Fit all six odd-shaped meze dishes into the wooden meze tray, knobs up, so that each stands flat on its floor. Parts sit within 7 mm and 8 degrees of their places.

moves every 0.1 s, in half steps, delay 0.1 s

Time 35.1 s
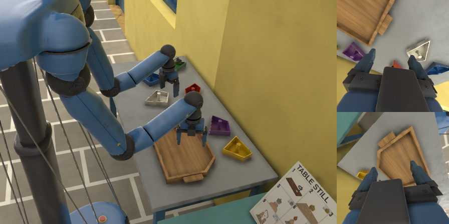C538 R534736494506600505401506511094e467700448 L511736591509600505433502574094e442704548

hold
B499502500
B497509500
B495518500
B492526499
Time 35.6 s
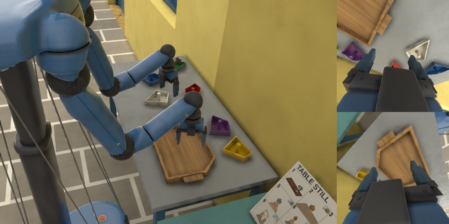C538 R533736496506600506401506511094e466700450 L510736593508600505433502574094e441704550

B490533499
B488538500
B488541500
B487542499
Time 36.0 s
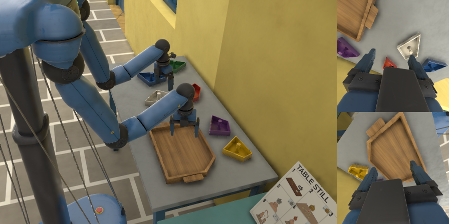C538 R526736511506600505401506511094e460700463 L503736608509600505433502574094e435704563

B487543499
B488541499
B489537499
B490532500
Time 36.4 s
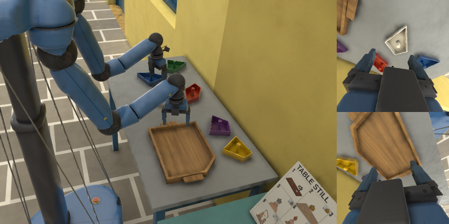C538 R516736530507600505401506512094e449700484 L493736627509600504433503574094e425704584

B492525500
R501500496 L501498496 B495517500
B498509500
hold
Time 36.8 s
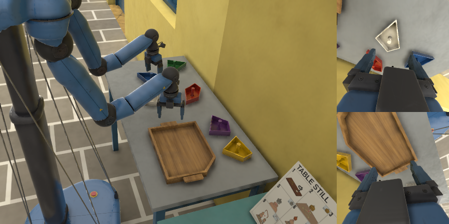C538 R512736539507600505401506512094e446700491 L489736635509600504433503574094e421704591

hold
hold
hold
hold
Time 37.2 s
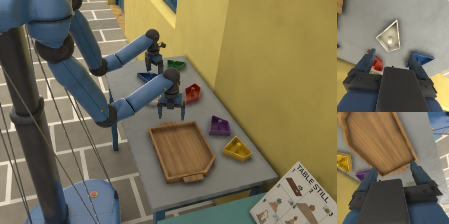C538 R513736537506600505401506512094e446700492 L490736634508600505433502574094e421704592

hold
hold
hold
hold
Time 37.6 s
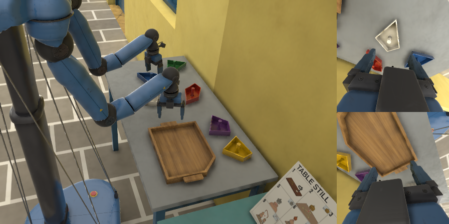C538 R513736538507600505401506512094e445700492 L490736635509600504433502574094e421704592

R497496485503498497460 L504498501501494498460
R494490469505494491460 L509498505501486496460
R492486450506490487460 L515496507498478493460
R490482433505488481500 L519494508499472492460
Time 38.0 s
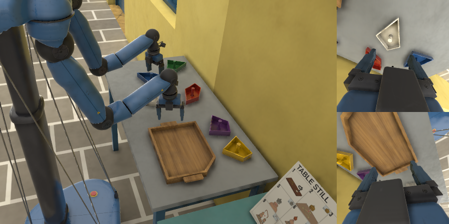C538 R512735533511599508401510509094e443701489 L492736636510599505428504569085e421703592

R489478421505488475500 L524494509499468489473
R489476413503486471470 L526494509497466487500
R488476410500486472500 L527492512497466487500
R488476410497486472500 L527492512497466487500
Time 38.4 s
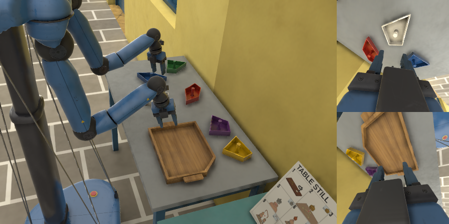C538 R510730515529595513404529499054e429706478 L497735638517598507414511549050e423703593

R490476411494488469500 L527494512495464488500
R489476413490490468500 L527494512495466488500
R489476416487490471500 L527494512493466486500
R489476421485492475500 L527494512493466486500
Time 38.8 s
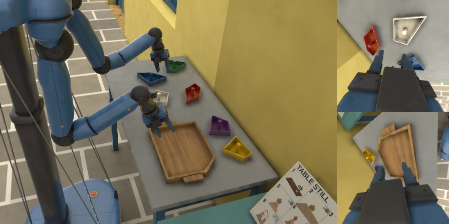C538 R507724496548587512414550488050e411707470 L503733640524597509405521524050e425702595

R492482434487494479500 L527492512490466487500
R495486447488496483500 L526494509490468487500
R496490463490498487500 L525494510490468487500
R496492476494498492500 L528494510489468485500
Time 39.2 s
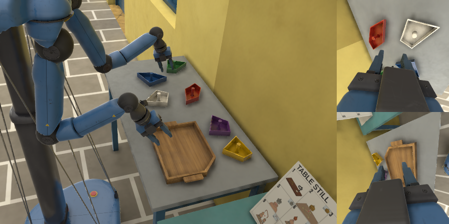C538 R505720482561579507423561479050e397705470 L509732642532594509405532497050e426701596

R497496487 L528494510487468487500
L525494510487468487500
L525492510486468486500
L525492510485468487500
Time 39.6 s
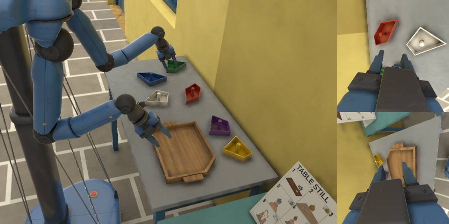C538 R505719480562578506425562477050e395705470 L515731645539592508413540470050e428700598

R500500500 L525494510485470487500
L526494509483470486500
L525494510482470488500
L525492510482470488500
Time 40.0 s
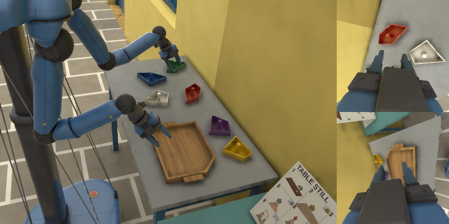C538 R505720480562578506425562478050e395705470 L521730647546589507428542445050e430699599

L526492509482472488500
R500500500 L526492509479472488500
L525494510479472488500
L525492507479472488500
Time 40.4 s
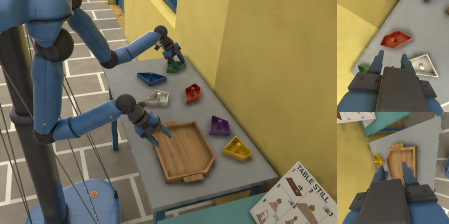C538 R505720480562578506425562478050e395705470 L528728649554584504448537423050e433697602

L525492507478472489500
L525492510476474488500
L524494509475474490500
L524494509475474490500
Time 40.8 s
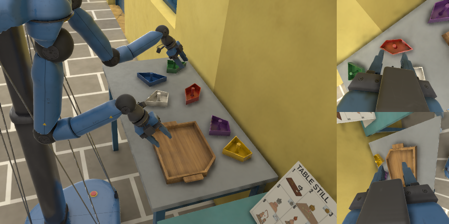C538 R505720480562578506425562478050e395705470 L533726651560580501469524408050e435695605

L525494507475476490500
L524492509476478491500
L522492508478480492500
L516494505481482495500
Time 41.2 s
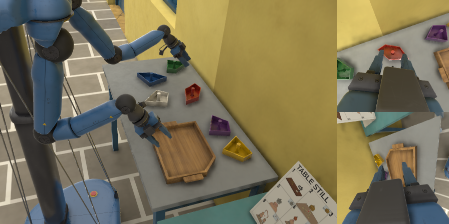C538 R505720480562578506425562478050e395705470 L538725653565576498485510402050e437694607

L512496505487488497500
L507498504491492498500
hold
L500498500498500499500
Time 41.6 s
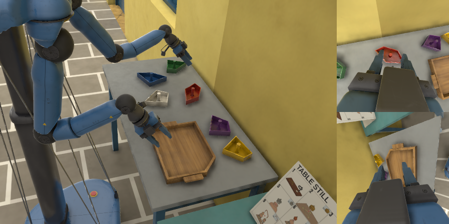C538 R505720480562578506425562478050e395705470 L541725654566575496494500400050e439692608

hold
hold
R500500500
R500506500e498506499 L498506499e498508499
R500518500e498520499 L498520499e498520499
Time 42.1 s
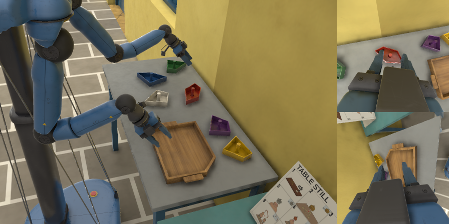C538 R505720480562578506425562478050e395705470 L541725654567574496494500400050e438692609

R500532500e498534499 L500532500e500534500
R500542500e497540500 L500542500e500540500
R500552500e493540499 L500552500e498542499
R500548500e496538499 L500546500e500540500
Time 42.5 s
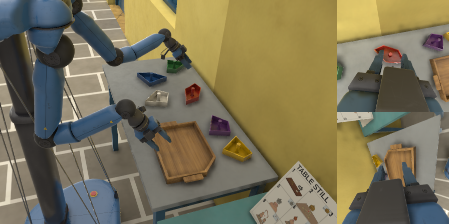C538 R505727480562578506425562478050e394711470 L540732654567574496494500400050e438699608

R500538500e498538499 L500538500e500538500
R498536499e498538499 L500536500e500538500
R498538499e498538499 L500538500e500540500
R500538500e498540499 L500538500e500540500
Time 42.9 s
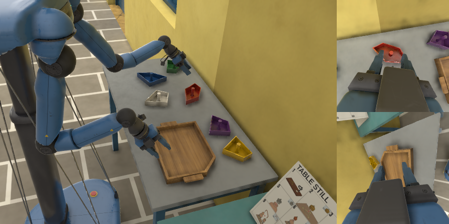C538 R505736480562578506425562478050e394720470 L541741654567574496494500400050e438708608

R500538500e500540500 L500538500e500540500
R500536500e500540500 L500536500e500540500
R500536500e500540500 L500536500e500540500
R500540500e498540499 L500540500e500540500
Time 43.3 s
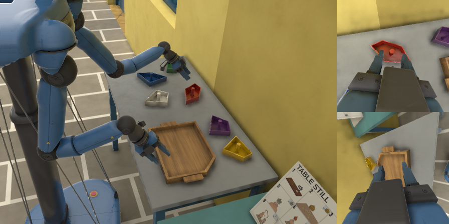C538 R505745480562578506425562478050e394729470 L541750654567574496494500400050e438716608

R500540500e498540499 L500540500e500540500
R500532500e501540498 L498532499e500540500
R500520500e506536499 L500520500e500534500
Re503520500 L500508500
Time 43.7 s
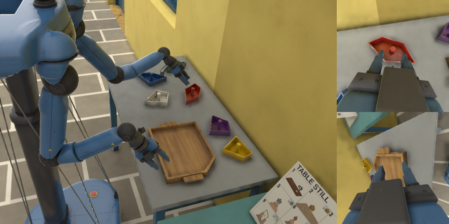C538 R505754480562578506425562478050e394737470 L541758654567574496494500400050e438725608

hold
hold
hold
hold
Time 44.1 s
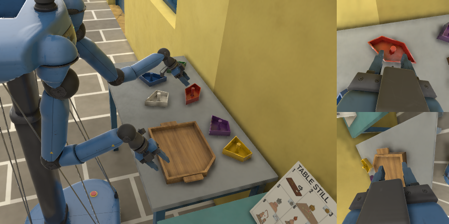C538 R505754480562578506425562478050e395740470 L541759654567574496494500400050e438727608

L511518499
L527534496
L539546496
L542552496
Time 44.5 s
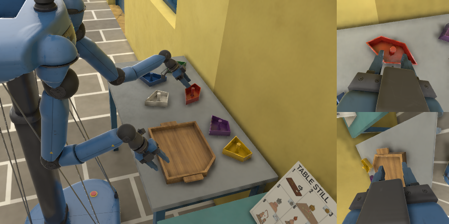C538 R505754480562578506425562478050e395740470 L543763653567574496494500400050e440726609

L531542497
L518524500500500500460
L511510499501500498460
L506506499500498500460
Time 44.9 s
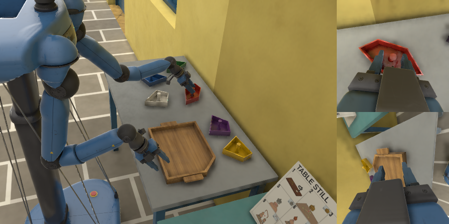C538 R505755480562578506425562478050e395740470 L551772653567574495493500400050e446722610

hold
L500500500500500500460
hold
hold
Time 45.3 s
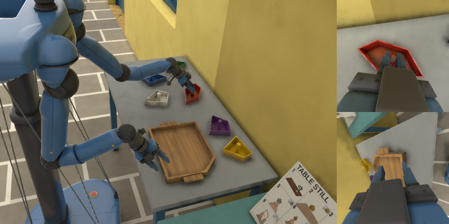C538 R505754480562578506425562478050e395740470 L551773653567574496494500400020e446722610

hold
hold
L500482497
L499466489500502500500
L501448467501504498500
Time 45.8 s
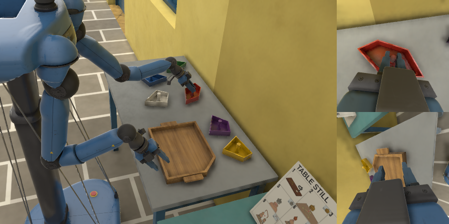C538 R505755480562578506425562478050e395740470 L551771652567574496494500400019e446722610

L498442442501506498500
L499448419500506500500
R498500499 L499462403500506500500
L501474398500506500500
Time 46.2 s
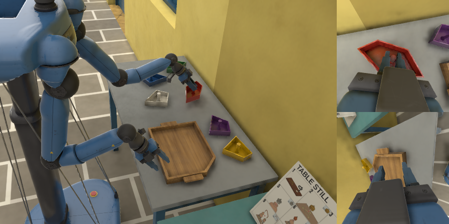C538 R505754480562578506425562478050e395740470 L551760638566575493490500400019e443726604

L501482395498506499500
L501488395498506499500
L500494396501506498500
L498494395500508500500
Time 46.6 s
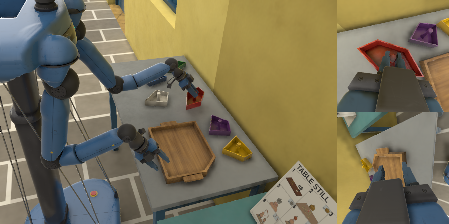C538 R505755480562578506425562478050e395740470 L551757615566575491486500401019e440731594

L499494393498508499500
L500496396498506499500
L498496395500506500500
L498494395500506500500
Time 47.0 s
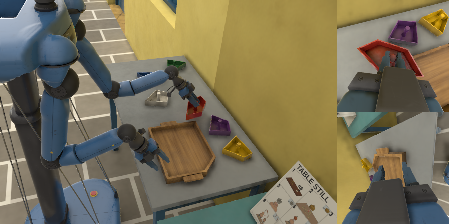C538 R505755480562578506425562478050e395740470 L551757591565575488481500402019e437734586

L500494396500506500500
L500496396498506499500
L498496395498506499500
L498496395500506500500
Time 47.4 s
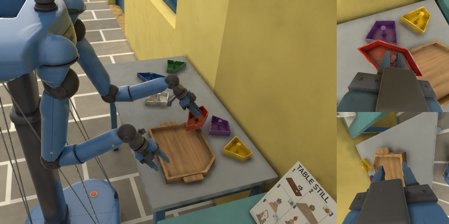C538 R505755480562578506425562478050e395740470 L551756568565574485477500403019e436734579

L498494395500506500500
L498494395500506500500
L500494396498506499500
L498496398498506499500
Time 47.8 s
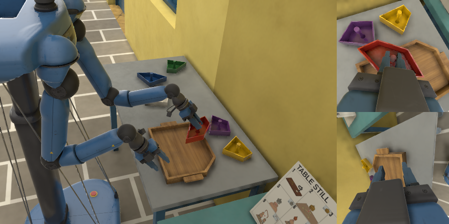C538 R505755480562578506425562478050e395740470 L550756544564575482473500404019e437734571

L497496397500506500500
L498498398500506500500
L497500402500506500500
L497504415500506500500
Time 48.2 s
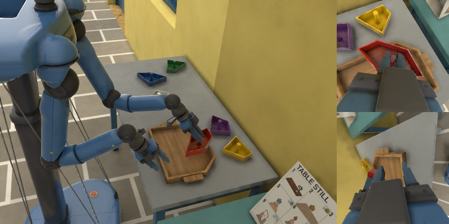C538 R505755480562578506425562478050e395740470 L550756521563575479469500405019e440731563

L499506432500506500500
L500508453
L499510473498502499500
L498506490
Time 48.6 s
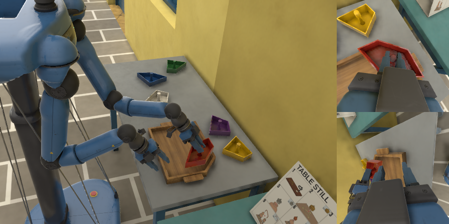C538 R505755480562578506425562478050e395740470 L550758508563575478466501406019e443728557

L497500497
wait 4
L499496502
hold
L499496502
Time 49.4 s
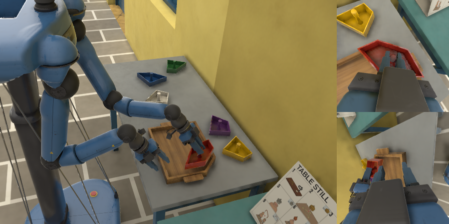C538 R505755480562578506425562478050e395740470 L550759507563574477465500406019e442728556

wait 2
L502502501
L502510501
L502518501
L500526500
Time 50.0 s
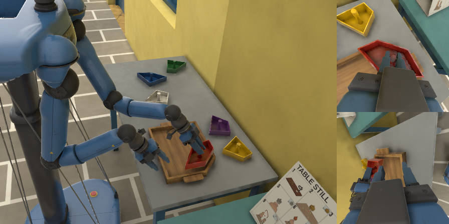C538 R505755480562578506425562478050e395740470 L550760507563574477465500406019e443728556

L499528502
L497528500
L497524500
L498520499500502500521
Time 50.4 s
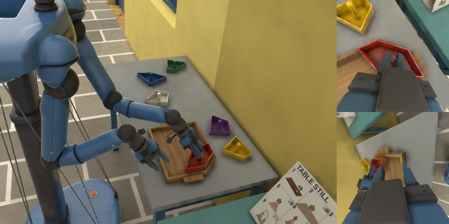C538 R505755480562578506425562478050e395740470 L551767508563574477465500406019e442728557

L500512500
L500504500
hold
hold
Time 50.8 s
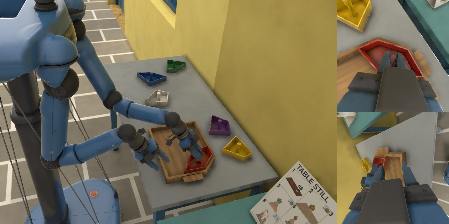C538 R505755480562578506425562478050e395740470 L550770507563574476464500407020e442728557

hold
hold
hold
hold
L496482502500496500500
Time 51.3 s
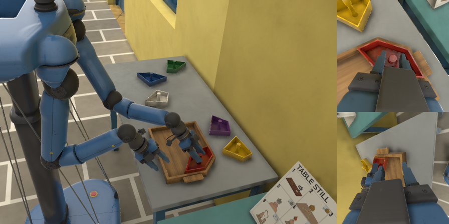C538 R505755480562578506425562478050e395740470 L550770507563574476465500406040e442728557

L492464506500490500500
L485446521500484500500
L477440541499478502510
L468456567499472502500
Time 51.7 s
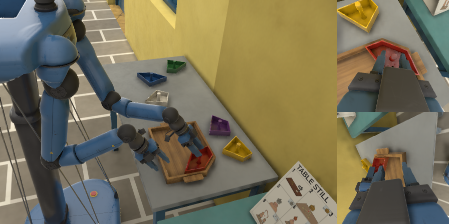C538 R505755480562578506425562478050e395740470 L548761511565574482473500404040e440729557

L464476592500470500500
L462492603502470501500
L464498607502470501500
L464502607500470500500
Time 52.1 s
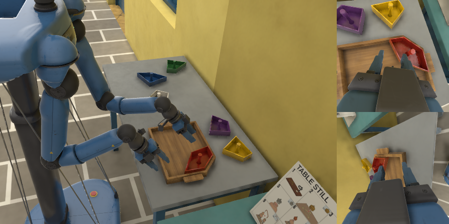C538 R505755480562578506425562478050e395740470 L540756531566575497495500400050e432734563

L462504606499470502500
L461504605500470503500
L462504606502470501500
L462504606502470501500
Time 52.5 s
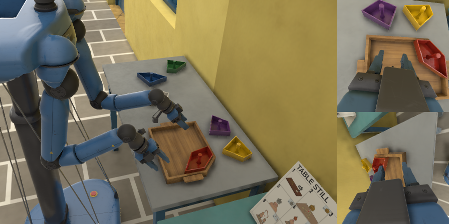C538 R505755480562578506425562478050e395740470 L532757554565575511518499402050e423739570

L461504605502470501500
L462504603500470500500
L461504605500470500500
L459502604502470501500
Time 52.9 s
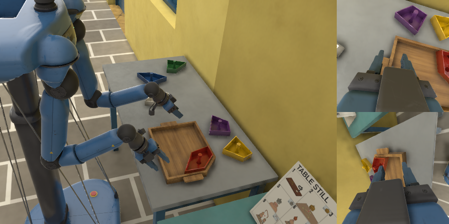C538 R505755480562578506425562478050e395740470 L523758577560576525540499408050e415741575

L460502602500470503500
L460502602499470502500
L460504602500470500500
L460504602502472501500
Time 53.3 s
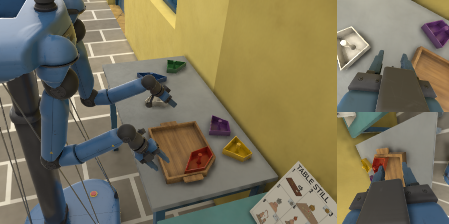C538 R505755480562578506425562478050e395740470 L515758600553576538559499420050e410742578

L460502602502472501500
L459502601500470500500
L459502601500470500500
L459502601502470501500
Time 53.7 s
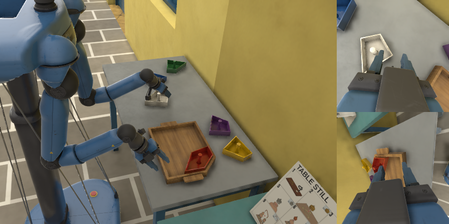C538 R505755480562578506425562478050e395740470 L506759623543577548576499435050e407742580

L460502602502470501500
L459502601499472502500
L459502601499472502500
L459502601500470500500
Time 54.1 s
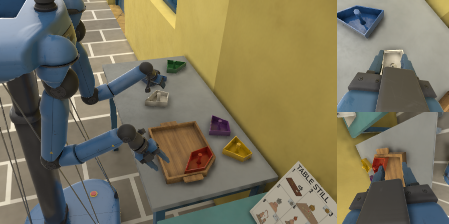C538 R505755480562578506425562478050e395740470 L497760646530577556588499453050e409742583

L459502601500470500500
L460500599502472501500
L461502595502472501500
L464502582500476500500
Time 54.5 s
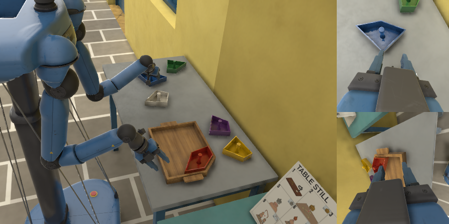C538 R505755480562578506425562478050e395740470 L488760668517577561596500474050e415740589

L471500567500480500500
L482498547500486500500
L487500531500490500500
L493500515
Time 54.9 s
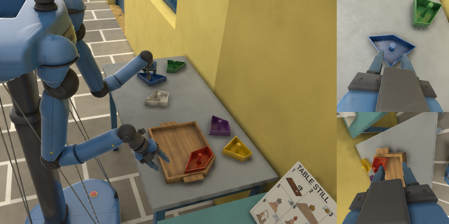C538 R505755480562578506425562478050e395740470 L482761682509578562599500487050e419738595

hold
hold
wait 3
L501500498
hold
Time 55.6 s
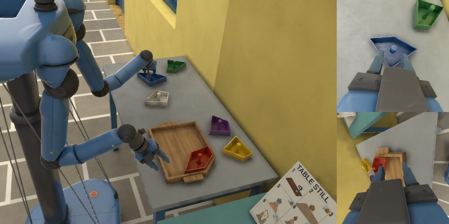C538 R505755480562578506425562478050e395740470 L482761683508577563599500488050e419738596

hold
hold
L501514514
L506528528502500501500
L507540539
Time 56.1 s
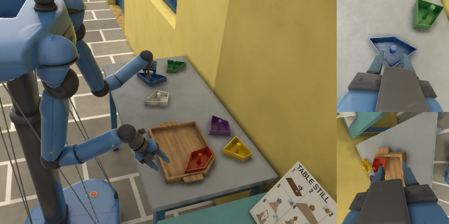C538 R505755480562578506425562478050e395740470 L482762684508577563599500488050e420738597

L507546542
L503538531
L502522517500500500460
L501510508500500500460
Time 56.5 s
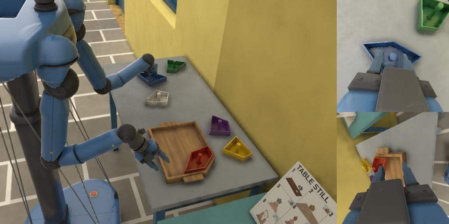C538 R505755480562578506425562478050e395740470 L483771692507577563599500488050e422736600

L501506506500500500460
L502502501500500500460
L500500500500500500468
hold
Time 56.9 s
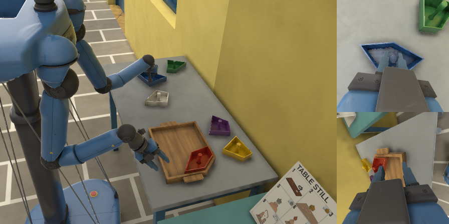C538 R505755480562578506425562478050e395740470 L484773693507577563599501489020e423736601

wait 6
L499498502
hold
hold
hold
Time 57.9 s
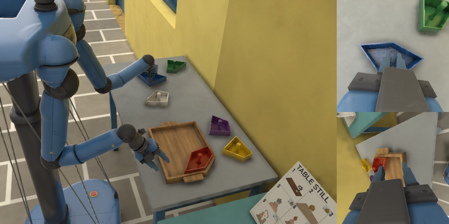C538 R505755480562578506425562478050e395740470 L483773694507577563599501489019e422736601

L500482497501504498500
L502462491501510498500
L506444477500518500500
L509434458502524501500
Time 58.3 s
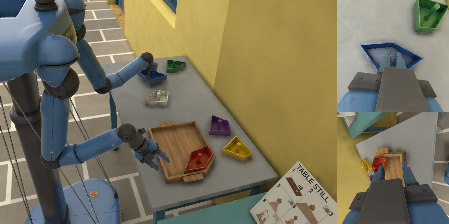C538 R505755480562578506425562477050e395740470 L484768692511577563599500483019e421737601

L512440438502530501500
L517454423500534500500
L520468416500536500500
L521476411500536500500
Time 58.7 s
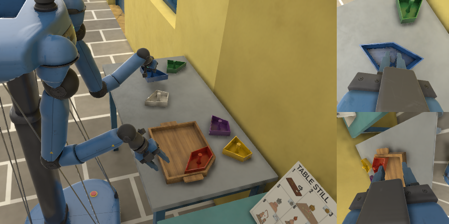C538 R505755480562578506425562478050e395740470 L487756678525577558592501460019e417739595

L520484406500536500500
L520492403500538500500
L520496400500536500500
L521498398500536500500
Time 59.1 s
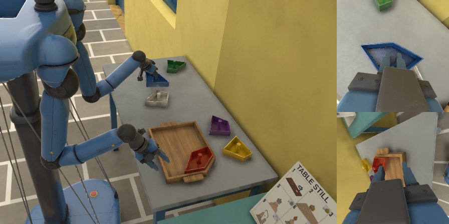C538 R505755480562578506425562478050e395740470 L491754657540577549577501436019e410741587

L520500397500536500500
L520500397501536498500
L520500397501538498500
L520500397500538500500
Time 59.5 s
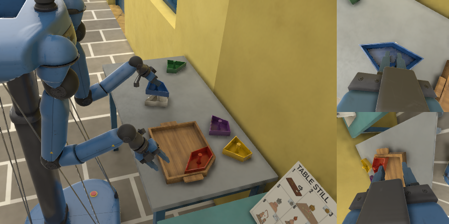C538 R505755480562578506425562478050e395740470 L496754635552577537557501418019e402742580

L518500396500536500500
L519500394500536500500
L518500396499536502500
L518500396497536500500
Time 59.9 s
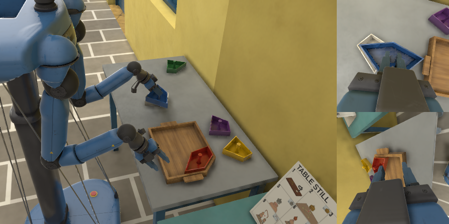C538 R505755480562578506425562478050e395740470 L500754609560577520529502404019e395742577

L518500396498538499500
L515498396500538500500
L515500396500536500500
L515500396500536500500
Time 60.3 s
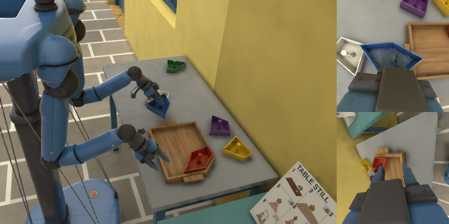C538 R505755480562578506425562478050e395740470 L504754586563577502501501400019e394742578

L514502398500536500500
L514504401498536499500
L515504403498536499500
L512506409500536500500
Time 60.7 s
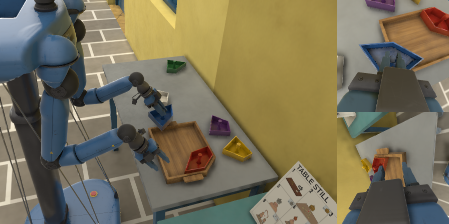C538 R505755480562578506425562478050e395740470 L506755567562577487477502403019e396742578

L508508424499530502500
L507508441499524502500
L504510464500518500500
L502510481500512500500
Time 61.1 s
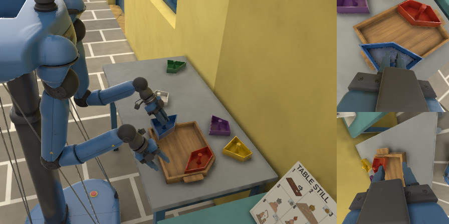C538 R505755480562578506425562478050e395740470 L508758552557578474457501410019e401742578

L499504492
L498500499498502499500
L497498500
hold
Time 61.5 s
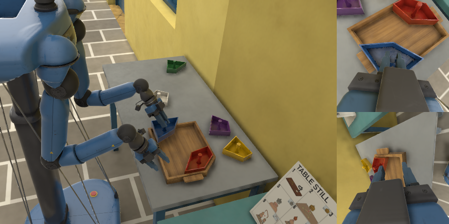C538 R505755480562578506425562478050e395740470 L508759551556577471453501412019e401742578

L500498500
L502502501
L503506503
L502516501
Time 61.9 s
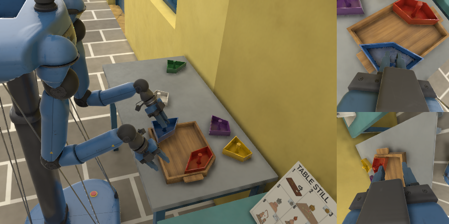C538 R505755480562578506425562478050e395740470 L509760551556577471453501411019e401742578

L500524500
L500528500
L499530502
L497526500502500501500
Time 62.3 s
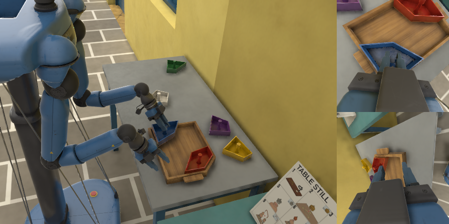C538 R505755480562578506425562478050e395740470 L509766551556577471454501411019e400742578

L497520500502500501521
L500512500
hold
L500500500
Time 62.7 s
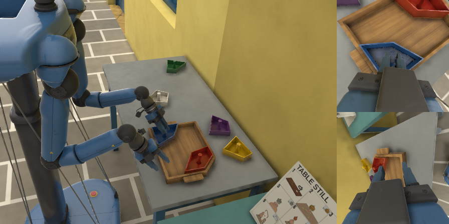C538 R505755480562578506425562478050e395740470 L509770551556578471453501411019e399742578

hold
hold
hold
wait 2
L496484502500498500500
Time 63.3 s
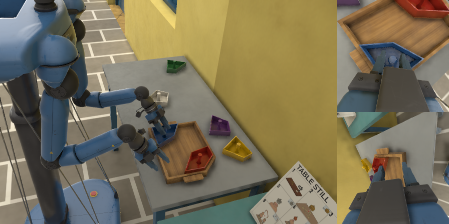C538 R505755480562578506425562478050e395740470 L509770551556578471454501411040e399742578

L492466506500496500500
L488450518500490500500
L483442533500482500510
L480456559498476499500
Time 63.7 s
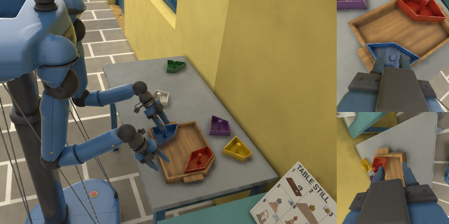C538 R505755480562578506425562478050e395740470 L506760555558578476461501408040e398742578

L480476584498470499500
L478492596500466500500
L479500599500464500500
L479504599500464500500
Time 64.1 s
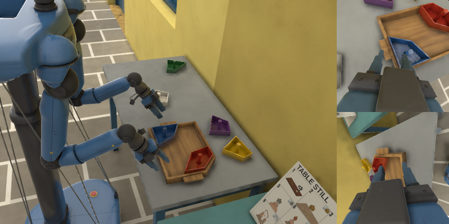C538 R505755480562578506425562478050e395740470 L502757572562577488481500402050e393742578

L480504600500464500500
L480504600500464500500
L479506599500466500500
L477506600501466498500
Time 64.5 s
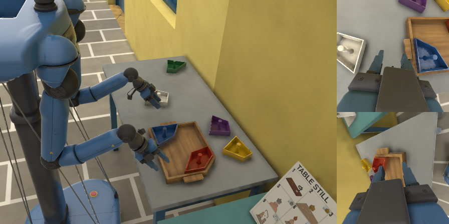C538 R505755480562578506425562478050e395740470 L498757594563577505508499400050e388742576

L477506600503464500500
L479506599502464501500
L480506594500468500500
L480504582501472498500
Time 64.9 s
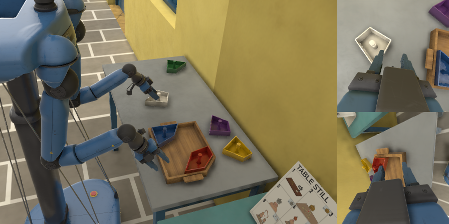C538 R505755480562578506425562478050e395740470 L493759616560577521534500406050e389742574

L485502565501476498500
L490502546500482500500
L493502531502488501500
L496500515
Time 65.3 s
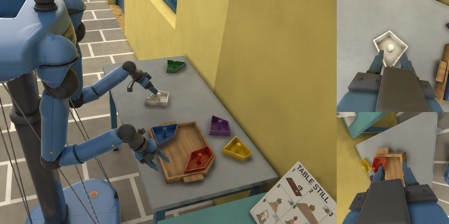C538 R505755480562578506425562478050e395740470 L490759629556577531548499413050e391742574

hold
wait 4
L501500498
hold
hold
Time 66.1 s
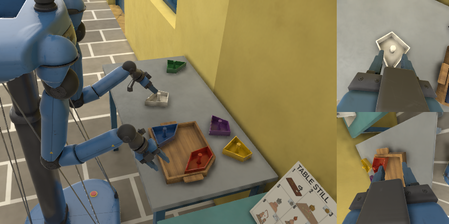C538 R505755480562578506425562478050e395740470 L490760630556577532550500413050e392742574

L500500500
hold
L506508505
L517524511
L527538514
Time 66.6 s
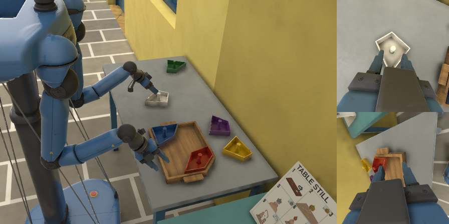C538 R505755480562578506425562478050e395740470 L491761631556577532550500413050e392742575

L535550521
L533546519
L521532512
L511516506498500499460
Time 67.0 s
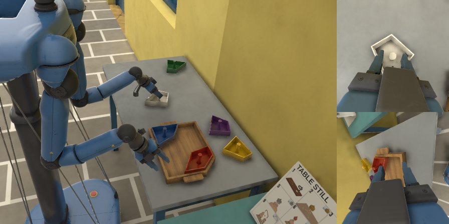C538 R505755480562578506425562478050e395740470 L498771635556577532550500413050e397742577

L506508502498500499460
L503504503500500500460
hold
L500500500500500500461
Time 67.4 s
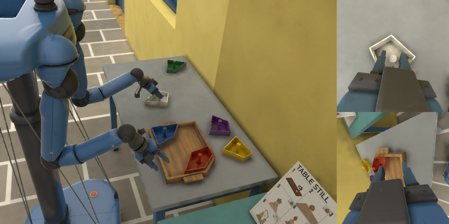C538 R505755480562578506425562478050e395740470 L499773636556577532550500413032e398742578

hold
hold
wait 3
L501482496500504500500
L506462487500508500500
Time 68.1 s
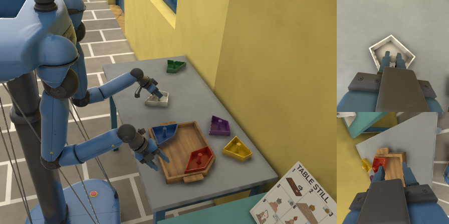C538 R505755480562578506425562478050e395740470 L499773636556577532550499413019e398742578

L519444464501514498500
L529440439501520498500
L537450417500526500500
L545462405500528500500
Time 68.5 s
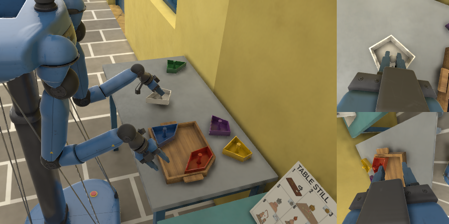C538 R505755480562578506425562478050e395740470 L503763628559577526540500409019e400742579

L547474399500528500500
L549482396498528499500
L548490394498528499500
L548492394500528500500
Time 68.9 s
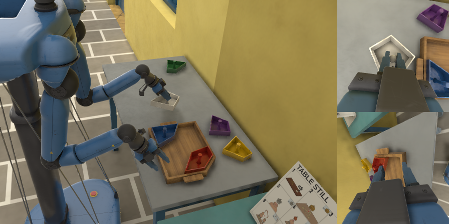C538 R505755480562578506425562478050e395740470 L513757606563577513520500402019e404742580

L548494394500528500500
L548494394498528499500
L546494396498528499500
L546494396500526500500
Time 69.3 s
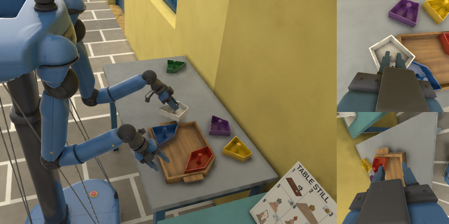C538 R505755480562578506425562478050e395740470 L523756582564577499499500400019e412741579

L548494394501526498500
L548494394500528497500
L545498397498528499500
L543500401500528500500
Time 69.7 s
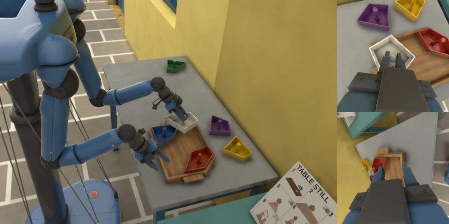C538 R505755480562578506425562478050e395740470 L535756556562577485476500403019e426738574

L538502412500524500500
L531504427500520500500
L521508450500516500500
L511510470498512499500
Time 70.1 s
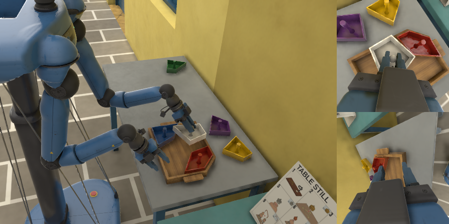C538 R505755480562578506425562478050e395740470 L542757539559577475461500408019e433735571

L505506488
hold
hold
hold
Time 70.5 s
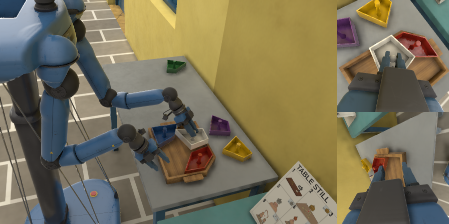C538 R505755480562578506425562478050e395740470 L544759535558577471456500410019e435734570

L502504501
L503512503
L502520504
L499526502
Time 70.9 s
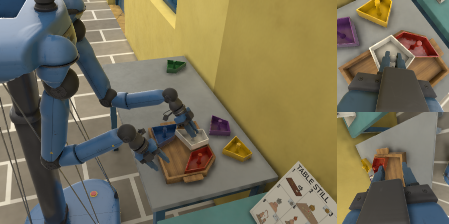C538 R505755480562578506425562478050e395740470 L544760535558577472456500410019e435734570

L497528500
L497530500
L500524500
L500518500500500500521
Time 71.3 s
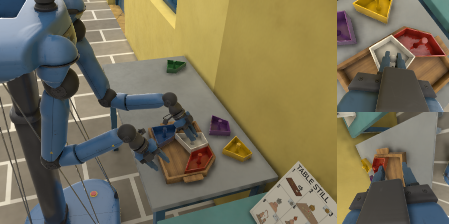C538 R505755480562578506425562478050e395740470 L544767536558577472456500410019e433735570

L500510500
L497506500
hold
hold
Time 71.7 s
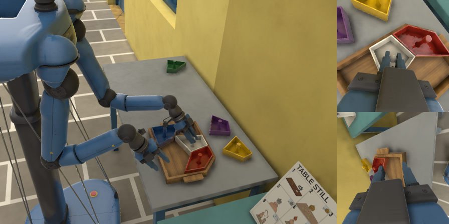C538 R505755480562578506425562478050e395740470 L544770536558577472456500410030e433735570

L500500500
hold
hold
hold
L500482500500498500500
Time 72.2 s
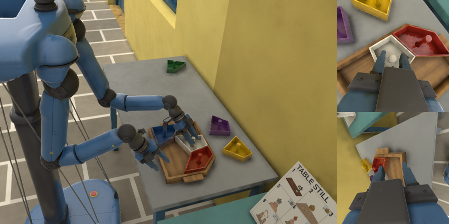C538 R505755480562578506425562478050e395740470 L544770536558577472456500410040e433735570

L500464503500496500500
L507448511500490500500
L515440523500482500510
L528454538500472500500
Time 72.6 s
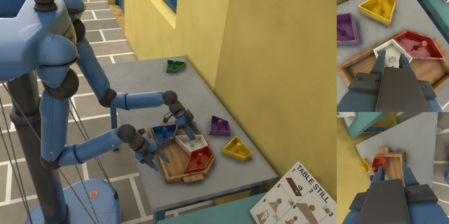C538 R505755480562578506425562478050e395740470 L545761537559576475462500408040e434735570

L537476553500466500500
L541490560501464498500
L540498561501464498500
L540500561500464500500
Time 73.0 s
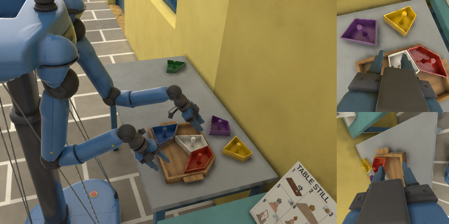C538 R505755480562578506425562478050e395740470 L554756549564576491486500401050e439732570

L539502563500464500500
L540502561501464498500
L537502559501466498500
L531502551501470498500
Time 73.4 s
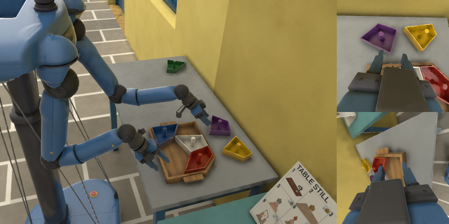C538 R505755480562578506425562478050e395740470 L563757563564576509514500401050e447728570

L525502542501476498500
L518500528501482498500
L510498519500488500500
L504498508
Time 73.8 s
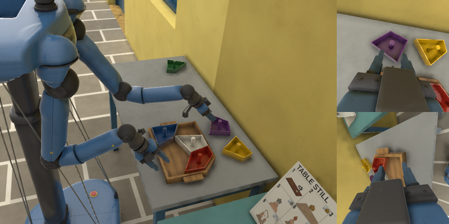C538 R505755480562578506425562478050e395740470 L568757571562575520531500405050e453724570

hold
hold
B500501499
L500500500 B503506491
B508515476
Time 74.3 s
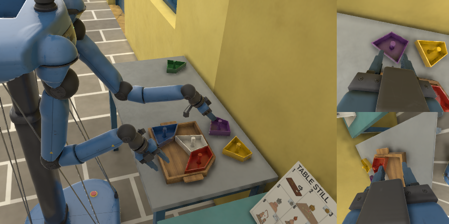C538 R505755480562578506425562478050e395740470 L568757571562576521531500405050e453724571

B513524459
B517532446
B520537438
B522539435
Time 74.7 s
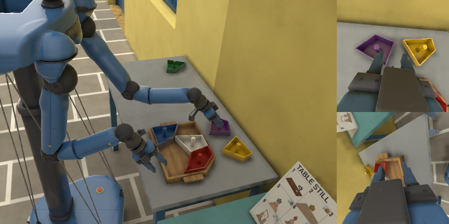C538 R502755476563578497422562488050e392740480 L578757558564576512518500402050e462724573

B521537437
B518532444
B514525456
B509516470
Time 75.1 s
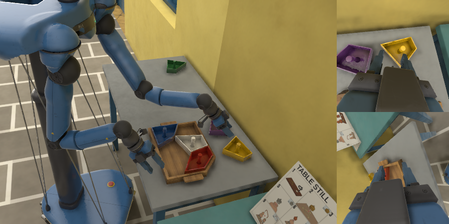C538 R499755473561578485421562503050e391740497 L589758540565576500500500400050e478724575

B504507487
hold
hold
hold
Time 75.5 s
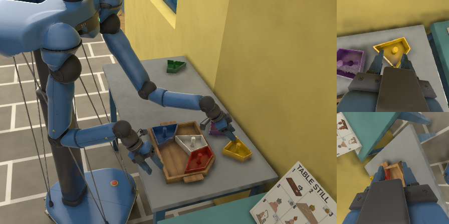C538 R498755472560578483422562506050e392740502 L590757535565576498496500400050e482724575

hold
hold
R503496486495496503500 L501506496
R501490466489492503500 L501510490
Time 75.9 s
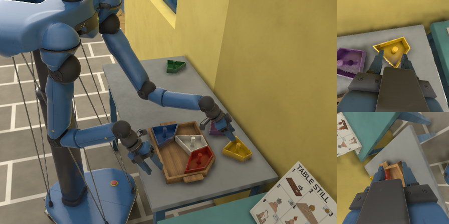C538 R498755471560578483421562505050e392740502 L590758535565576498496500400050e482724575

R501484446482490504500 L499508489
R502480431476486509500 L499506491498502499500
R503476421473482512500 L499506496
R503476417471482511500 L500502500500500500500
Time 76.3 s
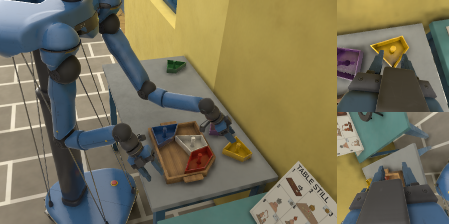C538 R499750456558578476418556485050e401742501 L590760533566575496495500400050e482723574

R498476419470482513500 L500500500
R489474425470480515500
R481474432472480516500
R474474439473482516500 L500498500
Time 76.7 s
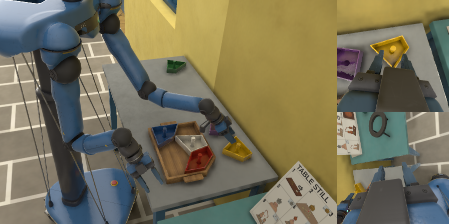C538 R497745439554578468417541461050e410742497 L590760533566575497495500400050e482723574

R467474447473482518500
R461474453473482518500
R455474459475482519500
R451474463476482521500
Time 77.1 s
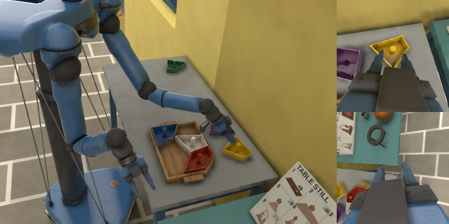C538 R488739428548578460420520443050e413742495 L590760533566575497495500400050e483723574

R456478468479484518500
R462484475482488515500
R474488483487492513500
R485492489493494508500
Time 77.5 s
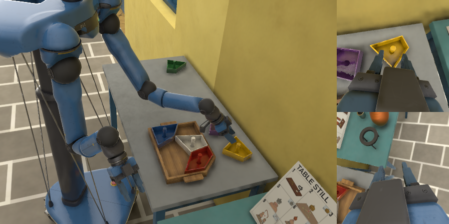C538 R480735423543578454425503434050e414742494 L590760533566575497495500400050e482723574

R492494493
R496498499
hold
hold
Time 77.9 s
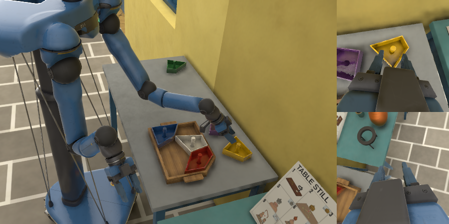C538 R479735422542578454426500433050e414742493 L590760533566575497495500400050e482723574

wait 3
L498498499
hold
hold
L500500500
hold
L507508498
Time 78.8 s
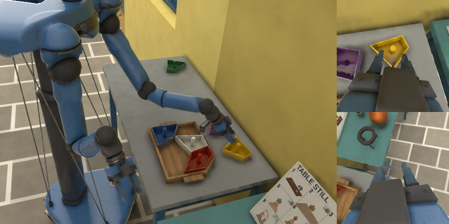C538 R479735422542578454426500433050e414742494 L590760533566575497495500400050e482723574

L518522498
L530538498
L540550499501500498500
L539546498
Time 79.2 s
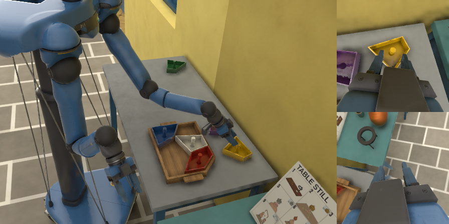C538 R479734422542578454426500433050e414742494 L594765532565576497495500400050e486721573

L526530498
L513516500500500500460
L506508500500500500460
L502504501500500500460
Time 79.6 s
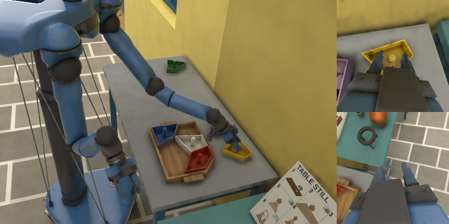C538 R479735422542578454426500433050e414742494 L600772532566575497495500400050e492715571

hold
hold
L500500500500500500461
hold
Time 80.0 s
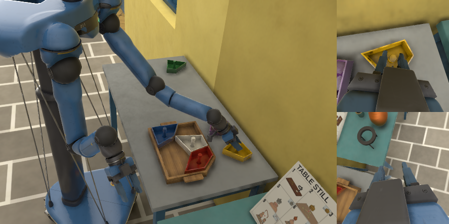C538 R479735422542578454426500433050e414742494 L600773532566575497495500400025e492714571

hold
hold
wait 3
L496482499500506500500
L492464497500512500500
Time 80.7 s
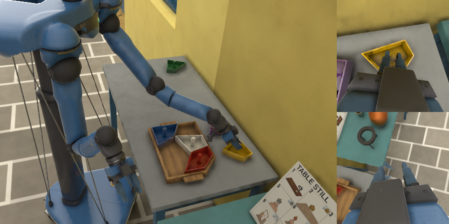C538 R479735422542578454426500433050e414742494 L600772532566575496494501400019e492715571

L482450496498520499500
L466448493498528499500
L456452494501534498500
L452458492501538498500
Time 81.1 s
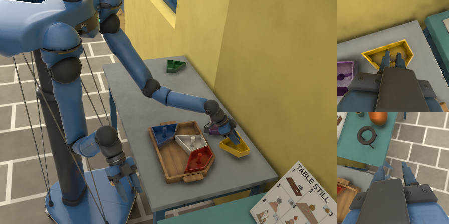C538 R479735422542578454426500433050e414742493 L595763531564575485477500403019e487720575

L448468493501538498500
L444472492500536500500
L442476491500536500500
L442478491498538499500
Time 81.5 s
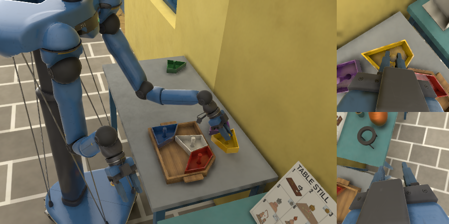C538 R479735422542578454426500433050e414742494 L583756529557575468451500413019e479728581

L439482492498538499500
L439484492501538498500
L439486492501538498500
L437486494500536500500
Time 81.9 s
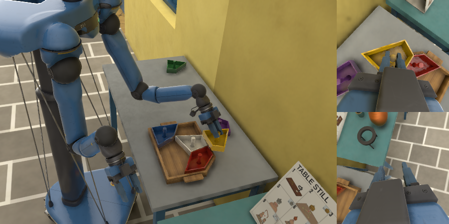C538 R479735422542578454426500433050e414742494 L569752527546575452428501431019e473732585

L437488494500536500500
L437488494500538500500
L435488493500538500500
L434490495500538500500
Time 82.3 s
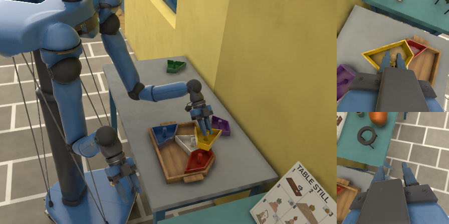C538 R479735422542578454426500433050e414742494 L555750526531575441411501454019e468734588

L436492495500538500500
L436492495498536499500
L436494495499536502500
L435496497499538502500
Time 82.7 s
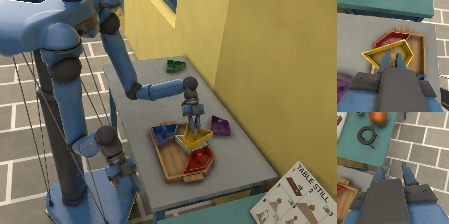C538 R479735422542578454426500433050e414742494 L541749525513575435402501481019e465736590

L438498496500538500500
L438502496500538500500
L439508499500538500500
L441516499500536500500
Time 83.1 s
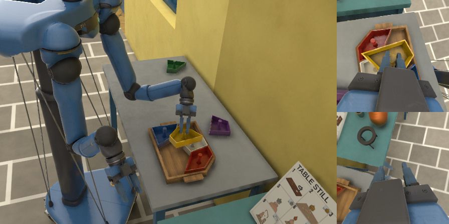C538 R479735422542578454426500433050e414742494 L527749524493575434401500511019e463737590

L450524498500530500500
L463530498500524500500
L477530501500516500500
L489526501500510500500
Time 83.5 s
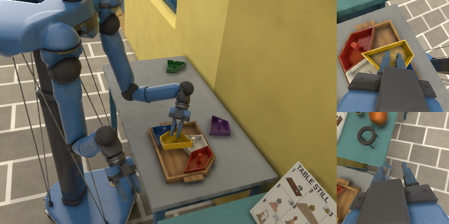C538 R479735422542578454426500433050e414742494 L517756524479575437405501533019e460738591

L497514501
hold
hold
hold
L499506502
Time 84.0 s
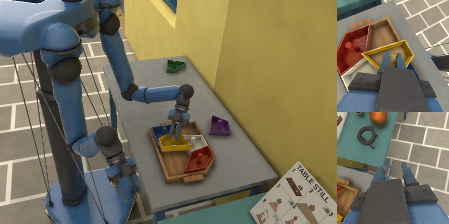C538 R479735422542578454426500433050e414742494 L516758524478575438406500534019e459738591

L499514502499500502500
L499522502
L502526501
L500530500
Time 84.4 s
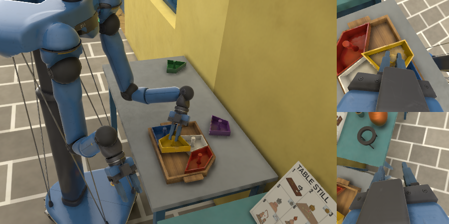C538 R479735422542578454426500433050e414742494 L516762525477575438406500534019e459738591

L499530502
L499526502
L500520500500500500521
L498512499
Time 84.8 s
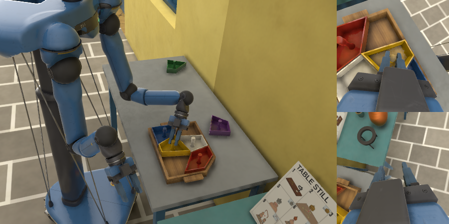C538 R479735422542578454426500433050e414742494 L517768525477575438406500534019e458739592

L500504500
hold
hold
L500500500500500500500
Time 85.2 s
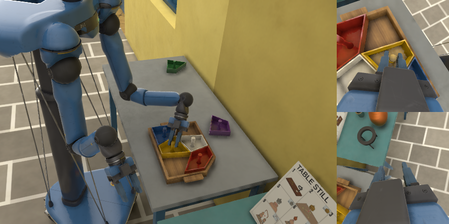C538 R479735422542578454426500433050e414742494 L517770524477575438406500534039e457739592

hold
hold
hold
L499484504500498500500
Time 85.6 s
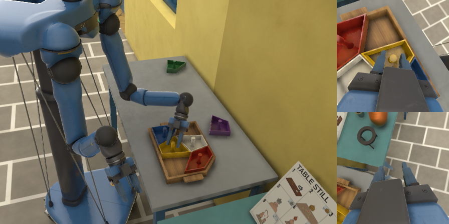C538 R479735422542578454426500433050e414742494 L517770524477575438406500534040e457739592

L503466509500496500500
L513450519500494500500
L524440529500490500510
L545454547500482500500
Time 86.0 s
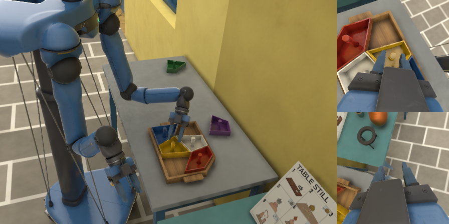C538 R479735422542578454426500433050e414742494 L519761528480575437405500531040e458739592

L565476564502478501500
L575490572502476501500
L575500572500476500500
L575504572501476498500
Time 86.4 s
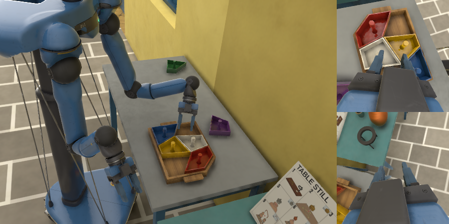C538 R479735422542578454426500433050e414742494 L533756542490575435401500514050e464737595

L575504572503476499500
L575504572502476501500
L575506572502474501500
L576506574503474499500
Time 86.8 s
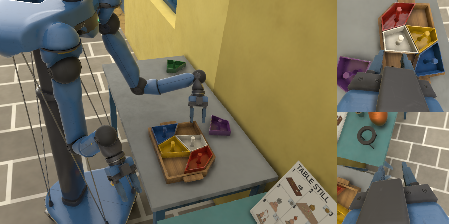C538 R479735422542578454426500433050e414742494 L552758560504576435400499493050e473734600

L576504574503476499500
L573504571502476501500
L570504568502478501500
L561504558501480498500
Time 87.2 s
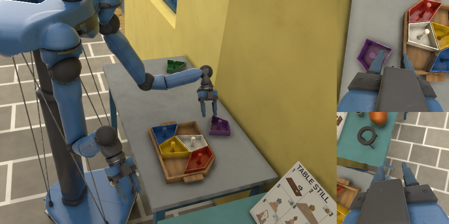C538 R479735422542578454426500433050e414742494 L567759574514576437403499477050e479730604

L549502548501484498500
L533502534502488501500
L522500522502492501500
hold
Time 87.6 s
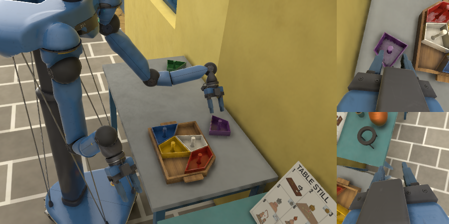C538 R479735422542578454426500433050e414742494 L577759583521577439406499467050e486726608

L503498503501498498500
hold
hold
L504516487
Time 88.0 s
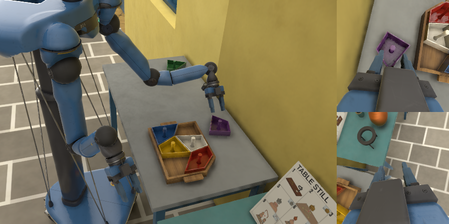C538 R479735422542578454426500433050e414742494 L578759584522577440406500465050e486725609

L509534473
L512546464
L515550461
L512540470
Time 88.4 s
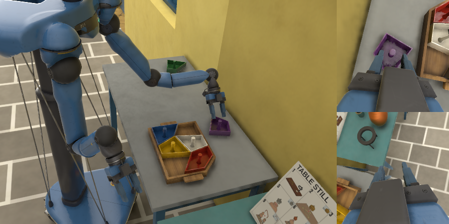C538 R479735422542578454426500433050e414742494 L580767578522577440406500465050e487725607

L506524483500500500460
L501512490500500500460
L500506494500500500460
L501502498500500500460
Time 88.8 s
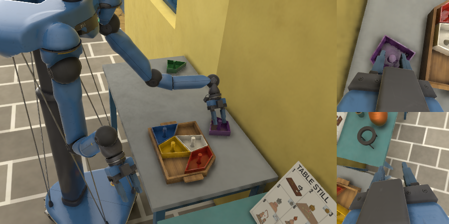C538 R479735422542578454426500433050e414742494 L581773574522577440406500466035e489724605

L500500500500500500472
hold
L500500500
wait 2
L498482499500494500500
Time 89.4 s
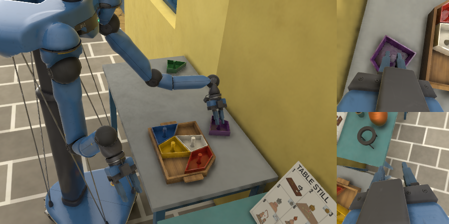C538 R479735422542578454426500433050e414742494 L581773574522577440406500466019e489724605

L496466499500488500500
L493456496500480500500
L485452493500472500500
L480456491499466497500
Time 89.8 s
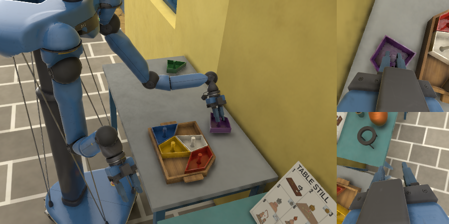C538 R479735422542578454426500433050e414742494 L580765573531577444413500451019e482728603

L475466492499464497500
L473476491500464500500
L476480490500464500500
L474484489498464499500
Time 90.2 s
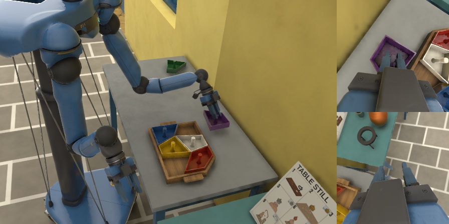C538 R479735422542578454426500433050e414742494 L575759572544577454427501431019e473733601

L472486490498464499500
L470488490498464499500
L470490490500464500500
L470492490500464500500
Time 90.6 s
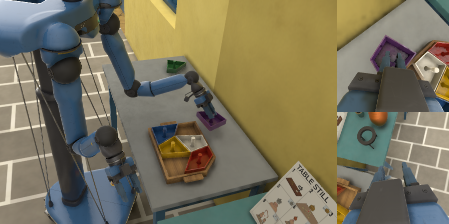C538 R479735422542578454426500433050e414742494 L569757569556577468450500414019e462738598

L470494490498464499500
L467496491498464499500
L467496491500464500500
L467494491500464500500
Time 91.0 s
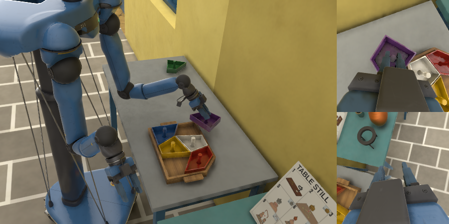C538 R479735422542578454426500433050e414742494 L562756567563577485476500403019e454740596

L467494491499464502500
L467496491497464501500
L465498490498464499500
L465498490500464500500
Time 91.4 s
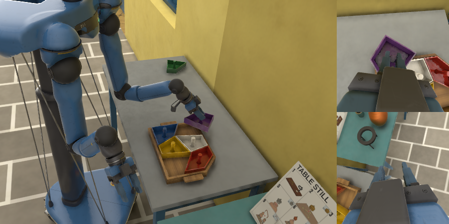C538 R479735422542578454426500433050e414742494 L554755566564577502504500400019e450741595

L465498490500464500500
L465498490500462500500
L467498491500464500500
L467500491500464500500
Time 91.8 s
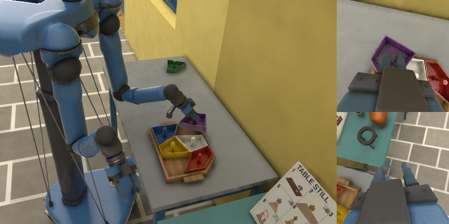C538 R479735422542578454426500433050e414742494 L547755564561577521532500405019e449741592

L466504493500464500500
L473504493498470499500
L479506495498476499500
L484508497500482500500
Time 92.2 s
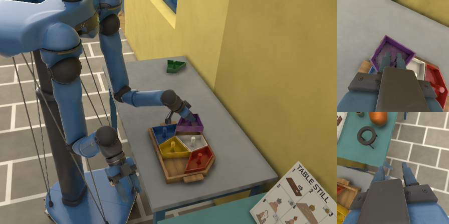C538 R479735422542578454426500433050e414742494 L540756562554577535555499416019e450740589

L490508499500488500500
L496504499
hold
hold
hold
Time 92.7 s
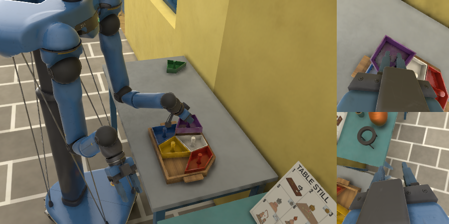C538 R479735422542578454426500433050e414742494 L539758562551577539561499421019e451740587

L498504499
L498512499
L500520500
L500526500
L497530501
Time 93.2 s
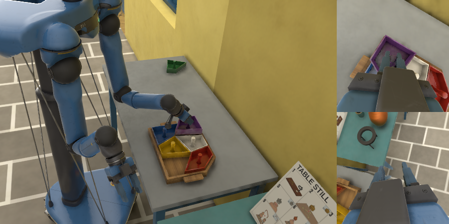C538 R479735422542578454426500433050e414742494 L539762562551577539561499421019e450740588

L497530501
L498524499
L500520500500498500521
L500512500
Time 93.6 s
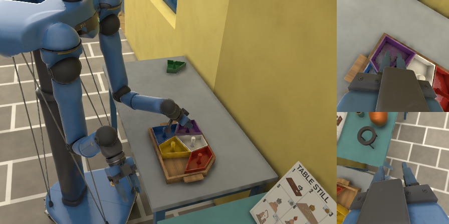C538 R479735422542578454426500433050e414742494 L539768562551577539561500421019e449740589

L500504500
L498500499
hold
hold
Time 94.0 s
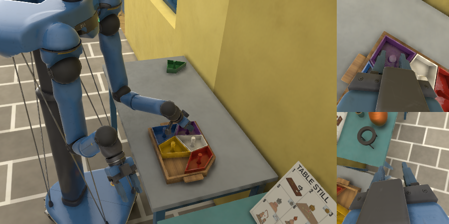C538 R479735422542578454426500433050e414742494 L539770562551577539562499421040e449740589

L500500500
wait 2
L500482500500502500500
L499462502500504500500
L497446516499506502500
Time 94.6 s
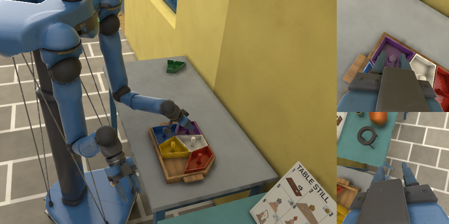C538 R479735422542578454426500433050e414742494 L539767562551577539561500421040e449740589

L497440535499508502510
L493454565500510500500
L487476590502510501500
L485492602502510501500
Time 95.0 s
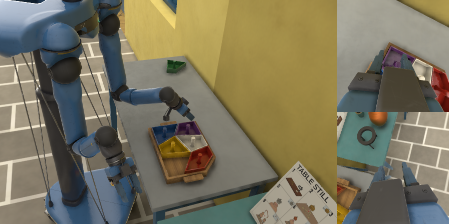C538 R479735422542578454426500433050e414742494 L537756572553577535555500417050e447741592

L485498602500510500500
L485500602500510500500
L485500601501510498500
L485502601503508499500
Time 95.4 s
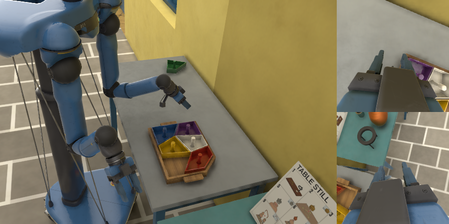C538 R479734422542578454426500433050e414742494 L534756596555578530548500412050e434742601

L485502602502508501500
L485502602500510500500
L485502601500510500500
L485500601502508501500
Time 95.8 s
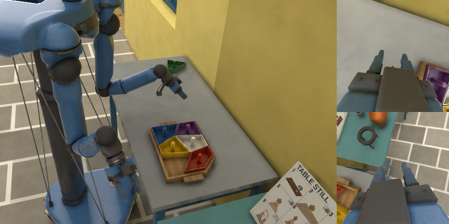C538 R479735422542578454426500433050e414742494 L531756618558578525541499409050e424742602

L485500602502508501500
L485502602502510501500
L485502602502510501500
L485502602500510500500
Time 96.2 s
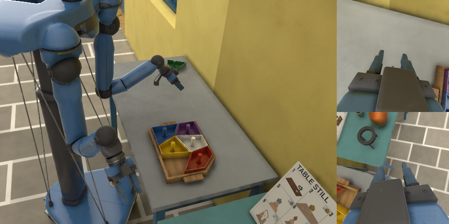C538 R479735422542578454426500433050e414742494 L528757641559578521534500406050e425742598

L485502602499508502500
L486502605501508503500
L484502604502510501500
L485502602502510501500
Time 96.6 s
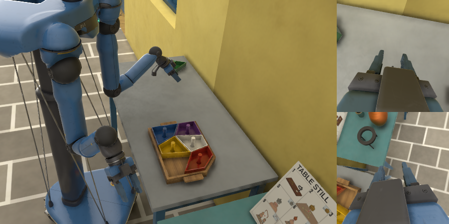C538 R479735422542578454426500433050e414742494 L525757664560578517527500404050e435742602

L485500601502508501500
L483500600499508502500
L483500602499510502500
L485502602502510501500
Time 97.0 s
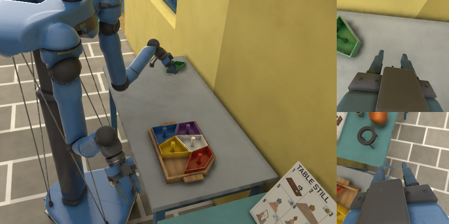C538 R479735422542578454426500433050e414742494 L521758687561578512519500402050e444741615

L485502601502508501500
L485500602500508500500
L485500602500510500500
L483500600501510503500
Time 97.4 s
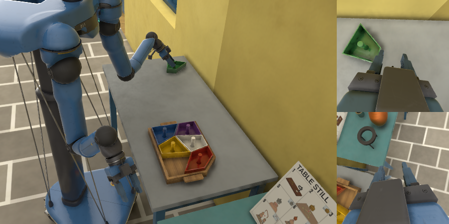C538 R479735422542578454426500433050e414742494 L518758710562578507511500401050e449735633

L485500596501508503500
L487500584502506501500
L488500568500506500500
L492500548500504500500
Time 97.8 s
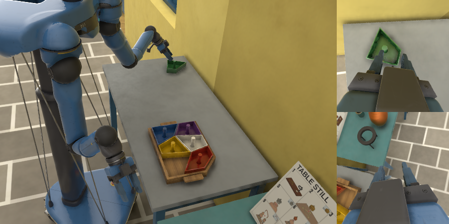C538 R479734422542578454426500433050e414742494 L515758730562578503505500400050e452725652

L496500532502502501500
L497500514
L499498504
hold
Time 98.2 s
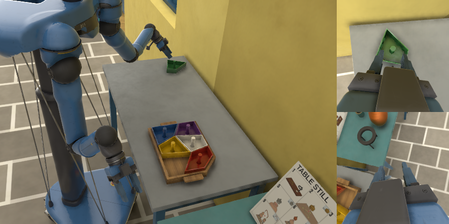C538 R479734422542578454426500433050e414742494 L514758736562579502503500400050e453719659

hold
L511518499
L523536499
L536550499
L538556500
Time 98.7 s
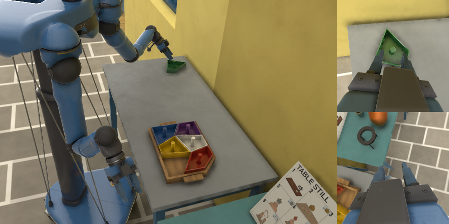C538 R479735422542578454426500433050e414742494 L517762735562579502503500400050e454719659

L530544499
L518524502500500500460
L508512501500500500460
L504504499500500500460
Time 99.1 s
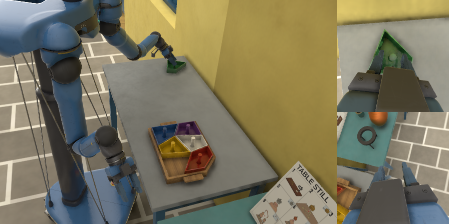C538 R479735422542578454426500433050e414742494 L523772736562579502503500400050e458716661

L502502501
hold
L500500500500500500461
hold
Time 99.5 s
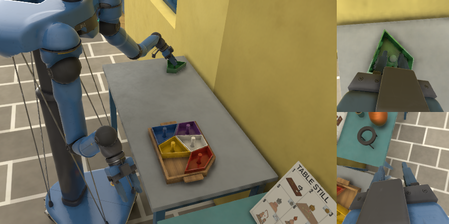C538 R479735422542578454426500433050e414742494 L524773736562579502503500400025e458715661

hold
hold
L499480496500498500500
L503460486
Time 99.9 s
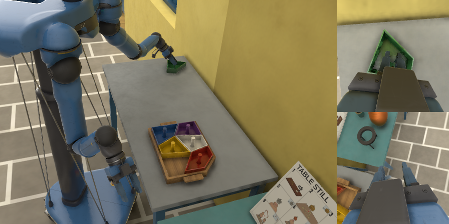C538 R479734422542578454426500433050e414742494 L524773735562579502503500400019e458715661

L506444464501496498500
L506438437501496498500
L510446415500496500500
L514458401500496500500
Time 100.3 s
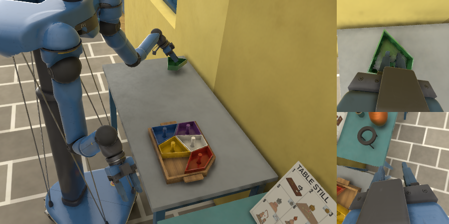C538 R479734422542578453426500433050e414742494 L525761726561579504506500400019e457723653

L515472393499496497500
L515482393499496497500
L515488391
L516490389500498500500
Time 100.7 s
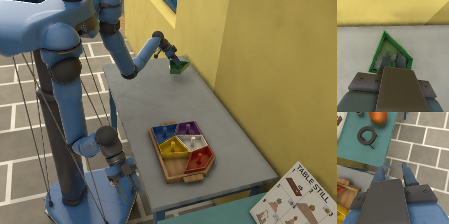C538 R479734422542578453426500433050e414742494 L528756702561579506510500400019e454733635

L516490389500496500500
L514490391500496500500
L513492393499496497500
L514492391
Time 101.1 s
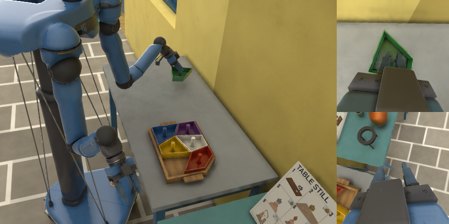C538 R479735422542578453426500433050e414742494 L531754678561579508513500401019e449739619

L512492390500498500500
L509492391500496500500
L507492391
L507490391498498499500
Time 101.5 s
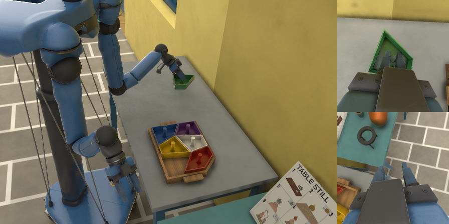C538 R479735422542578453426500433050e414742494 L534753653561579510516500401019e441742607

L505490392498496499500
L503492391500496500500
L503492391500498500500
L501492391498498499500
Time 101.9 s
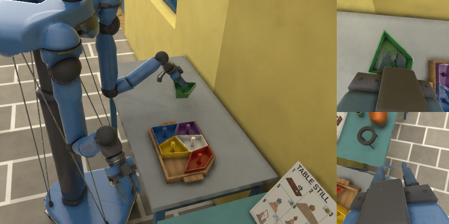C538 R479735422542578453426500433050e414742494 L534751629560579512519501402019e432742601

L499492390498498499500
L499492390500498500500
L496492391500496500500
L496492391498496499500
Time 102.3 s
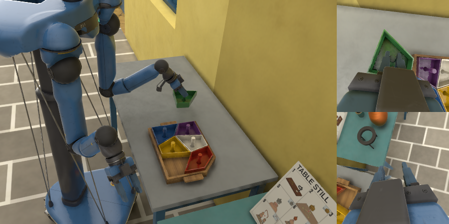C538 R479735422542578453426500433050e414742494 L534750605560579514522501402019e429742602

L495492391498498499500
L495492391500498500500
L493492390500498500500
L491494389498498499500
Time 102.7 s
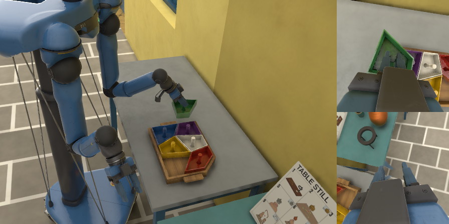C538 R479735422542578453426500433050e414742494 L533748580560578516525501403019e434742601

L490492391498496499500
L490492391
L488492391499498502500
L488492392499496502500
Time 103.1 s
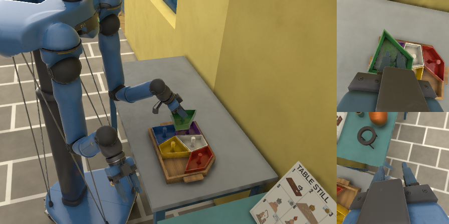C538 R479735422542578453426500433050e414742494 L530747556560578517527500404019e443741594

L488492391
L488494391500498500500
L488498392498496499500
L488502392
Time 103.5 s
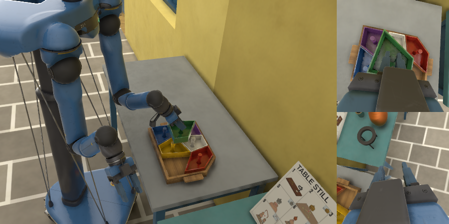C538 R479735422542578453426500433050e414742494 L527746532559579519530501405019e451738579

L487510394500498500500
L488520399500496500500
L490532416
L493540441
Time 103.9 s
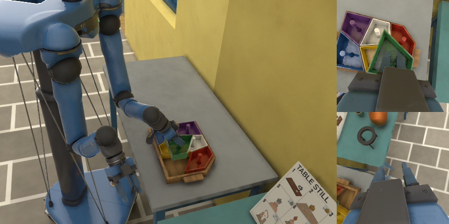C538 R479735422542578454426500433050e414742494 L524751507558578521534500406019e455730562

L496538469499498502500
L499528489
L501516498
hold
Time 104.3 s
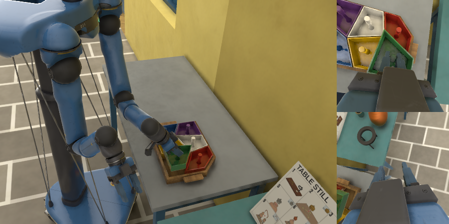C538 R479735422542578454426500433050e414742494 L524758502558579521535500406019e455729559

hold
hold
L496500501501502498500
L491502501
L491506501
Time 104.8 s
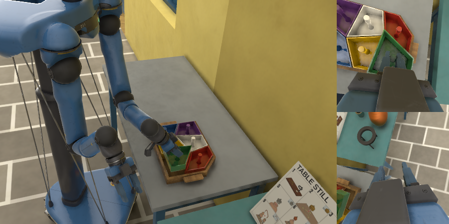C538 R479735422542578454426500433050e414742494 L523759502558579521534500406019e455729560

L496508499
L500518500
L500526500
L500528500
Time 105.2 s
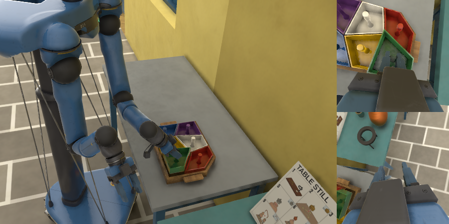C538 R479735422542578454426500433050e414742494 L523762502558578521534500406019e454730560

L500528500
L499524502
L499520502498502499521
L498512499
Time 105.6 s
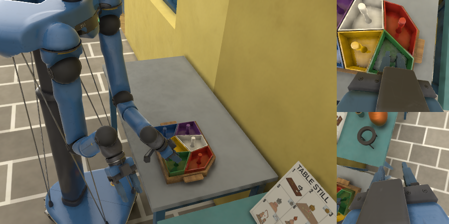C538 R479735422542578454426500433050e414742494 L523768502558578521533500406019e454730561

L498506499500500500500
hold
hold
hold
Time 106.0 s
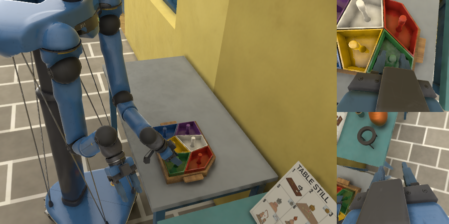C538 R479735422542578454426500433050e414742494 L523770502559579520533500406040e454731562

hold
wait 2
L500482500
L499460502500502500500
L499434508500506500500
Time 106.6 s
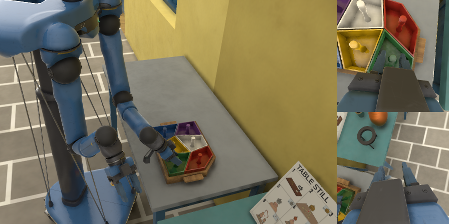C538 R479735422542578454426500433050e414742494 L523768502558579520533500406040e453731562

L498418518500510500540
L494412536500516500540
L491416552500524500540
L490430556501524498540
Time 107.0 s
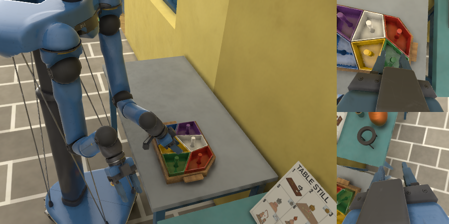C538 R479735422542578454426500433050e414742494 L522752506560579515525499403044e453732565

L492446550503520499536
L494462536502516501500
L497474522500510500500
L499488510
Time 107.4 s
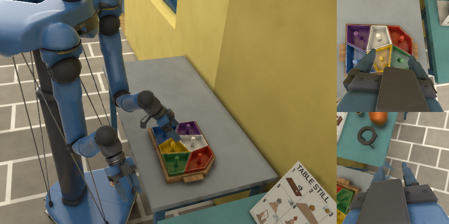C538 R479734422542578454426500433050e414742494 L520738518562579504508499400094e451736573

hold
hold
hold
hold
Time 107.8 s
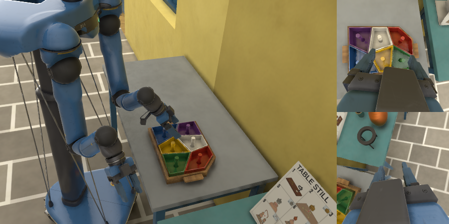C538 R479735422542578454426500433050e414742494 L520737518562578504507499400094e451736573

hold
hold
hold
hold
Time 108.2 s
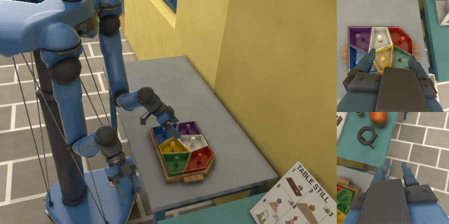C538 R479735422542578454426500433050e414742494 L520737518562578504507499400094e451736573

hold
hold
hold
hold
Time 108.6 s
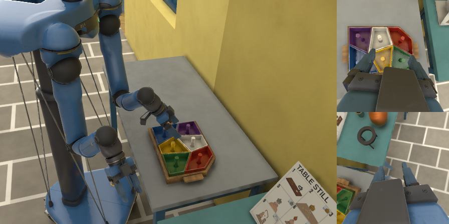C538 R479735422542578454426500433050e414742494 L520737518562578504507499400094e451736573

done
